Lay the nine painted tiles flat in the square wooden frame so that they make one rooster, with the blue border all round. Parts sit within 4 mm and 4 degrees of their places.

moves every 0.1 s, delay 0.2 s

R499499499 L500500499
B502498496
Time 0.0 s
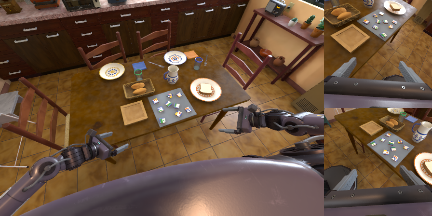C557 R580649330432565535536488592110e628536265 L448659308550566556580487442110e387589202

L499499499 B507493484
B514486468
B521478454
R504502502 B526472443
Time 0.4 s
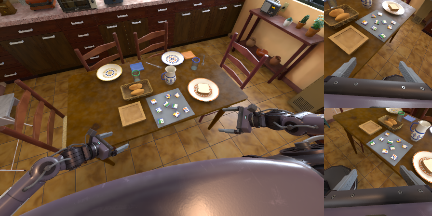C557 R581649331433565535536487592110e628537268 L448659308551566556580487442110e388589200

B528469435
B529467431
B529467431
B528470435
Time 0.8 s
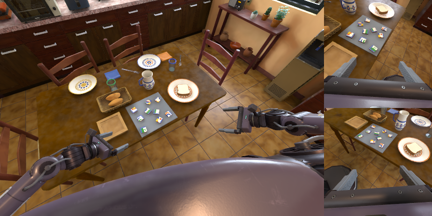C557 R580649330432565535536488592110e628536264 L448659307551566555580487442110e387589201

B525474443
B520478453
B514484467
B507492482
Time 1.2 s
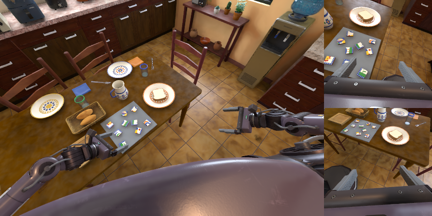C557 R580650329432565535536488592110e628536264 L447659307550566555580487442110e386589201

hold
hold
hold
hold
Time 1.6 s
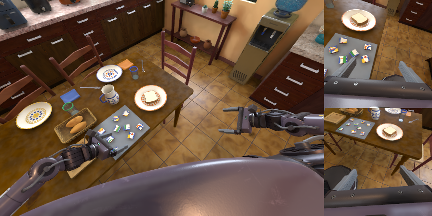C557 R580649329432565535536488592110e628536265 L447659307550566556581487442110e386589202

hold
hold
hold
hold
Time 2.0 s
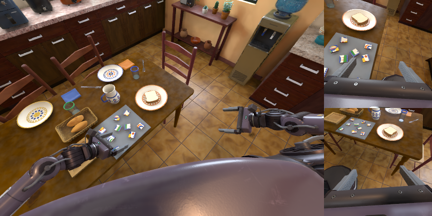C557 R580649330432565535536488592110e628536265 L448659308550566555580487442110e387589202

hold
hold
hold
R500502500
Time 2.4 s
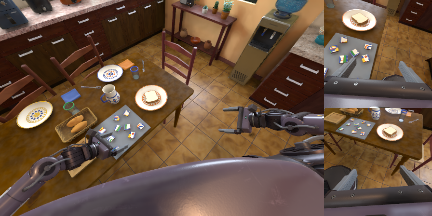C557 R580649330432565535536488592110e628536265 L448659308550566556580487442110e387589202

R500505499e500507500 L500499499e498503500
R499508499e500509500 Le496505500
R499510499e500511500 Le495506501
R500511499e500513500 Le495506501
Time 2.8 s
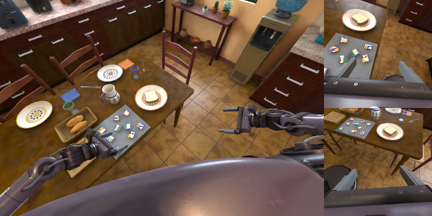C557 R580650330432565535536488592110e628537265 L448657308550566556581487442110e386588202

R500514499e500515500 Le495507501
R500516499e500518500 L499498499e494508501
R499518499e500519500 Le494509501
R499518499e500520500 L500499499e493509502
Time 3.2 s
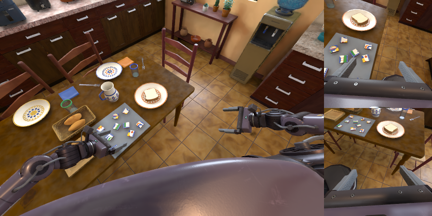C557 R580649330432565535536488592110e628535265 L447649308550566556581487442110e383583202

R499519499e500521500 Le493508502
R500520499e500522500 Le494508502
R500521499e500522500 Le494508502
R500520498e500522500 Le494508502
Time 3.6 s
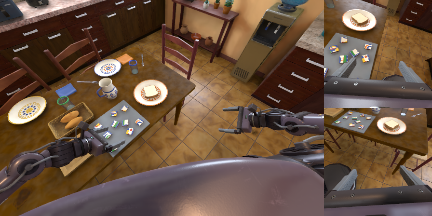C557 R580649330432565535536488592110e628537265 L448641308550566556581487442110e381578203

R500519499e500520500 Le494507503
R499518499e500520500 Le494507503
R499517499e500519500 Le495507502
R500515499e500516500 Le496507502
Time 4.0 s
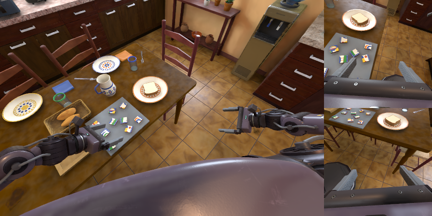C557 R580649330432565535536488592110e628537265 L448632308550566556581487442110e378572203

R500513499e500514500 L499500499e497506501
R500511499e500512500 Le498506501
R499508499e500509501
R499505499e500505500
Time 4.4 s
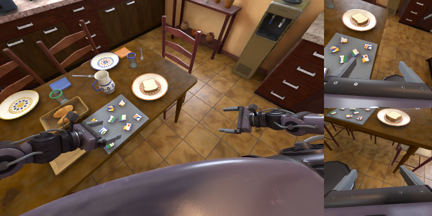C557 R580649330432565535536488592110e628536265 L448625308550566556581487442110e376568204

R500502499
R500501499
hold
hold
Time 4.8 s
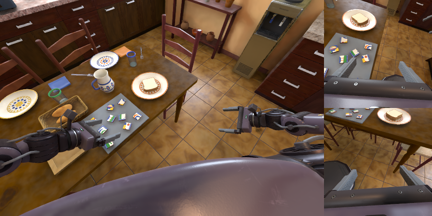C557 R580649330432565535536488592110e628536265 L448624308550566556580487442110e376568204

hold
L499503504500496500460
L497506509500492501460
L495508515499487502460
L495510520499484502500
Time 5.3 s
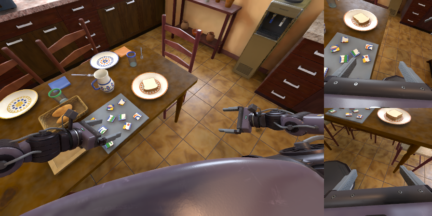C557 R580649330432565535536488592110e628536265 L447625310547567558584488447110e376569205

L495511522499482502460
L495512522498482502461
L495512523498482503500
L495512523498481503500
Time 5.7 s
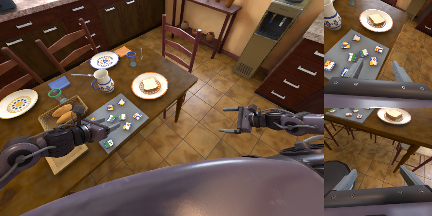C557 R580649330432565535536488592110e628536265 L445630320528569566595489471060e382585210

L494512523498481502500
L494512523498481501500
L494512522498481501500
L494512522498482502500
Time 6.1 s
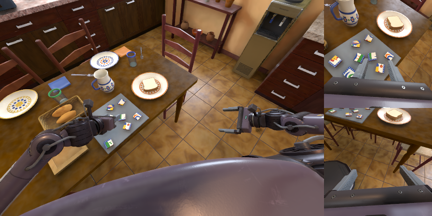C557 R580649330432565535536488592110e628536265 L443636330507572569600492499050e391600219

L494512522498482502500
L495512523498481501500
L494512523498481500500
L494512523497482500500
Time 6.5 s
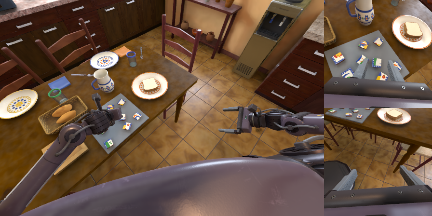C557 R580649330432565535536488592110e628536265 L441642342484575564595494531050e398607231

L494512523497482500500
L495511523498482500500
L495512522498481500500
L494512522498481500500
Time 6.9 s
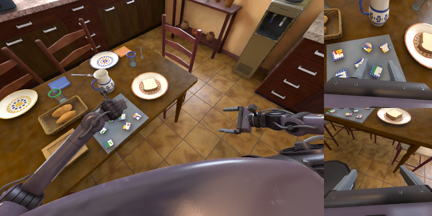C557 R580649330432565535536488592110e628536265 L439647351469577556585496553050e405608246

L494513523498482499500
L495513523498482499500
L495514522498482499500
L495514521498483499500
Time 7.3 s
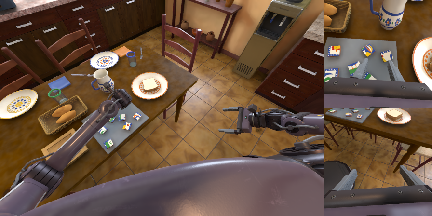C557 R580649330432565535536488592110e628536265 L436653362455579542566498575050e415607261

L495513519498485499500
L496512516499487499500
L497512512499490499500
L497511510499492499500
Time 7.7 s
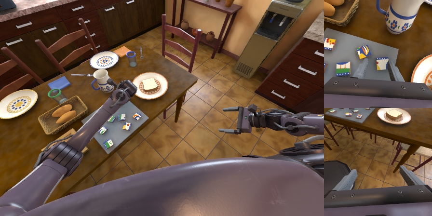C557 R580649329432565535536488592110e628536264 L435659371448581528547500588050e427603273

L498510506500494499500
L499508503500497499500
L499504501500499500500
hold
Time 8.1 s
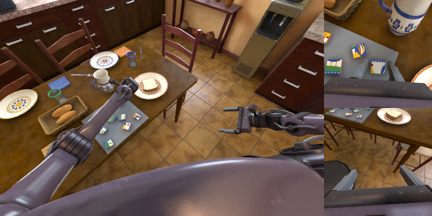C557 R580649329432565535536488592110e628536264 L434665374447582521538501592050e434600278

hold
L499500498
L499500498
hold
L499499498
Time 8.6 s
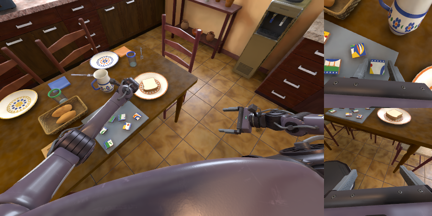C557 R580649329432565535536488592110e628536264 L434665375447582522538501592050e434599279

L499498497
hold
hold
hold
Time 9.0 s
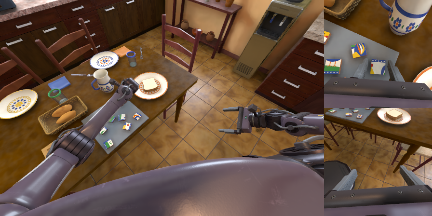C557 R580649329432565535536488592110e628536265 L434665374447582522538501592050e434600278

L499503499
L499506500501500499500
L500507500
L500507499
L500506499
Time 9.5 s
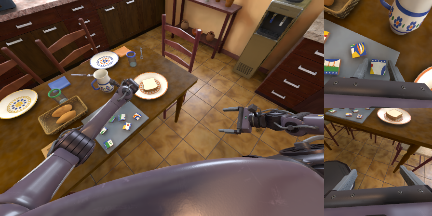C557 R580649329432565535536488592110e628536264 L434667374447582522538500592050e435600278

L499504499
L499503499
hold
hold
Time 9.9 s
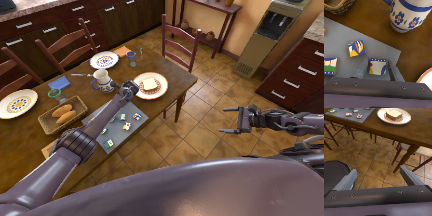C557 R580649329432565535536488592110e628536264 L434669375447582522538500592050e436599279

L499499498500500500484
hold
hold
hold
hold
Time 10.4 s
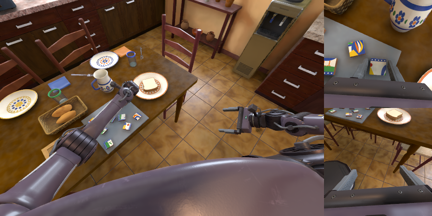C557 R580649329432565535536488592110e628536264 L434670374447582522538500592050e436599279

hold
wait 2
L498491497500500500490
L495484494
L484482484500502500500
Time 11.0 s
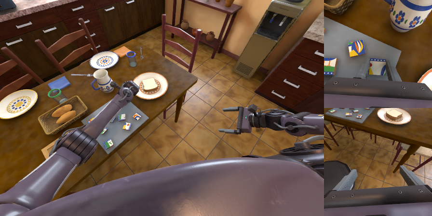C557 R580649329432565535536488592110e628536264 L434669374447582522538500592041e435600278

L474484473500504500500
L465488465500505500500
L462491462500506500500
L461495461500506500500
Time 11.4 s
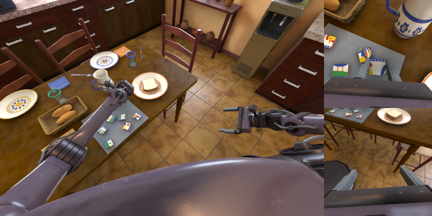C557 R580649329432565535536488592110e628536264 L426662366448582525542499591041e420606266

L462497461500506500500
L462498461500506500500
L461499461500506500500e484506451
L461499461499506500500
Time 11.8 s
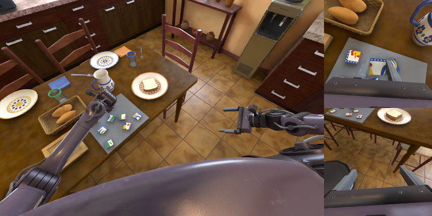C557 R580649330432565535536488592110e628536265 L409660350451582529551499586041e407610244

L461500461500506500500
L461500461500506500500
L462501461500505500500
L462501462500505501500
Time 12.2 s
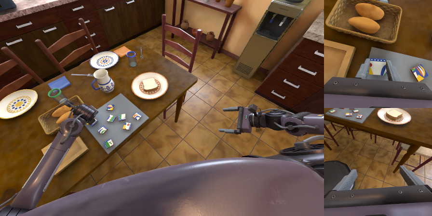C557 R580649330432565535536488592110e628536265 L392660333454582534559499581041e403610223

L464502464500505501500
L468502467500505500500e504494469
L472503472500504499500
L477504477500503500500
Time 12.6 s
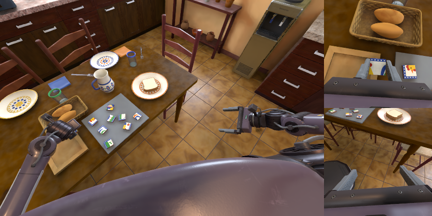C557 R580649330432565535536488592110e628536265 L376661317456582537565500576041e403607206

L482504481500503501500
L487505486
L492505492500501500500
L496503496
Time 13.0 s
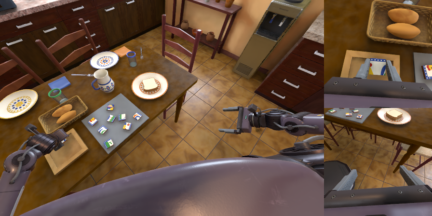C557 R580649330432565535536488592110e628536265 L367663308458582540569500572041e403604199

hold
hold
hold
hold
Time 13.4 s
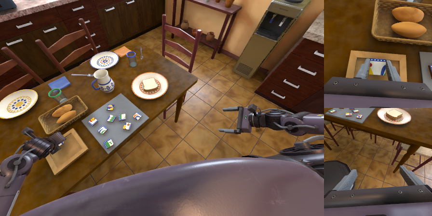C557 R580649330432565535536488592110e628536265 L366664307459582540569500572041e402604198

hold
L501500500
hold
L500500500
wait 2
L499502499
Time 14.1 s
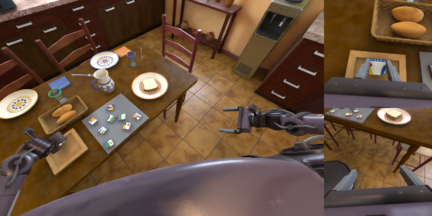C557 R580649330432565535536488592110e628536265 L366664307459582540569500572041e402604198

L499505499500501500500
L500506499
L500505499
L500504499
L499503500
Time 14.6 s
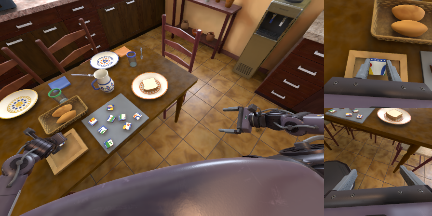C557 R580649330432565535536488592110e628536265 L366666307459582540570500571041e402603199

L499503500
L499502500500500500510
L499501500500500500509
hold
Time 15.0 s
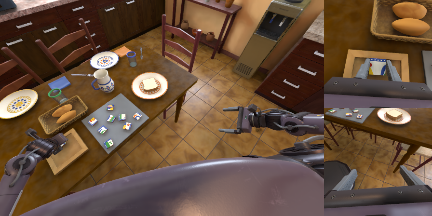C557 R580649330432565535536488592110e628536265 L365668307459582540570500571041e401603199

hold
hold
hold
hold
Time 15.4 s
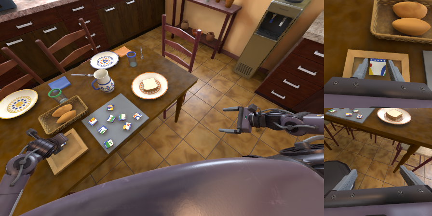C557 R580649330432565535536488592110e628537265 L365668307459582540570500571050e401604199

hold
L502492499e504504500
L506485501500499500500
L518483504501496500500
L530484508502494501500
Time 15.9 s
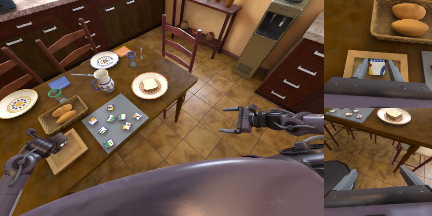C557 R580649330432565535536488592110e628536265 L367664308458582540569500572050e403604199

L540489512502492502500
L546492514502491503500
L549495514501490502500
L548497513501490502500
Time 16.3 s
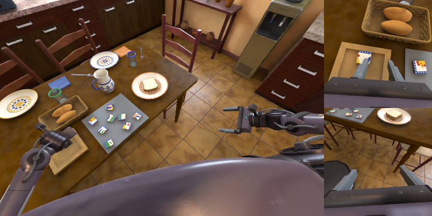C557 R580649330432565535536488592110e628536265 L383660313452580537561500579050e399604204

L549499513502491502500
L548500511502491502500
L549501511501491502500
L549501513501491502500
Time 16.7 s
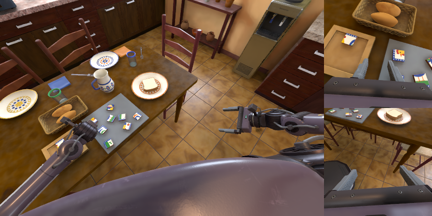C557 R580649330432565535536488592110e628536265 L407659319443577530546499589050e391600223

L550500514501491502500
L549500513501491503500
L547501512501491502500
L544502512501492502500
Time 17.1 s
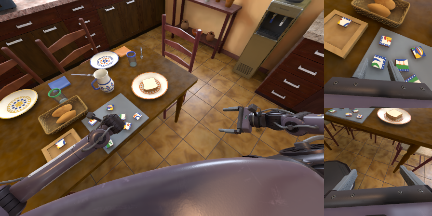C557 R580649330432565535536488592110e628536265 L425659324437574524535500594050e399604246

L539504510500493502500
L533504508500494501500
L526505506500495501500
L520506505501496501500
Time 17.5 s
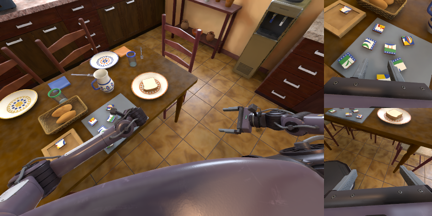C557 R580649330432565535536488592110e628536265 L443660329432572517524500597050e414607259

L513507503501497500500
L507507501
L503504500
L500501499500500500500
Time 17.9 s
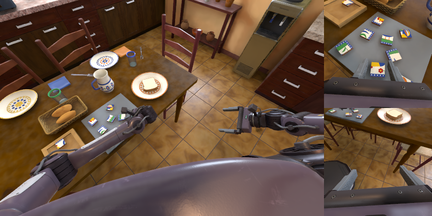C557 R580649330432565535536488592110e628536265 L449664331431571514519500598050e421608263

hold
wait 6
L499503499
L499506499
L500508499
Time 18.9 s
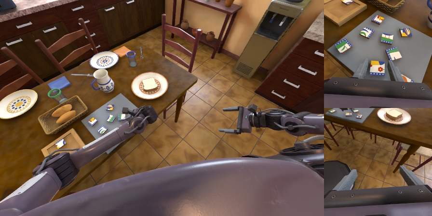C557 R580649330432565535536488592110e628536265 L449664331431571514519500598050e422608263

L500508499
L499507499
L499505499
L500503499
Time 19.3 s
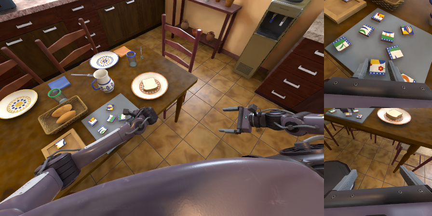C557 R580649330432565535536488592110e628536265 L449668331431571514519500598050e423609263

L500502499
hold
hold
L499499499500500500484
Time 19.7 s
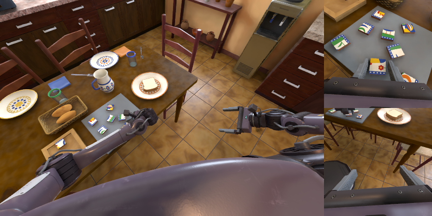C557 R580649330432565535536488592110e628536265 L449669331431571514519500598050e423609263

hold
hold
hold
hold
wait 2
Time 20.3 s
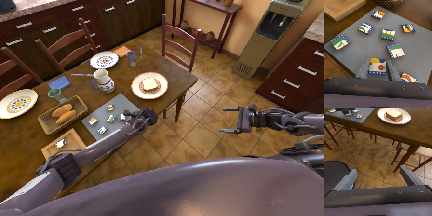C557 R580649330432565535536488592110e628536265 L449669331431571514519500598041e423609263

hold
L498492498500501500490
L495485497500504500500
L488484494500508500500e477493495
L482487491500513500500
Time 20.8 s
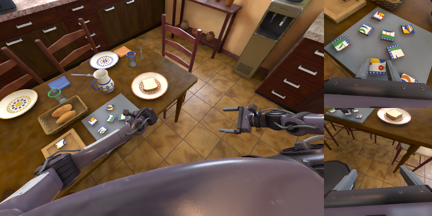C557 R580649330432565535536488592110e628536265 L448666331431571516522500598041e421609262

L478491489500516500500
L476493487500518500500
L475495487500518500500
L475496487500518500500
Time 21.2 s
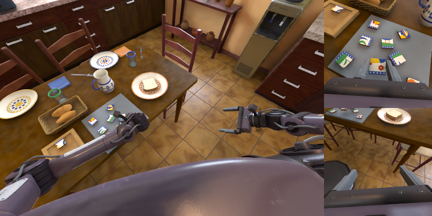C557 R580649330432565535536488592110e628536265 L438661326438571533547500588041e405603255

L475496488500518500500
L476497488500518500500
L476498487500519500500
L476498487500519500500
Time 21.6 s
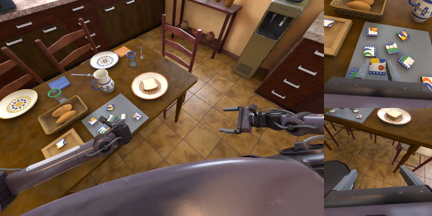C557 R580649330432565535536488592110e628536265 L429660322447571547567500574041e388592246

L475499487500518500500
L475500487500518499500
L475500486500518499500
L475500485500518500500
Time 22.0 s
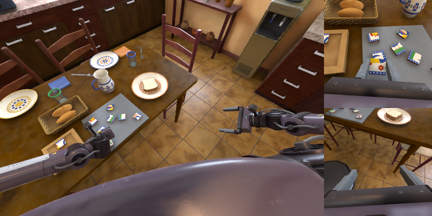C557 R580649330432565535536488592110e628536265 L417660316465571561587500549041e376571241

L476500486500518500500
L476500487500519500500
L476500487500519500500
L475500488500518500500
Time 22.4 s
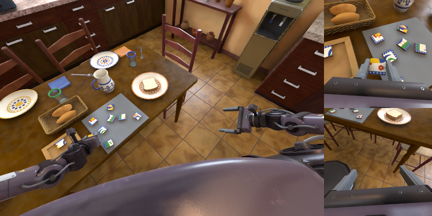C557 R580649330432565535536488592110e628536265 L408660311481571568596500527041e372560227

L475500487500518500500
L476499487500519500500
L477500487500519499500
L476500487500518499500
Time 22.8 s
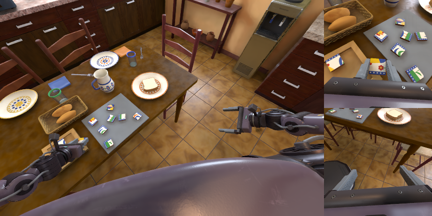C557 R580649330432565535536488592110e628536265 L397660306500571570600501499041e372554212

L476500488500518500500
L477500488500519500500
L476500488500519500500
L476501488500518500500
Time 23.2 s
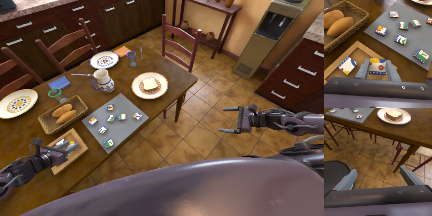C557 R580649330432565535536488592110e628536265 L387660301520571567596500471041e373551206

L477502488500518499500
L479502488500517499500
L481502490500515500500
L484502491500513500500
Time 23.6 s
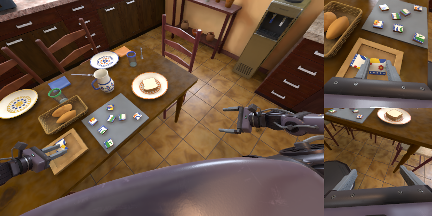C557 R580649330432565535536488592110e628536265 L376661296538571559585499447041e373552209

L487503492500511500500
L490503494500508500500
L493503495500506500500
L495504497500504500500
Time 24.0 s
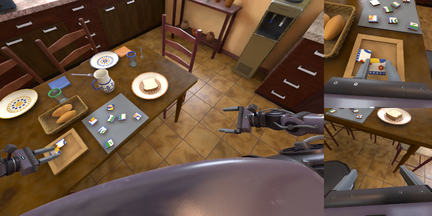C557 R580649330432565535536488592110e628536265 L370662293548571552574499433041e372554214

hold
L500500499
hold
hold
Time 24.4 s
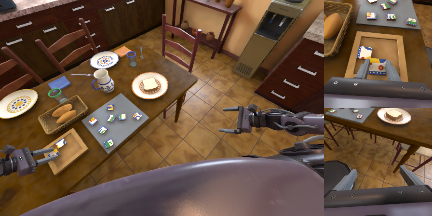C557 R580649330432565535536488592110e629536265 L369664292549571550572499430041e372555216

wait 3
L501500500
hold
L501499499
hold
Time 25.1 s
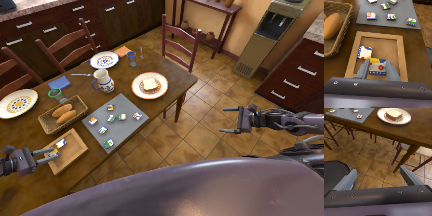C557 R580649330432565535536488592110e628536265 L369664292549571551572499431041e372555216

hold
L501502499
L501504499501501501500
L501505499
L500505499500500500500
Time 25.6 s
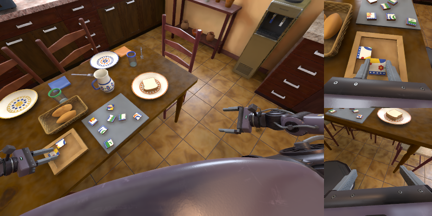C557 R580649330432565535536488592110e628536265 L369665292549571551572500430041e372555216

L500504499
L500503499
L500502499
L500502498500500500510
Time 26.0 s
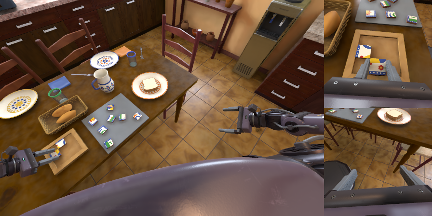C557 R580649330432565535536488592110e628536265 L369667292549571551572500430041e372556218

L500501498500500500509
hold
hold
hold
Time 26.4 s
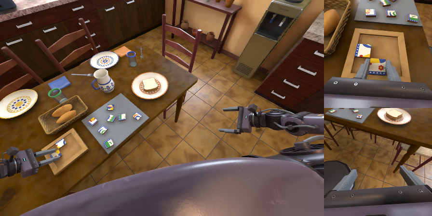C557 R580649330432565535536488592110e628536265 L369668292550571551571500430041e372556218

hold
hold
hold
L501492500
L505485501
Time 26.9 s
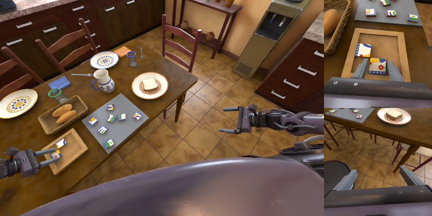C557 R580649330432565535536488592110e628536265 L369668291549571551571500430050e372556218

L517482503501501500500
L530483506501503499500
L541486510501504498500
L547492511501504498500
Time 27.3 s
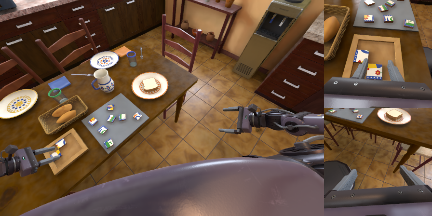C557 R580649330432565535536488592110e628536265 L378660294551570550570500428050e372553213

L549496511502504498500
L550497511502504498500
L551498511502504498500
L550499512502504498500
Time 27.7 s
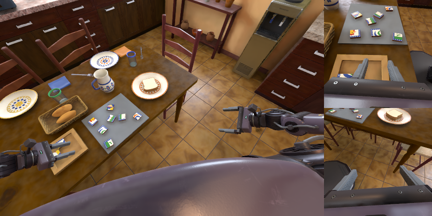C557 R580649330432565535536488592110e628536265 L397659298556568548566500425050e372553213

L547501511502504498500
L543501510501504498500
L538502508501503499500
L533504507501503499500
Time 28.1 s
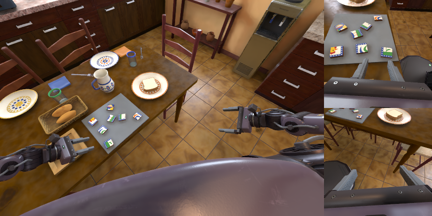C557 R580649330432565535536488592110e628536265 L420659304561565546561500420050e371556219

L527506505501502499500
L520507504501501499500
L512507502501501499500
L506507501e501504511
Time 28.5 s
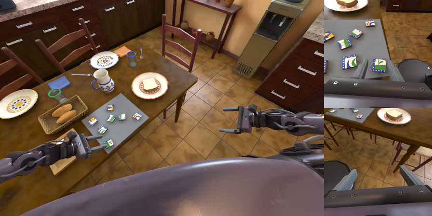C557 R580649330432565535536488592110e628536265 L430662306563564545559500419050e372560225

hold
hold
L500500499
hold
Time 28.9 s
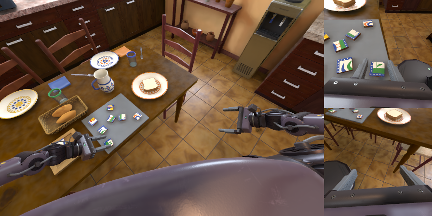C557 R580649330432565535536488592110e628536265 L432664307563563545558500419050e372561228

L500500499
L500503499
L500506499
L499508499
L499508499
L500506499
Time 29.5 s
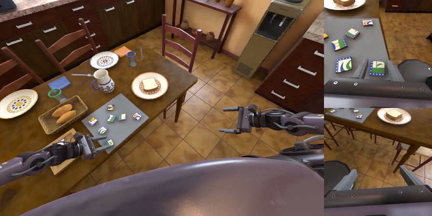C557 R580649330432565535536488592110e628536265 L432666307563563545558500419050e372562229

L500505499
R500499499 L500503499
L500502499
hold
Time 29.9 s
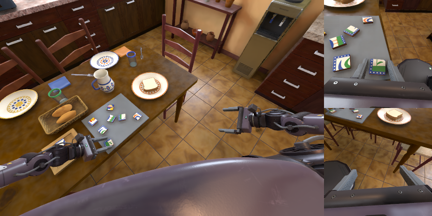C557 R580649330432565535536488592110e628536265 L432669307563563545558500419050e373564230

hold
L500499500500500500484
hold
hold
hold
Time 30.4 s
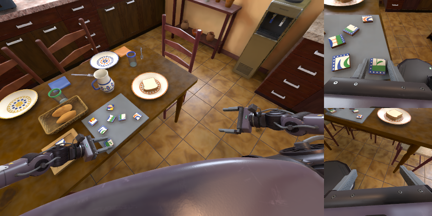C557 R580649330432565535536488592110e628536265 L432669307563563545558500419047e373564231

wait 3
L500500499500500500490
hold
hold
L498492498500499500500
L496485497500497500500
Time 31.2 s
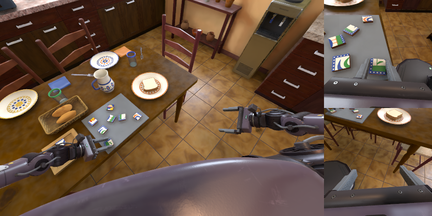C557 R580649330432565535536488592110e628536265 L432669307563563545558500419041e373564231

L490483496500492500500
L485486493500487500500
L481490491500484500500
L479492491500482500500
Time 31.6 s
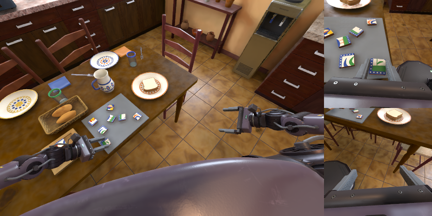C557 R580649330432565535536488592110e628536265 L427662305556563554569500428041e372559223

L479495491501481499500
L479496491501481500500
L478497490500481500500
L479498491500481500500
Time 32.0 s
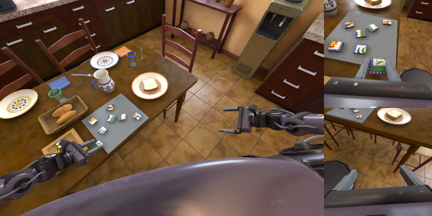C557 R580649330432565535536488592110e628536265 L417660301538563568587500451041e372556214

L479499491500482500500
L479499491500482500500
L479499491500481500500
L479499491500481500500
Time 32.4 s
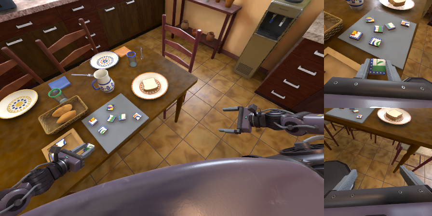C557 R580649330432565535536488592110e628536265 L409660298521563575596500473041e373553210

L479499491501481500500
L478500490501481500500
L478500491500481500500
L479500491500482500500
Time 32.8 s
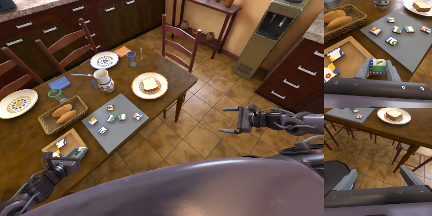C557 R580649330432565535536488592110e628536265 L398660294496563578600500506041e373553209

L479500491500482501500
L479500491500481501500
L479501491500481500500
L479501491500481500500
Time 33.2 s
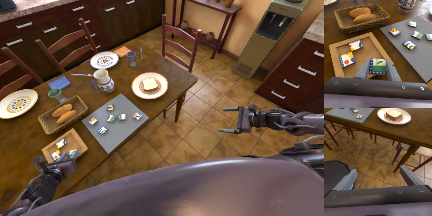C557 R580649330432565535536488592110e628536265 L389660290474563573594500534041e373555210

L480501491500482500500
L481502491500483500500
L482502492500485500500
L484502494500486500500
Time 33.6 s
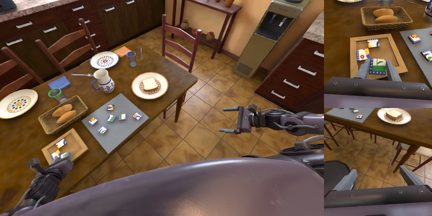C557 R580649330432565535536488592110e628536265 L380661286456563564582500557041e372557212

L487503495500489501500
L490503495500491501500
L493504496500494500500
L496505497500496500500
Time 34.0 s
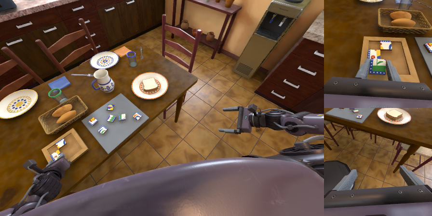C557 R580649330432565535536488592110e628536265 L375662285446563556572500570041e372559214

L498503498500498500500
hold
hold
hold
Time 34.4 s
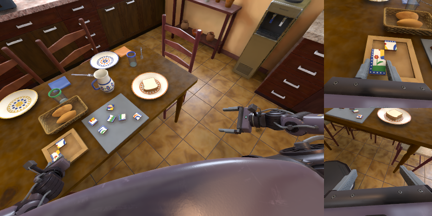C557 R580649330432565535536488592110e628536265 L374664284444563554570500571041e372560215

L500502499
L500505499
L500506499
L500505500
L500504499
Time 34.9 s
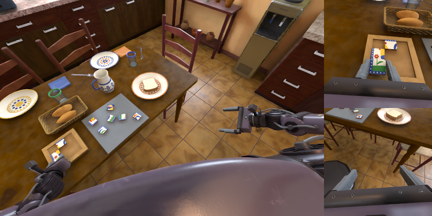C557 R580649330432565535536488592110e628536265 L374666284445563554570500571041e372561216

L499503498
L499503498
L500502498500499500510
L500501498500499500509
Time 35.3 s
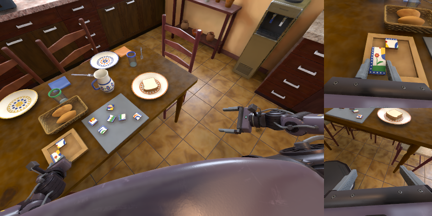C557 R580649330432565535536488592110e628536265 L374667284444563554570500572041e373562217

hold
hold
hold
hold
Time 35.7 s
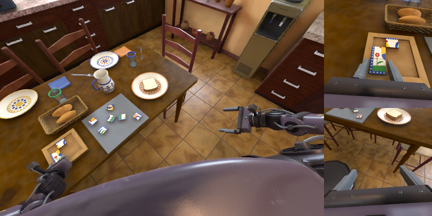C557 R580649330432565535536488592110e628536265 L374667284444563554569500572051e372562217

hold
hold
L501492501500502500500
L503485503500504500500
L509483507501508500500
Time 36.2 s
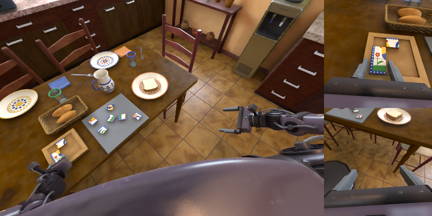C557 R580649330432565535536488592110e628536265 L374666284445563554570500571050e372561216

L514486513501512500500
L517490517500516500500
L519493519500518500500
L520495518501518500500
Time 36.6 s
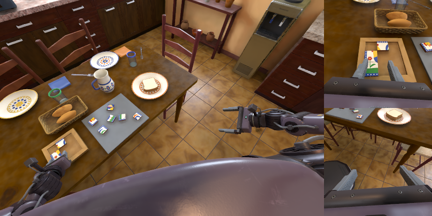C557 R580649330432565535536488592110e628536265 L380660291457563565583500555050e372557213

L520497518501518500500
L519498519501519500500
L519498519501519500500
L520499518500518500500
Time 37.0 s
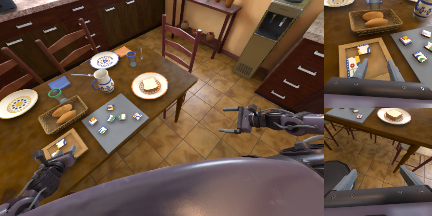C557 R580649330432565535536488592110e628536265 L388659298474562574594500533050e372556212

L520499519500518500500
L520499519501519500500
L520500518501519500500
L520500518500518499500
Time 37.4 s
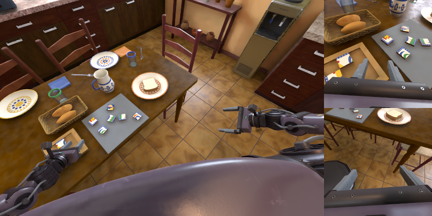C557 R580649330432565535536488592110e628536265 L397659307495562579600500506050e372557214

L519500519500518499500
L520500519501519500500
L520501518501518500500e499505517
L519501517500517500500
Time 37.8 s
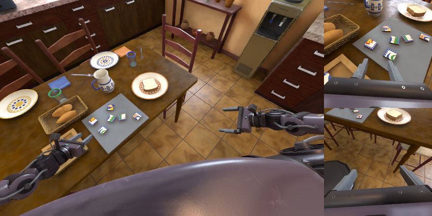C557 R580649330432565535536488592110e628536265 L406659315518561577597500478050e372559218

L517501517500517500500
L516503515500515500500
L514504513501513500500
L511505510500511499500
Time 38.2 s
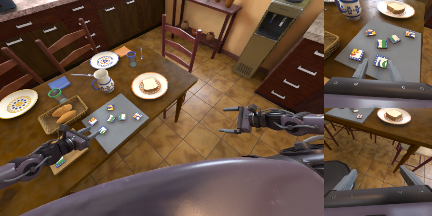C557 R580649330432565535536488592110e628536265 L414660323536561571589500454050e372561225

L509505508500508499500
L506506505500505500500
L504506503500504500500
L502504501
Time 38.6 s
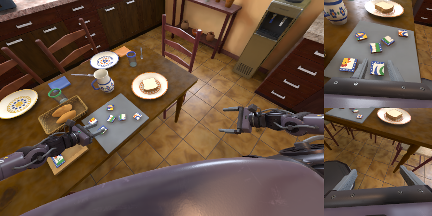C557 R580649330432565535536488592110e628536265 L418663327546560566582500443050e373564231

hold
hold
hold
hold
L500503499
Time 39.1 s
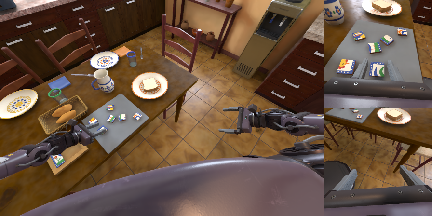C557 R580649330432565535536488592110e628536265 L418664327547560565581499442050e373565233

L500506499
L500508499501500501500
L499507499
L499506499
L500505499
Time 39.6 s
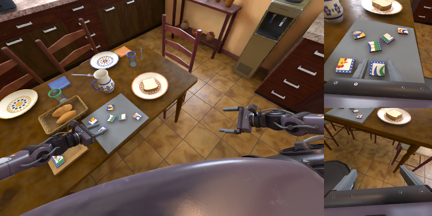C557 R580649330432565535536488592110e628536265 L418667327546560565581501442050e374567234

L500504499
L500502499
hold
hold
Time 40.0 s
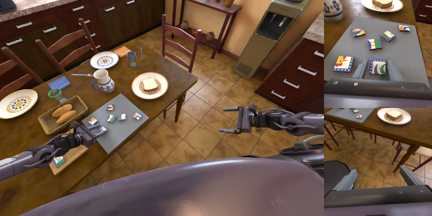C557 R580649330432565535536488592110e628536265 L418669327546560565581501442050e374568235

L500499499500500500484
hold
hold
hold
hold
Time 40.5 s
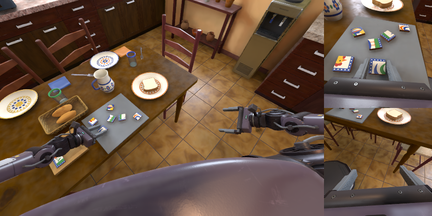C557 R580649330432565535536488592110e628536265 L418669327546560565581500442041e374568235

hold
hold
L499500500500500500490
hold
L500500499
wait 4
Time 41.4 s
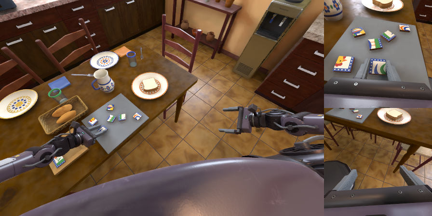C557 R580649330432565535536488592110e628536265 L418669327546560565581501442041e374568235

L499492498
L495484497
L484479495500501500500
L471481491500503499500
L459486487500505499500
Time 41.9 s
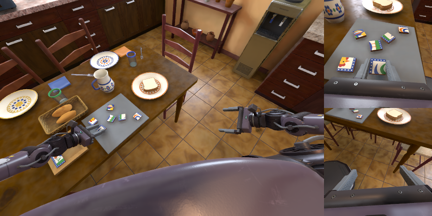C557 R580649330432565535536488592110e628536265 L413663325547561564581500441041e373564231

L453493485501505500500
L452497485500505500500
L455500485500505500500
L461501487500504500500
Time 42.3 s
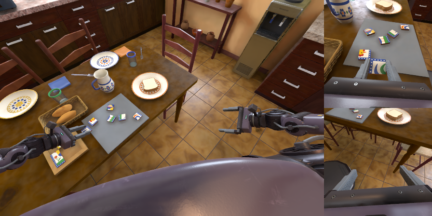C557 R580649330432565535536488592110e628536265 L396660320551560561576500436041e372560226

L466503489500503500500
L472504491500503500500
L478505493
L486506495500501500500
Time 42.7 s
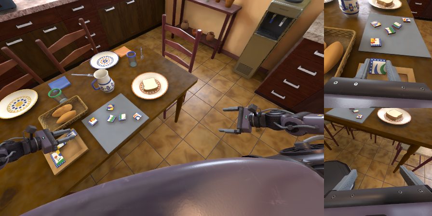C557 R580649330432565535536488592110e628536265 L379661315555560558572500431041e372561227

L493506497
L497504498
L499500499500500501500
hold
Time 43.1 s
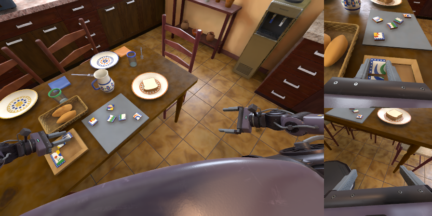C557 R580649330432565535536488592110e628536265 L376664314556560557572500431041e373563228

hold
L501502499
L501505500501501500500
L501505500
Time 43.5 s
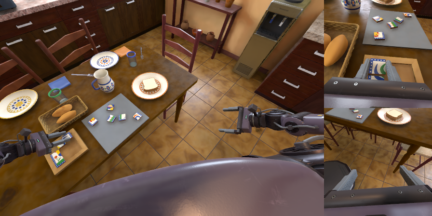C557 R580649330432565535536488592110e628536265 L376664314555561557572500430041e372563229

L501505499
L500504499
L500503500
L500502500
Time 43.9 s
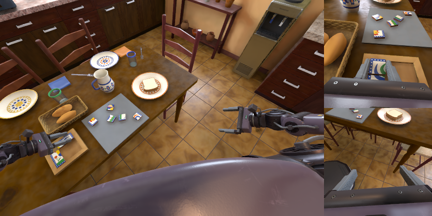C557 R580649330432565535536488592110e628536265 L376667314556560557571501430041e373565230

L500502501500500500510
L500500501500500500509
hold
hold
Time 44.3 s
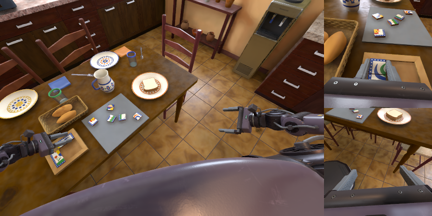C557 R580649330432565535536488592110e628536265 L376667315556560557571500430045e373566231

hold
hold
hold
hold
L502492500500499500500
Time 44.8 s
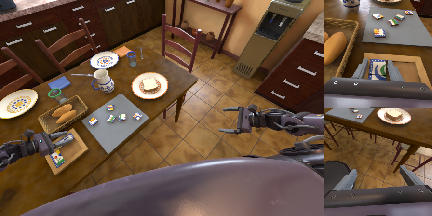C557 R580649330432565535536488592110e628536265 L376667315556560557571500430050e373566231

L506485501500497500500
L515484504500492500500
L523486508500487500500
L529490511500484500500
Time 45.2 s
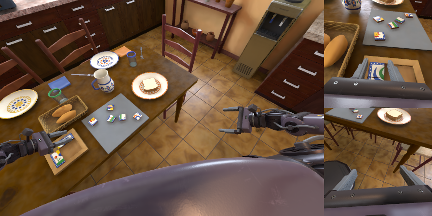C557 R580649330432565535536488592110e629536265 L379663316552560560575500434050e372562226

L532493512501483500500
L533495512501482500500e500498497
L533496512500482500500e500500503
L532497513500482500500
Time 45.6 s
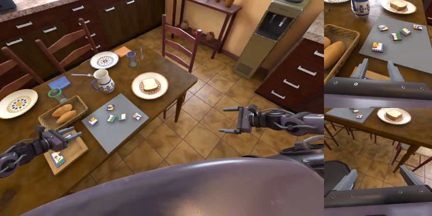C557 R580650330432565535536488592110e628537265 L395660322533560573591501459050e372560221

L532498512500481500500
L533499511500481500500
L532498512501482500500
L532499513501482500500
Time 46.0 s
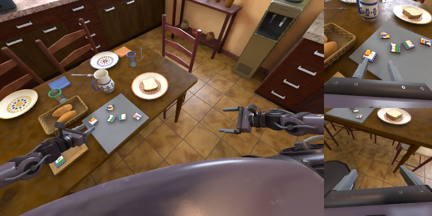C557 R580649330432565535536488592110e628537265 L407659327514560579598500482050e372563225

L532500512500481500500
L532500512500481500500e512525534
L532499512500482500500
L531499512500482501500
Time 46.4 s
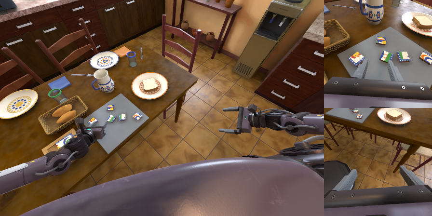C557 R580649330432565535536488592110e628536265 L423659333490560580599500513050e376573237

L531500511500481501500
L532500512501481500500
L532501511500482500500
L532501511500482500500
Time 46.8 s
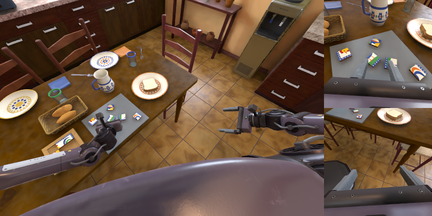C557 R580649330432565535536488592110e628536265 L438659339468559574592500540050e387585254

L531501512500481500500
L531502511500482501500
L529502510500484501500
L526502509500485500500
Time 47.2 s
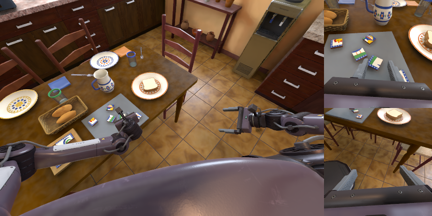C557 R580649330432565535536488592110e628536265 L452660344449559562577501563050e406594269

L522503507500487499500
L518504505500490500500
L514505504500492500500
L510505503500494500500
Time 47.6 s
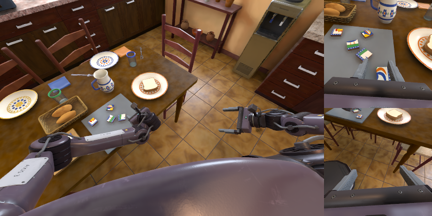C557 R580649330432565535536488592110e628536265 L460662347439559553566501575050e423599275

L506506501500497500500
L502504500
hold
hold
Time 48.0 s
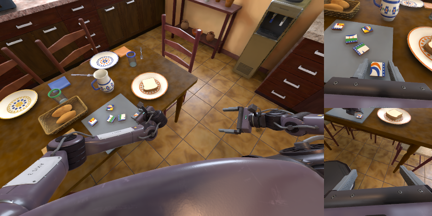C557 R580649330432565535536488592110e628536265 L463664348436559549561501579050e430601276

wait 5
L499499499
hold
hold
L499502500501499500500
L499506500
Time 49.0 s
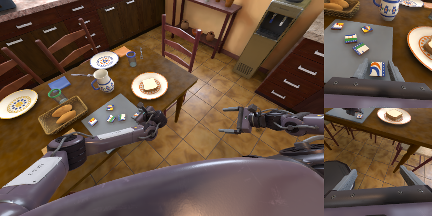C557 R580649330432565535536488592110e628536265 L463664348436559549561500579050e429601276

L499508499
L500507499500500499500
L500507499
L500505498
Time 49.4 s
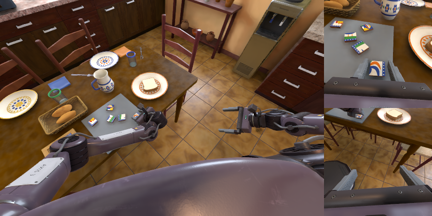C557 R580649330432565535536488592110e628536265 L463668349436559549560500580050e431602275

L499503499
hold
L500500499
L500500499500500500484
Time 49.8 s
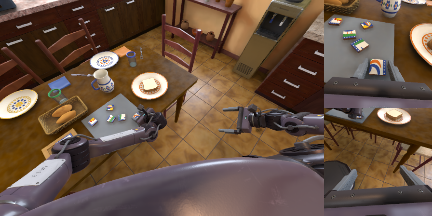C557 R580649330432565535536488592110e628536265 L463669349436559549560500580050e432603274

hold
hold
hold
hold
hold
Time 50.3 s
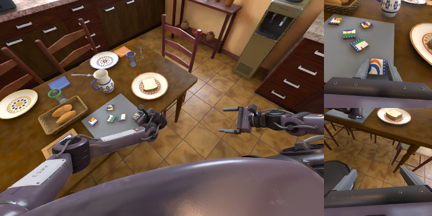C557 R580649330432565535536488592110e628536265 L463669349436559549560500580041e432603274

hold
L499499499500500500490
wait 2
L498491498
L494484495
L482482490500501500500
L469485484
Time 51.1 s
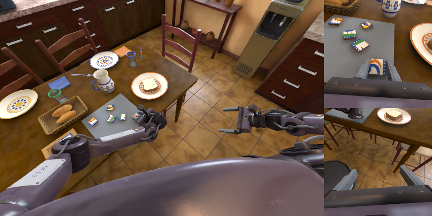C557 R580649330432565535536488592110e628536265 L462667348436560549561500580041e429602275

L459488479500501500500
L455492476500502500500
L453494475
L453496475501501500500e462483483
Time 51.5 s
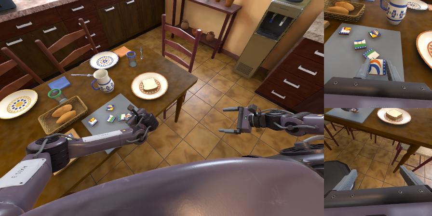C557 R580649330432565535536488592110e628536265 L448661341437560550562500578041e410596271

L453498475500502500500
L453499475500502501500
L453499475500502501500
L453500475500502500500
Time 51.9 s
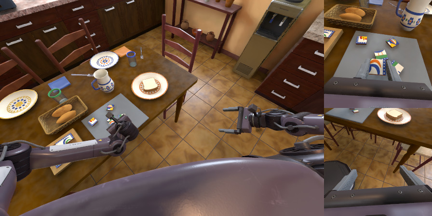C557 R580649330432565535536488592110e628536265 L428660331439560552565500576041e393587262

L453500475
L453500474500501500500
L455501475500502500500
L457502477501502501500
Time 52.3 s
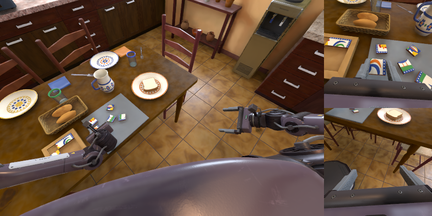C557 R580649330432565535536488592110e628536265 L408660320440560553566500575041e381579246

L462502479501502500500
L467503482500501500500
L474504485499501500500
L479504488500501500500
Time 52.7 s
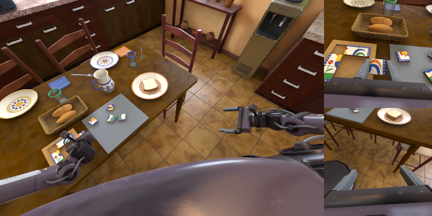C557 R580649330432565535536488592110e628536265 L388661310442559555569500573041e375572231

L485504492
L491505495
L496503497
L499501498
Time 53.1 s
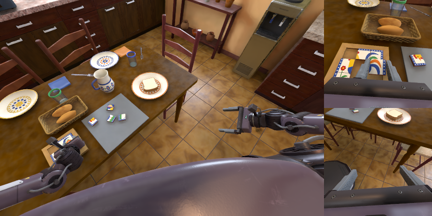C557 R580649330432565535536488592110e628536265 L381663307442559556569500572041e374569227

hold
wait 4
L501500499
hold
hold
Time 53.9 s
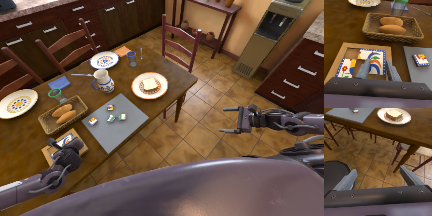C557 R580649330432565535536488592110e628536265 L381664306442559556569500572041e374570227

hold
L500502499
L499504499
L499505499
L500505500
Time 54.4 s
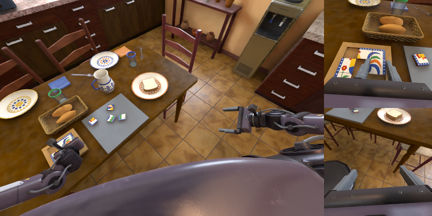C557 R580649330432565535536488592110e628536265 L381665306442559556569500572041e374570228

L501504500
L500503500
L500502500
L500502501500500500510
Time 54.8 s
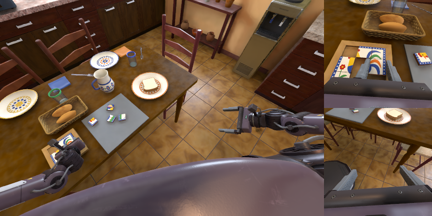C557 R580649330432565535536488592110e628536265 L381667307442559556569500572041e374572229

L500501500500500500509
hold
hold
hold
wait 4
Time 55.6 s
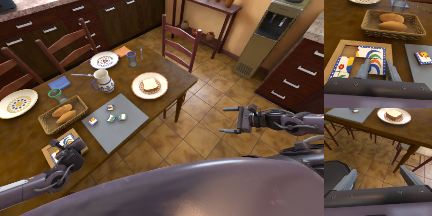C557 R580649330432565535536488592110e628536265 L381667307442559556569500572045e375572229

hold
hold
hold
L501492500500502500500
L503485501500504500500
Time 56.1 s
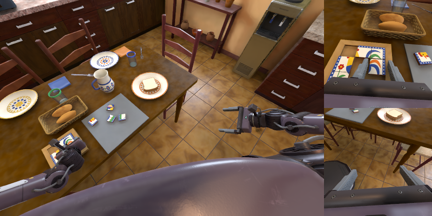C557 R580649330432565535536488592110e628536265 L381667307442559556570500572050e375572229

L508485504500508500500
L513488508500513500500
L516491510500517500500
L517494510500518500500
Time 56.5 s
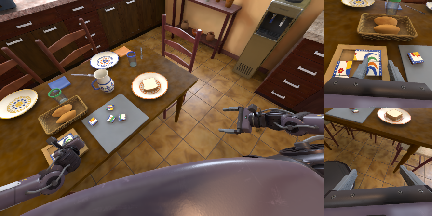C557 R580649330432565535536488592110e628536265 L385662309450560562578500563050e373568226

L519496511500519500500
L518496511500519500500
L518497511500519499500
L519497511500519499500
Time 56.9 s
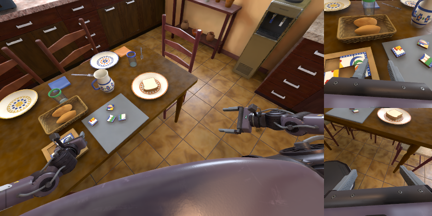C557 R580649330432565535536488592110e628536265 L394659315472560575594500535050e373565223

L518498511500519500500
L518498510500519500500
L518498511500519500500
L518499511500519500500
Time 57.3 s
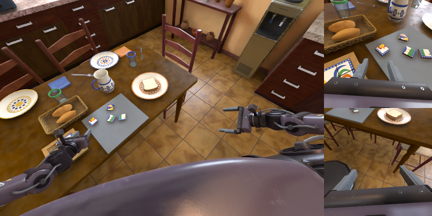C557 R580649330432565535536488592110e628536265 L401659319491560579599500511050e372563222

L518500511500519499500
L519499511500519499500
L519499511500518500500
L518499511500518500500
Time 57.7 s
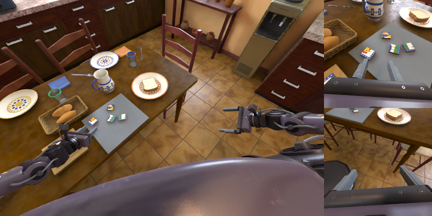C557 R580649330432565535536488592110e628536265 L409659325515560579598500482050e372563224

L518499511500519500500
L518499510500519500500
L518500510500519500500
L519500511500519500500
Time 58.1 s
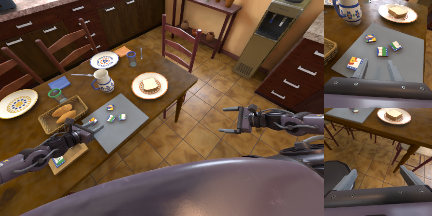C557 R580649330432565535536488592110e628536265 L418659330538560570588500452050e373564229

L519500511500519500500
L518499511500519500500
L518500511500518500500e506501528
L518501511500518500500
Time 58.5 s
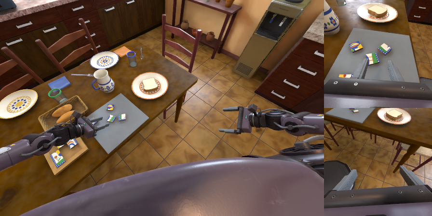C557 R580649330432565535536488592110e628536265 L426659335555560558573500431050e374566238

L518501511500519500500
L518501510500519500500
L518502510500518500500
L517503509500517500500
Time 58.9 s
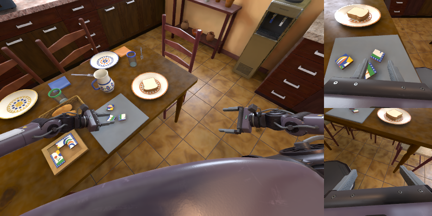C557 R580649330432565535536488592110e628536265 L434660340569560540550500414050e378567252

L515503509500515501500
L512503508500513501500
L510504506500511500500
L508504504500509500500
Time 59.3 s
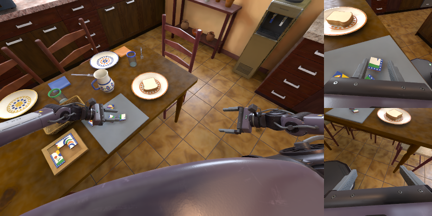C557 R580649330432565535536488592110e628536265 L441661344577561521527500404050e386568265

L506505502500506500500
L504505501500504500500
L502503500
hold
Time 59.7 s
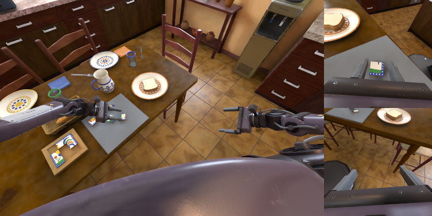C557 R580649329432565535536488592110e628536265 L443664346578560514518500402050e391569272

hold
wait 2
L499503499
L499507499
L499508499
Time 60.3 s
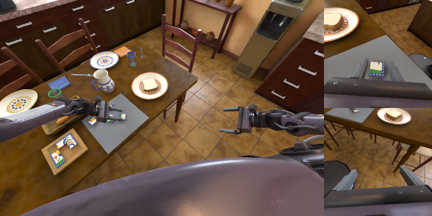C557 R580649330432565535536488592110e628536265 L443664346578561515518500402050e392570272

L499507499
L500507498
L500506498
L500503499
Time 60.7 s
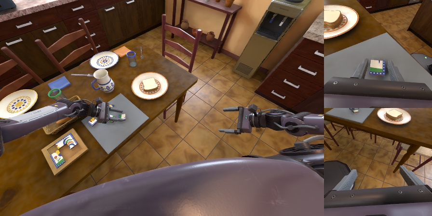C557 R580649330432565535536488592110e628536265 L443668346578561514518500402050e394572273

L499501500
hold
hold
L500499498500500500484
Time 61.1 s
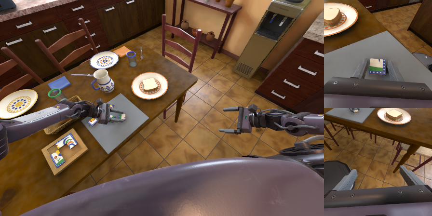C557 R580649330432565535536488592110e628536265 L443669346578561515518500402050e394573273

hold
L499499499
hold
hold
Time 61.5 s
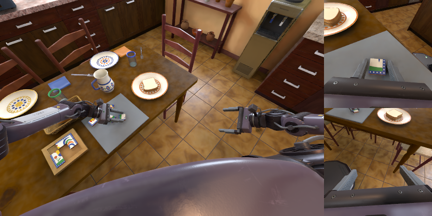C557 R580649330432565535536488592110e628536265 L443669346578561514518500402044e394573273

hold
hold
L500499499500500500490
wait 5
L499499498
hold
hold
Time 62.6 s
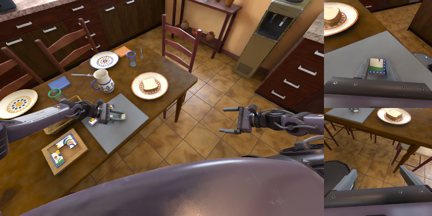C557 R580649330432565535536488592110e628536265 L443669346578561514518500402041e394573273

L499499499
hold
L499498499
L498492498500499500500
L496485496500497500500
L492484493500492500500
L488487489500487499500
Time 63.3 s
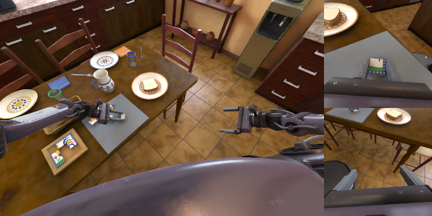C557 R580649329432565535536488592110e628536264 L443667345578561515520500402041e391571271

L485490486501483499500
L484493485501482500500
L484494485500482500500
L484495485500481499500
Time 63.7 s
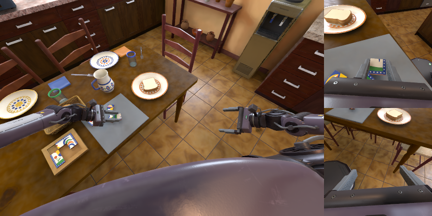C557 R580649330432565535536488592110e628536265 L438662341573561532540500408041e381568256

L484497485500481499500
L484498485500481500500
L483498485500481500500
L483498485500482500500
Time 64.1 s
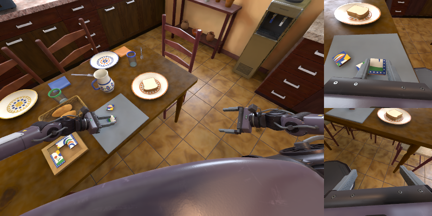C557 R580649330432565535536488592110e628536265 L430660335561560551564500423041e375567241

L484499485500482500500
L484499486501481500500
L484499485501481500500
L484499485500482500500
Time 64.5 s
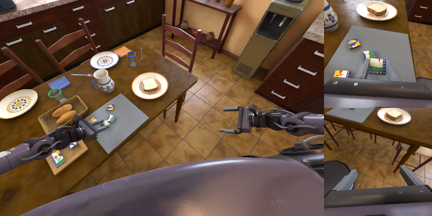C557 R580649330432565535536488592110e628536265 L423660329544561566583500444041e373565230

L484499485500482500500
L484500485500481500500
L484500485500481500500
L483500485500481500500
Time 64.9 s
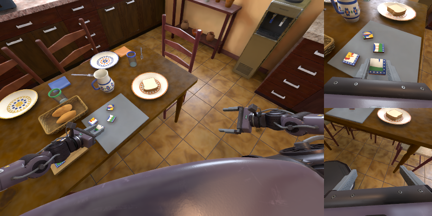C557 R580649330432565535536488592110e628536265 L416660323524561576595500470041e372563224

L484500486500481500500
L484500485500482500500
L484500485500482500500
L484500485501481500500
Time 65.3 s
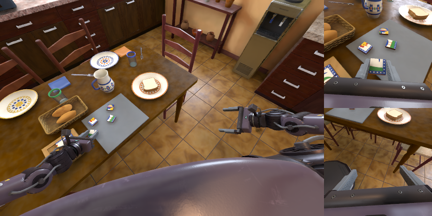C557 R580649330432565535536488592110e628536265 L409660317501561579600500498041e372563221

L484500486501481501500
L484501485500481501500
L484501485500481500500e501506507
L484501486500481500500
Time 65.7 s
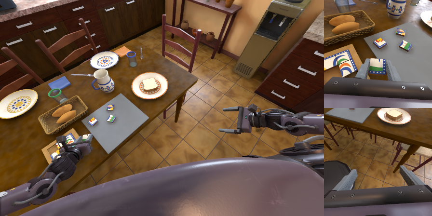C557 R580649330432565535536488592110e628536265 L401660309476561576595500530041e373566221

L483501487500482500500
L485502486500483500500
L486502487500484500500
L488502489500486500500
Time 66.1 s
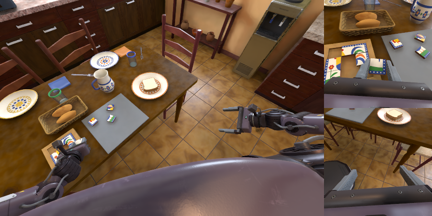C557 R580649330432565535536488592110e628536265 L395661304459561568585500552041e374569223

L491503491500489500500
L493504492500491501500
L495504495500494501500
L496504497500496500500
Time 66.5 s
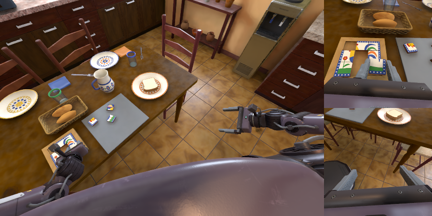C557 R580649330432565535536488592110e628536265 L390662300445561558572500569041e375572225

L498502498
hold
hold
hold
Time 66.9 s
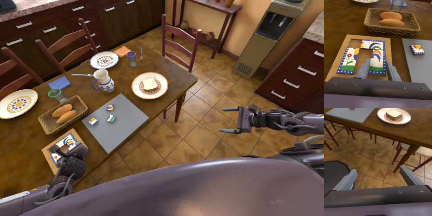C557 R580649330432565535536488592110e628536265 L389664299443561555570500572041e375573226

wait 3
L500503500
L500506500
L500506499
L500505499
L500504499
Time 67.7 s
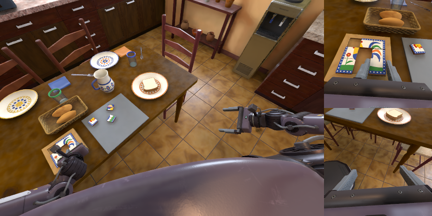C557 R580649330432565535536488592110e628536265 L389665299443561556570500571041e375574227

L500503499
L501502500
L501501500500499500510
L501500499500499500509
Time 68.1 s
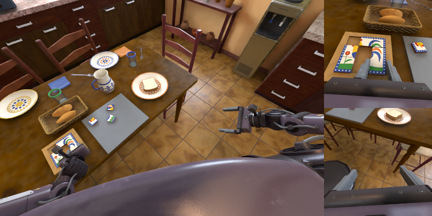C557 R580649330432565535536488592110e628536265 L389667299443561556570500571041e376575227

hold
hold
hold
hold
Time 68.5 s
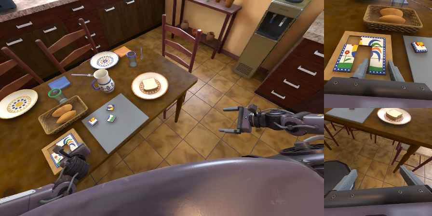C557 R580649330432565535536488592110e628536265 L389667299443561555569500572050e376576228

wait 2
L500493500
L500485504
L503481515500498500500
L507482527500497500500
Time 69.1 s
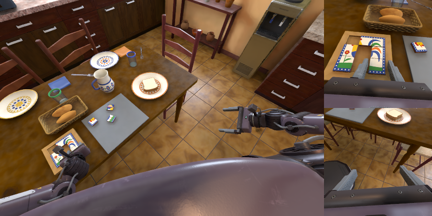C557 R580649330432565535536488592110e628536265 L389664300443561555569500572050e375574227

L509487539501496500500
L510493545501495501500
L510498545501494501500
L510500542501495500500
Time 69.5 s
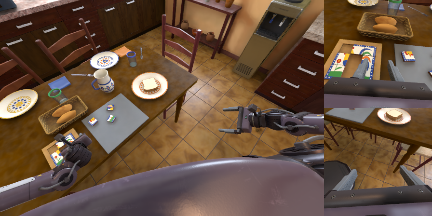C557 R580649330432565535536488592110e628536265 L392659314440560553566500575050e377578233

L509501537500496500500
L507503531500496500500
L506506525501497500500
L505508519501498500500
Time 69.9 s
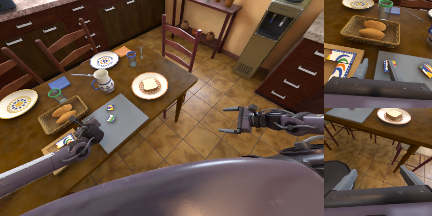C557 R580649330432565535536488592110e628536265 L396659332435559548560500580050e385589242

L502508512
L501507505
L500504500500500500500
L500501499
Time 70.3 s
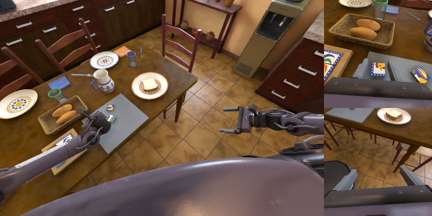C557 R580649330432565535536488592110e628536265 L398663339434559546557500582050e389593246

hold
hold
L499503499
L499506499
L500508499
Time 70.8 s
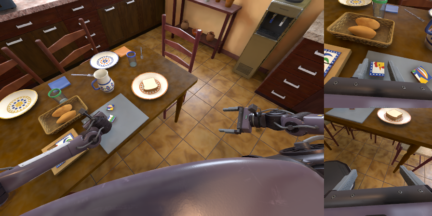C557 R580649330432565535536488592110e628536265 L398664339434559546557500582050e390593247

L500508499
L500507499
L499506499
hold
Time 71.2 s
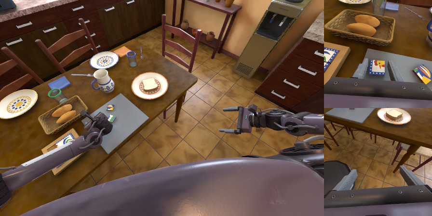C557 R580649330432565535536488592110e628536265 L398667339434559546557500582050e391594248

L500502499
L500501499500500500484
hold
hold
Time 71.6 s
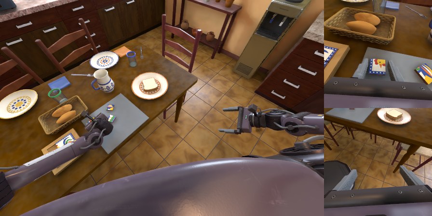C557 R580649330432565535536488592110e628536265 L398669339434559546557500582050e391595248

hold
hold
hold
hold
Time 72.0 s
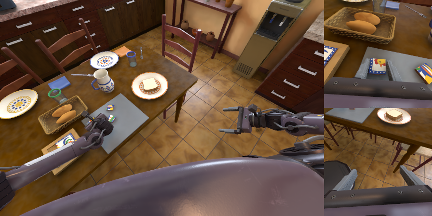C557 R580649330432565535536488592110e628536265 L398669339434559546557500582041e391595248

hold
L499492498500501500490
L497484496500503500500
L493483493500508500500
L489487488501513500500
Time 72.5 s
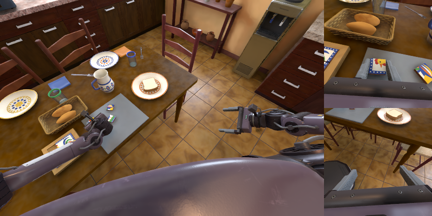C557 R580649330432565535536488592110e628536265 L397665339436559548560500580041e389593246

L486490485501516500500
L486493484500518500500
L486495484500519500500
L486496484500519499500
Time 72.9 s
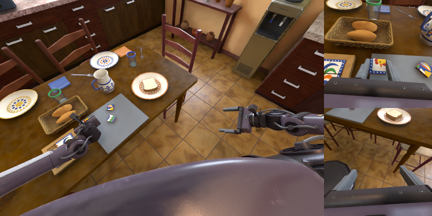C557 R580649330432565535536488592110e628536265 L393661334447559561576500565041e380583235

L486497484500519499500
L486498484500518500500
L486498484500518500500
L486499484500519500500
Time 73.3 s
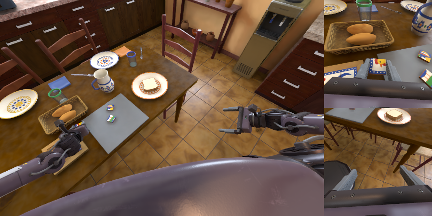C557 R580649330432565535536488592110e628536265 L387660327467559573591500541041e374571224

L486499484500519500500
L486499484500519500500
L486500484500519500500
L486500485500519499500
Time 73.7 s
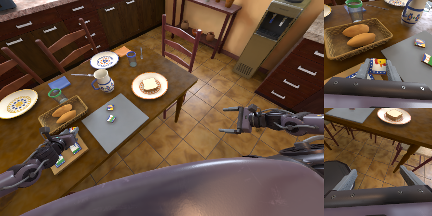C557 R580649330432565535536488592110e628536265 L380660320489559580599500514041e372562217

L486499485501518499500
L486499485501518500500
L487500484500519500500
L486499484500519500500
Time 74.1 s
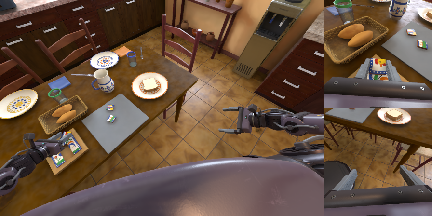C557 R580649330432565535536488592110e628536265 L373660313514559579598500482041e372557214

L487499485500519500500
L487501485500518500500
L487502485500518500500
L488502485500517500500
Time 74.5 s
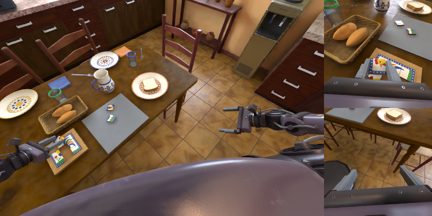C557 R580649330432565535536488592110e628536265 L368660307533559573591500459041e372558214

L490502487500515500500
L491502488500513500500
L493502490500511500500
L494503493500509500500
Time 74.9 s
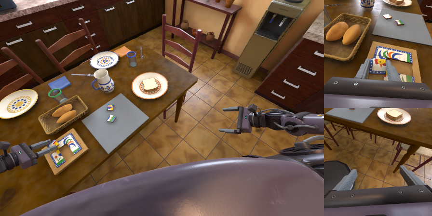C557 R580649330432565535536488592110e629536265 L363662301549559564579500439041e373562218

L496504495500507500500
L498504496500504500500
hold
hold
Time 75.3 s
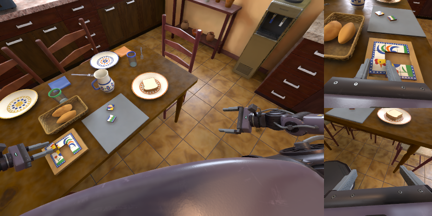C557 R580649330432565535536488592110e629536265 L361664299556559558572500431041e373565222

hold
L501502499500501500500
L501505499
L501506500
L500504499
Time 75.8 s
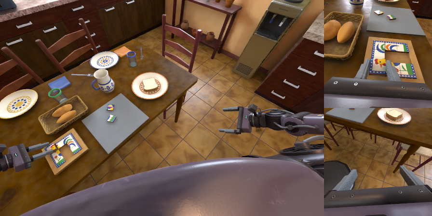C557 R580649330432565535536488592110e628536265 L361665299557559558571500430041e373566223

L501502499
hold
L500500500
L500500500500500500510
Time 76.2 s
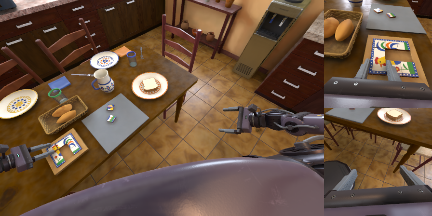C557 R580649330432565535536488592110e628536265 L361666299557559558571500430041e373567224

L500500499500500500509
hold
L501499499
hold
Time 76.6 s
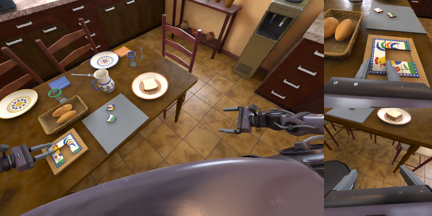C557 R580649330432565535536488592110e628536265 L361667299557559558571500430050e374568224

hold
hold
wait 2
L502492500
L506485503500499501500
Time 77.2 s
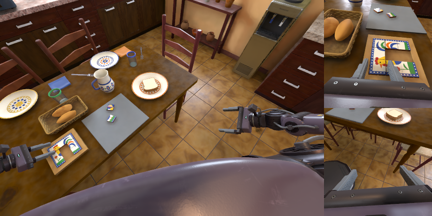C557 R580649330432565535536488592110e628536265 L361667299557559558571500430050e373567224

L517484511500497501500
L529486519500495500500
L537490526500493500500
L541493529500492500500
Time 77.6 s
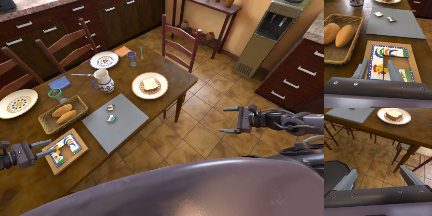C557 R580649330432565535536488592110e629536265 L368661304554559560574500433050e372561220

L543496530500492500500
L543497529500492500500
L543498529500492500500
L543499530500492500500
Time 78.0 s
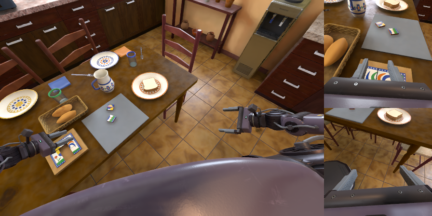C557 R580649330432565535536488592110e628536265 L389659319545560566583500444050e372561219

L543500530500492500500
L542500529500492500500
L541501528499492500500
L539502526499493501500e505516523
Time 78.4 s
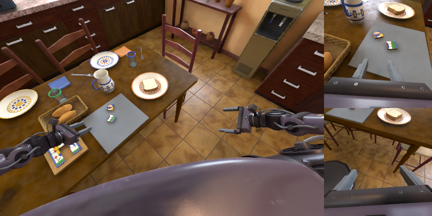C557 R580649330432565535536488592110e628536265 L405659330538560571588500453050e373566224

L534502523500494501500
L529503520500494500500
L523505516500495500500
L518506512500497500500
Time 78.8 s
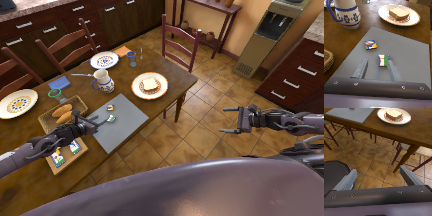C557 R580649330432565535536488592110e628536265 L422661342530561574593500463050e375573233

L512507507500498500500
L506507504
hold
L501501499
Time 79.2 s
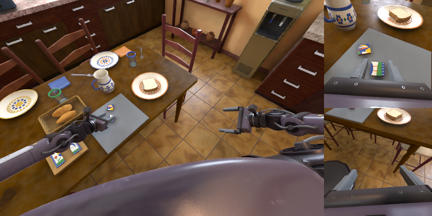C557 R580649330432565535536488592110e628536265 L426663345527561574594500465050e378578238

hold
hold
L499503499501499500500
L499506499
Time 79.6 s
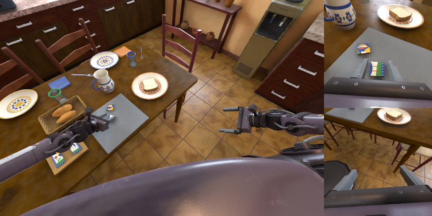C557 R580649330432565535536488592110e628536265 L427664345528561574594500465050e378578238

L500508498
L499507499
L500507499
L500505500
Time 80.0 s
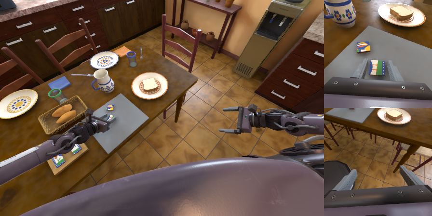C557 R580649330432565535536488592110e628536265 L426667345527561575594500466050e379580239

L499503499
L499502499
hold
hold
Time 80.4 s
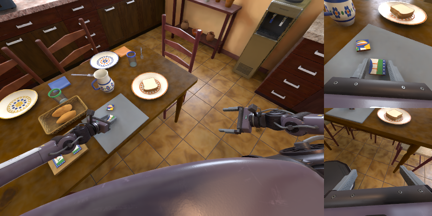C557 R580649330432565535536488592110e628536265 L427669345527561575594500466050e380581239

L500499499500500500484
hold
hold
hold
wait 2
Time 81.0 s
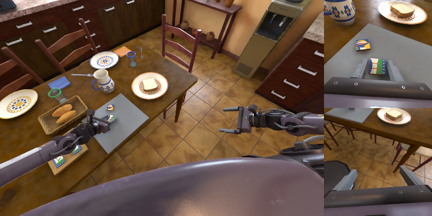C557 R580649330432565535536488592110e628536265 L427669345527561575594500466041e380581239

hold
hold
L498492498500500499490
L496484495500501499500
L488481485500504500500
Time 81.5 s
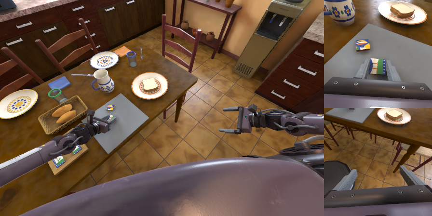C557 R580649330432565535536488592110e628536265 L426668345527561575594500466041e379580238

L480483474500506500500
L473487465500508500500
L469492460501509500500
L467495459501509500500
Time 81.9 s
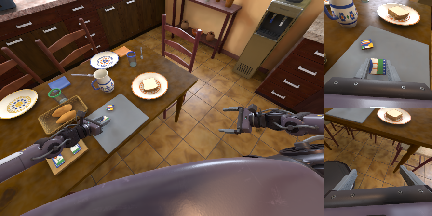C557 R580649330432565535536488592110e628536265 L418661335533561572591500459041e374571229

L467498459500509499500
L467500459500510499500
L467500459500510500500
L468501460500509500500
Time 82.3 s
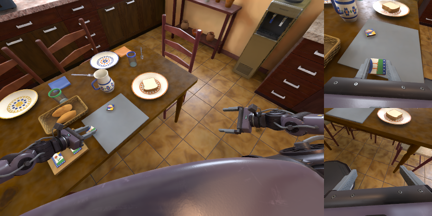C557 R580649330432565535536488592110e628536265 L404660317543560567584500446041e372561218

L471501462500508500500
L474502466500507500500
L477503471500507500500
L481504476500506500500
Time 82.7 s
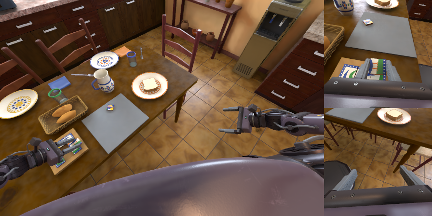C557 R580649330432565535536488592110e628536265 L391661301551560561577500436041e372556213

L485504481500504500500
L491505487500502500500
L495506492500501500500
L498504497500501500500
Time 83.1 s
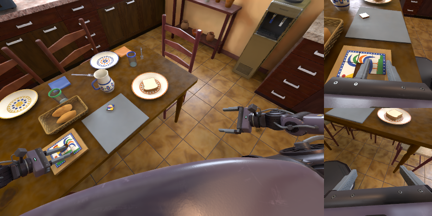C557 R580649330432565535536488592110e628536265 L384663293555560558573500431041e372555212

L499501499
hold
hold
hold
L501502499
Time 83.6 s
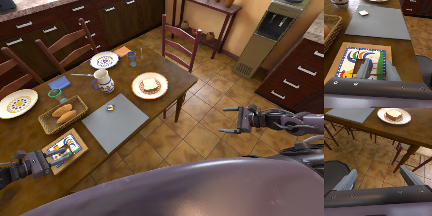C557 R580649330432565535536488592110e628536265 L384664292556560557572500431041e372556213

L501504499501500500500
L501505500
L500505499
L500504499
L501503499
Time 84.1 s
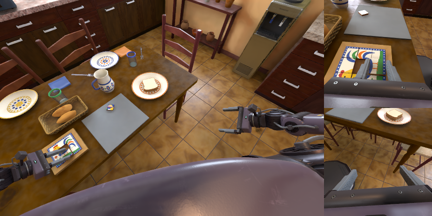C557 R580649330432565535536488592110e628536265 L384666292556560558572500430041e372558214

L501502498
L501502498500500500510
L501501499500500500509
hold
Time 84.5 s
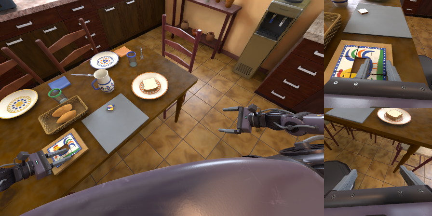C557 R580649330432565535536488592110e628536265 L384667292556560558572500431041e372559214

hold
hold
hold
hold
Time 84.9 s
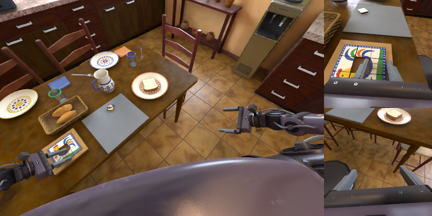C557 R580649330432565535536488592110e628536265 L384667292556560558572500430051e372559214

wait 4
L501492500500499500500
L502486503500497501500
L504485509500492501500
L507488514499487500500
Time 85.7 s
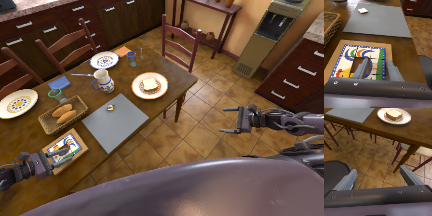C557 R580649330432565535536488592110e629536265 L384665292555560558573500431050e372556213

L509490517499483500500
L510492519500482501500
L509495519500482501500
L509496520499482500500
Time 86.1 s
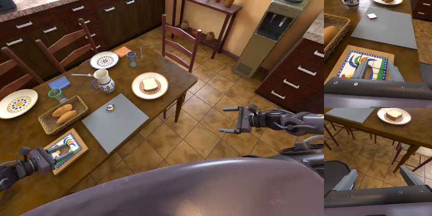C557 R580649330432565535536488592110e628536265 L387661299541561567585500448050e373553210

L510497520499482500500
L510497520499481501500
L509498519499481501500
L509498519499482500500
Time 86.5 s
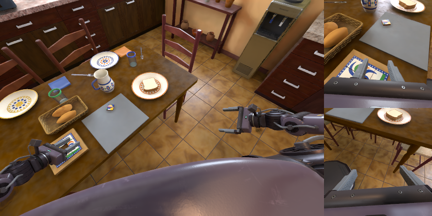C557 R580649330432565535536488592110e628536265 L392659308521562575596500473050e372555212

L509499520499482500500
L510499520499482500500
L509499519499482500500e501517519
L509499519499481500500
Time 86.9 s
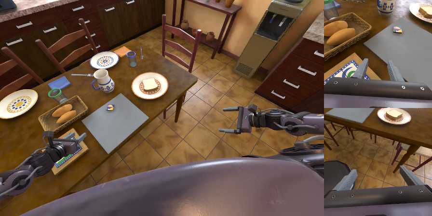C557 R580649330432565535536488592110e628536265 L396659317499564577600500501050e372561216

L509499520499481500500
L510500519499482500500
L509499520499482500500
L508499519499481500500
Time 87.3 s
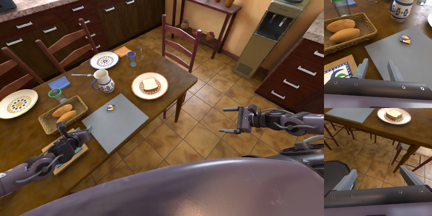C557 R580650330432565535536488592110e628537265 L400659326478565573596500529050e374570226

L509500519499481500500
L509500519499482500500
L509500519499482499500
L509500519499482499500
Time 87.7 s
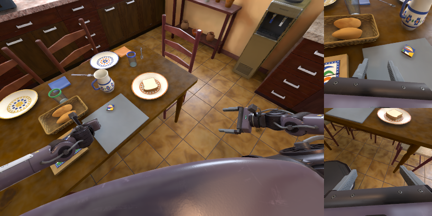C557 R580650330432565535536488592110e628536265 L405659336457566562582500557050e379581237

L509500519499482499500
L509500519499481499500
L509501519499481499500
L509501520499482499500
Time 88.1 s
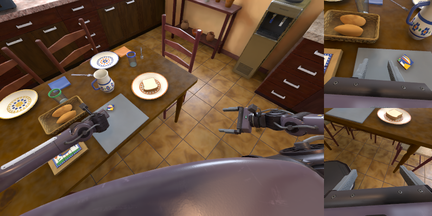C557 R580650330432565535536488592110e628536265 L408659344445568549566500575050e391595247

L509501520500482499500
L509501519500482499500
L508501518500483499500
L508502517500484499500
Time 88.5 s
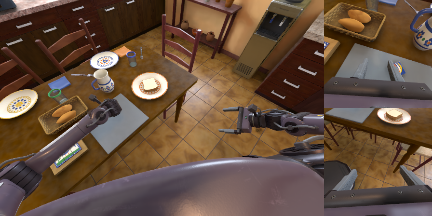C557 R580650330432565535536488592110e628536265 L412660352435569530542500591050e407602260

L507502516500485499500
L506502514500487500500
L505503511500490500500
L504504508500492499500
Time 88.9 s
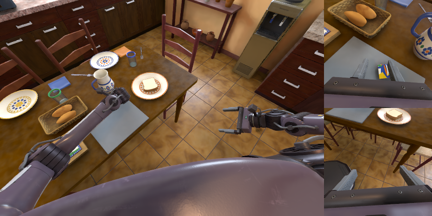C557 R580650330432565535536488592110e628536265 L416661360430570513519501598050e421601273

L502505505501494499500
L501505503501496500500
hold
L500500499
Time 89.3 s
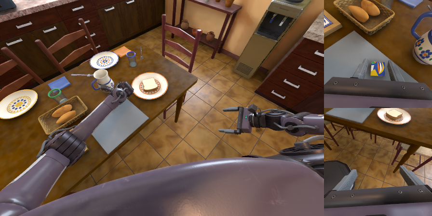C557 R580650329432565535536488592110e628536264 L417664364429571505508500600050e429598278

hold
hold
hold
hold
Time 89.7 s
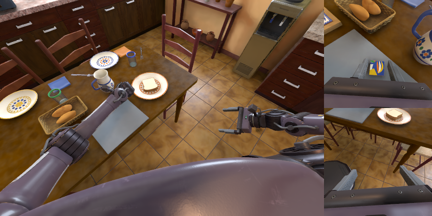C557 R580650329432565535536488592110e628536265 L417664364429570505507500600050e430598279

hold
L499498498
hold
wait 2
L499503499
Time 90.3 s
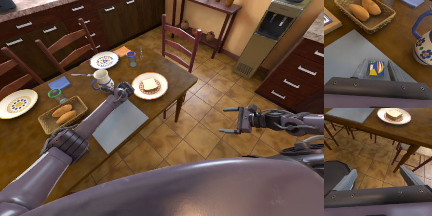C557 R580650329432565535536488592110e628536265 L417664364429570505507500600050e429598278

L499506499
L499508499
L500508498
L500506498
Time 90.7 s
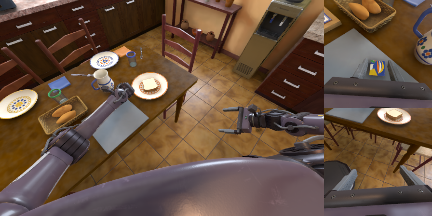C557 R580650329432565535536488592110e628536265 L417667364429570505507500600050e431598279

L499505499
L499503499
L500501498500500499500
L500500498
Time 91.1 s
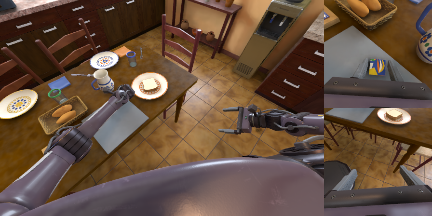C557 R580650329432565535536488592110e628536265 L417669364429570505507500600050e432598279

hold
L499499499500500500484
hold
L500499499
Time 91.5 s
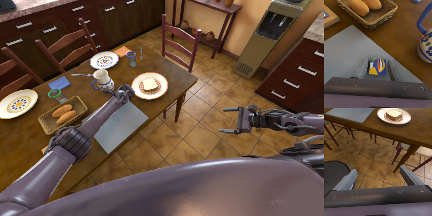C557 R580650329432565535536488592110e628536265 L417669364430571505507500600050e432598279

hold
hold
hold
hold
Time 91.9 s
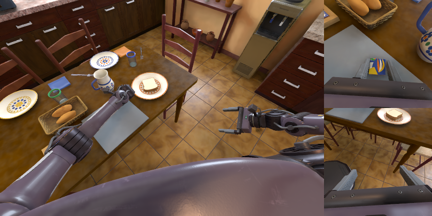C557 R580650329432565535536488592110e628536265 L417669364430571505507500600041e432598279

hold
L498492497500501500490
L497485495500503500500
L494485490500508500500
L491487486500513500500
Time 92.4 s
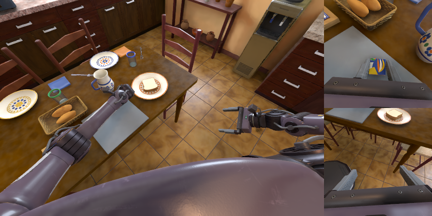C557 R580650329432565535536488592110e628536264 L417666363430571506509500600041e428599277

L488491482500516500500
L488493481500518500500
L488495481500518500500
L488495481500518500500
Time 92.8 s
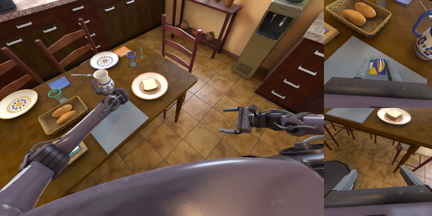C557 R580649329432565535536488592110e628536265 L413662356433571522532500595041e412602264

L488497481500518500500
L488498481500518500500
L488498481500518500500
L487498481500518500500
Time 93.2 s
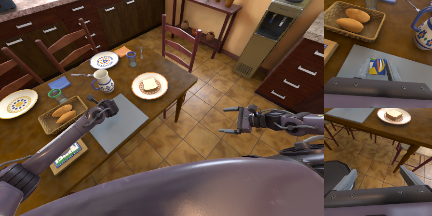C557 R580650330432565535536488592110e628536265 L408661349442571540557501582041e396599250

L488499481500519500500
L488499481500518499500e475476473
L488499481500518499500e478476473
L488499481500518500500
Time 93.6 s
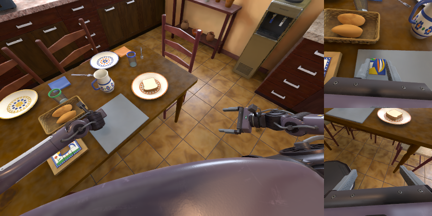C557 R580649330432565535536488592110e628536265 L402660340457571556579500561041e384589238

L488499482500518500500
L488499482500518500500
L488500481500519500500
L488500481500519500500
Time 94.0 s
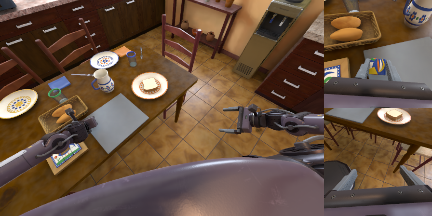C557 R580649330432565535536488592110e628536265 L398660333472571564592501540041e376576228

L487499481501518500500
L488499481501518499500
L488500481500518499500
L488500481500518500500
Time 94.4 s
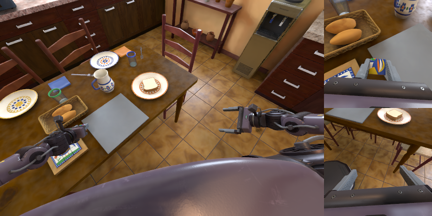C557 R580649330432565535536488592110e628536265 L393660325491571570599500513041e373565219

L489500481500519500500
L489500481500519500500
L488501481500518500500
L489501481500518500500
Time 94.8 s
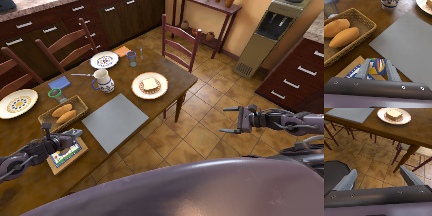C557 R580649330432565535536488592110e628536265 L387660317511571570599501484041e372558214

L489500481500518500500
L489500481500518500500
L489501482500518500500
L489502483500517500500
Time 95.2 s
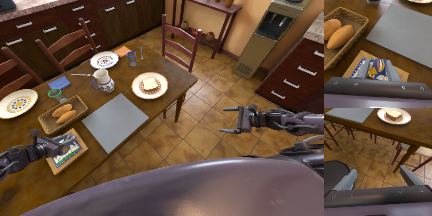C557 R580649330432565535536488592110e628536265 L382661309529571564591501458041e372555212

L491502485500515499500
L493502487500513499500
L494502489500510500500
L495503491500508500500
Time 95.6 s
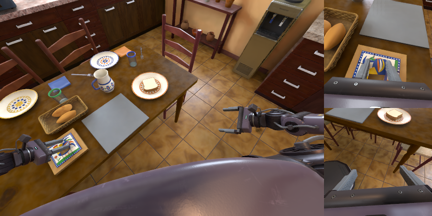C557 R580649330432565535536488592110e628536265 L378662302544571556579500438041e372556213

L497504493500506500500
L498504496500504500500
L499502498
L500500499500501501500
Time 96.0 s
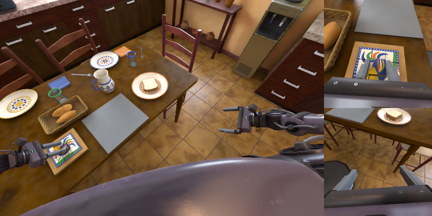C557 R580649330432565535536488592110e628536265 L376663300549570551572500431041e372558215

hold
L500499499500500500500
hold
hold
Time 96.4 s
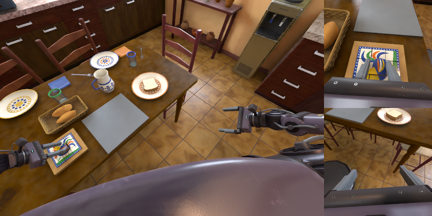C557 R580649330432565535536488592110e628536265 L376664299549571551572500430041e372559215

L501502499
L501504499
L501505499
L500504499
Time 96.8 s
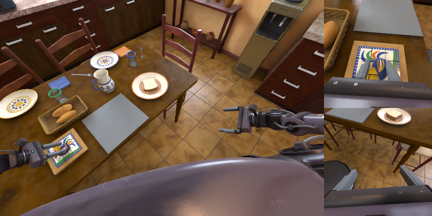C557 R580649330432565535536488592110e628536265 L376665299549571551572500430041e372559216

L500503499
hold
L501500499
L501500499500500500510
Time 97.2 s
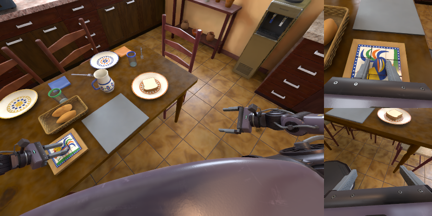C557 R580649330432565535536488592110e628536265 L376666299549571551572500430041e372560216

L500500500500500500509
L500500500
hold
hold
hold
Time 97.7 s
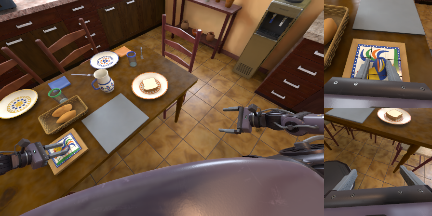C557 R580649330432565535536488592110e628536265 L376667299549571551572500430049e373561216

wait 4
L501499499
hold
hold
hold
L500492499
L499484498
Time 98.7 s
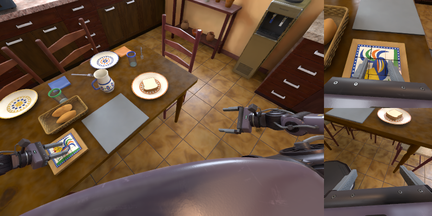C557 R580649330432565535536488592110e628536265 L377667299549571551572500430050e372560216

L495475494
L491469490501500499508
L485466484502500499500
L481466478502500498516
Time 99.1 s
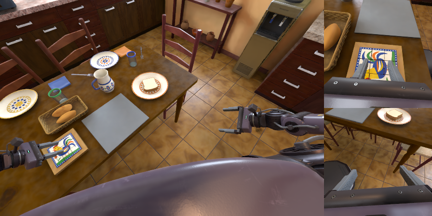C557 R580649330432565535536488592110e628536265 L374655296549570551572500430050e372553212

L479468476502500497500
L479472477503500498524
L481477479502500498500
L483480482502500498523
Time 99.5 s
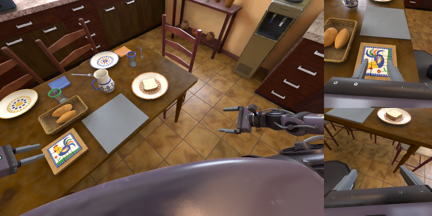C557 R580649330432565535536488592110e628536265 L365643288551567554572501431059e374542206

L487483485
L490486488501501499508
L493490491
L495493494501500499500
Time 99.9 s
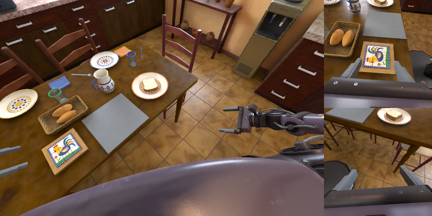C557 R580649330432565535536488592110e628536265 L359636281553565555572501430090e375538203

L497497496
hold
hold
L501499500
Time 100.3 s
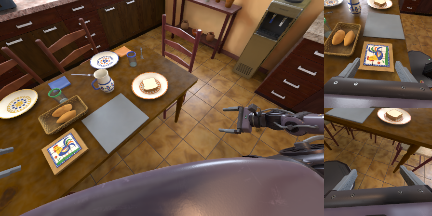C557 R580649330432565535536488592110e628536265 L357634280553564555572500430090e375537203

hold
hold
hold
hold
hold
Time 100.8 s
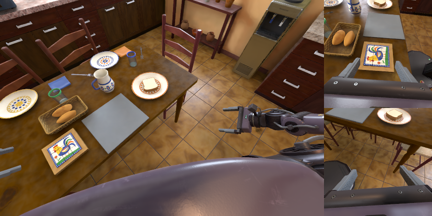C557 R580649330432565535536488592110e628536265 L358634280553564555572500430090e375537203

hold
hold
hold
hold
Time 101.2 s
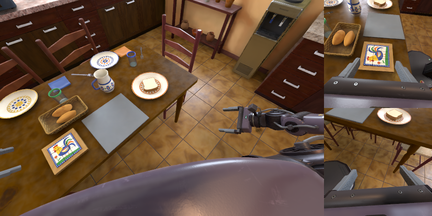C557 R580649330432565535536488592110e628536265 L358634280553564555572500430090e375537203

hold
hold
hold
hold
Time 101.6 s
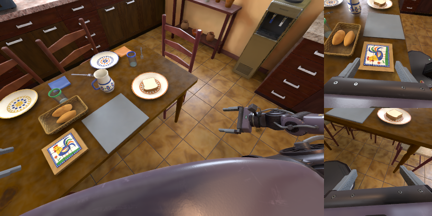C557 R580649330432565535536488592110e628536265 L358634280553564555572500430090e375537203

done
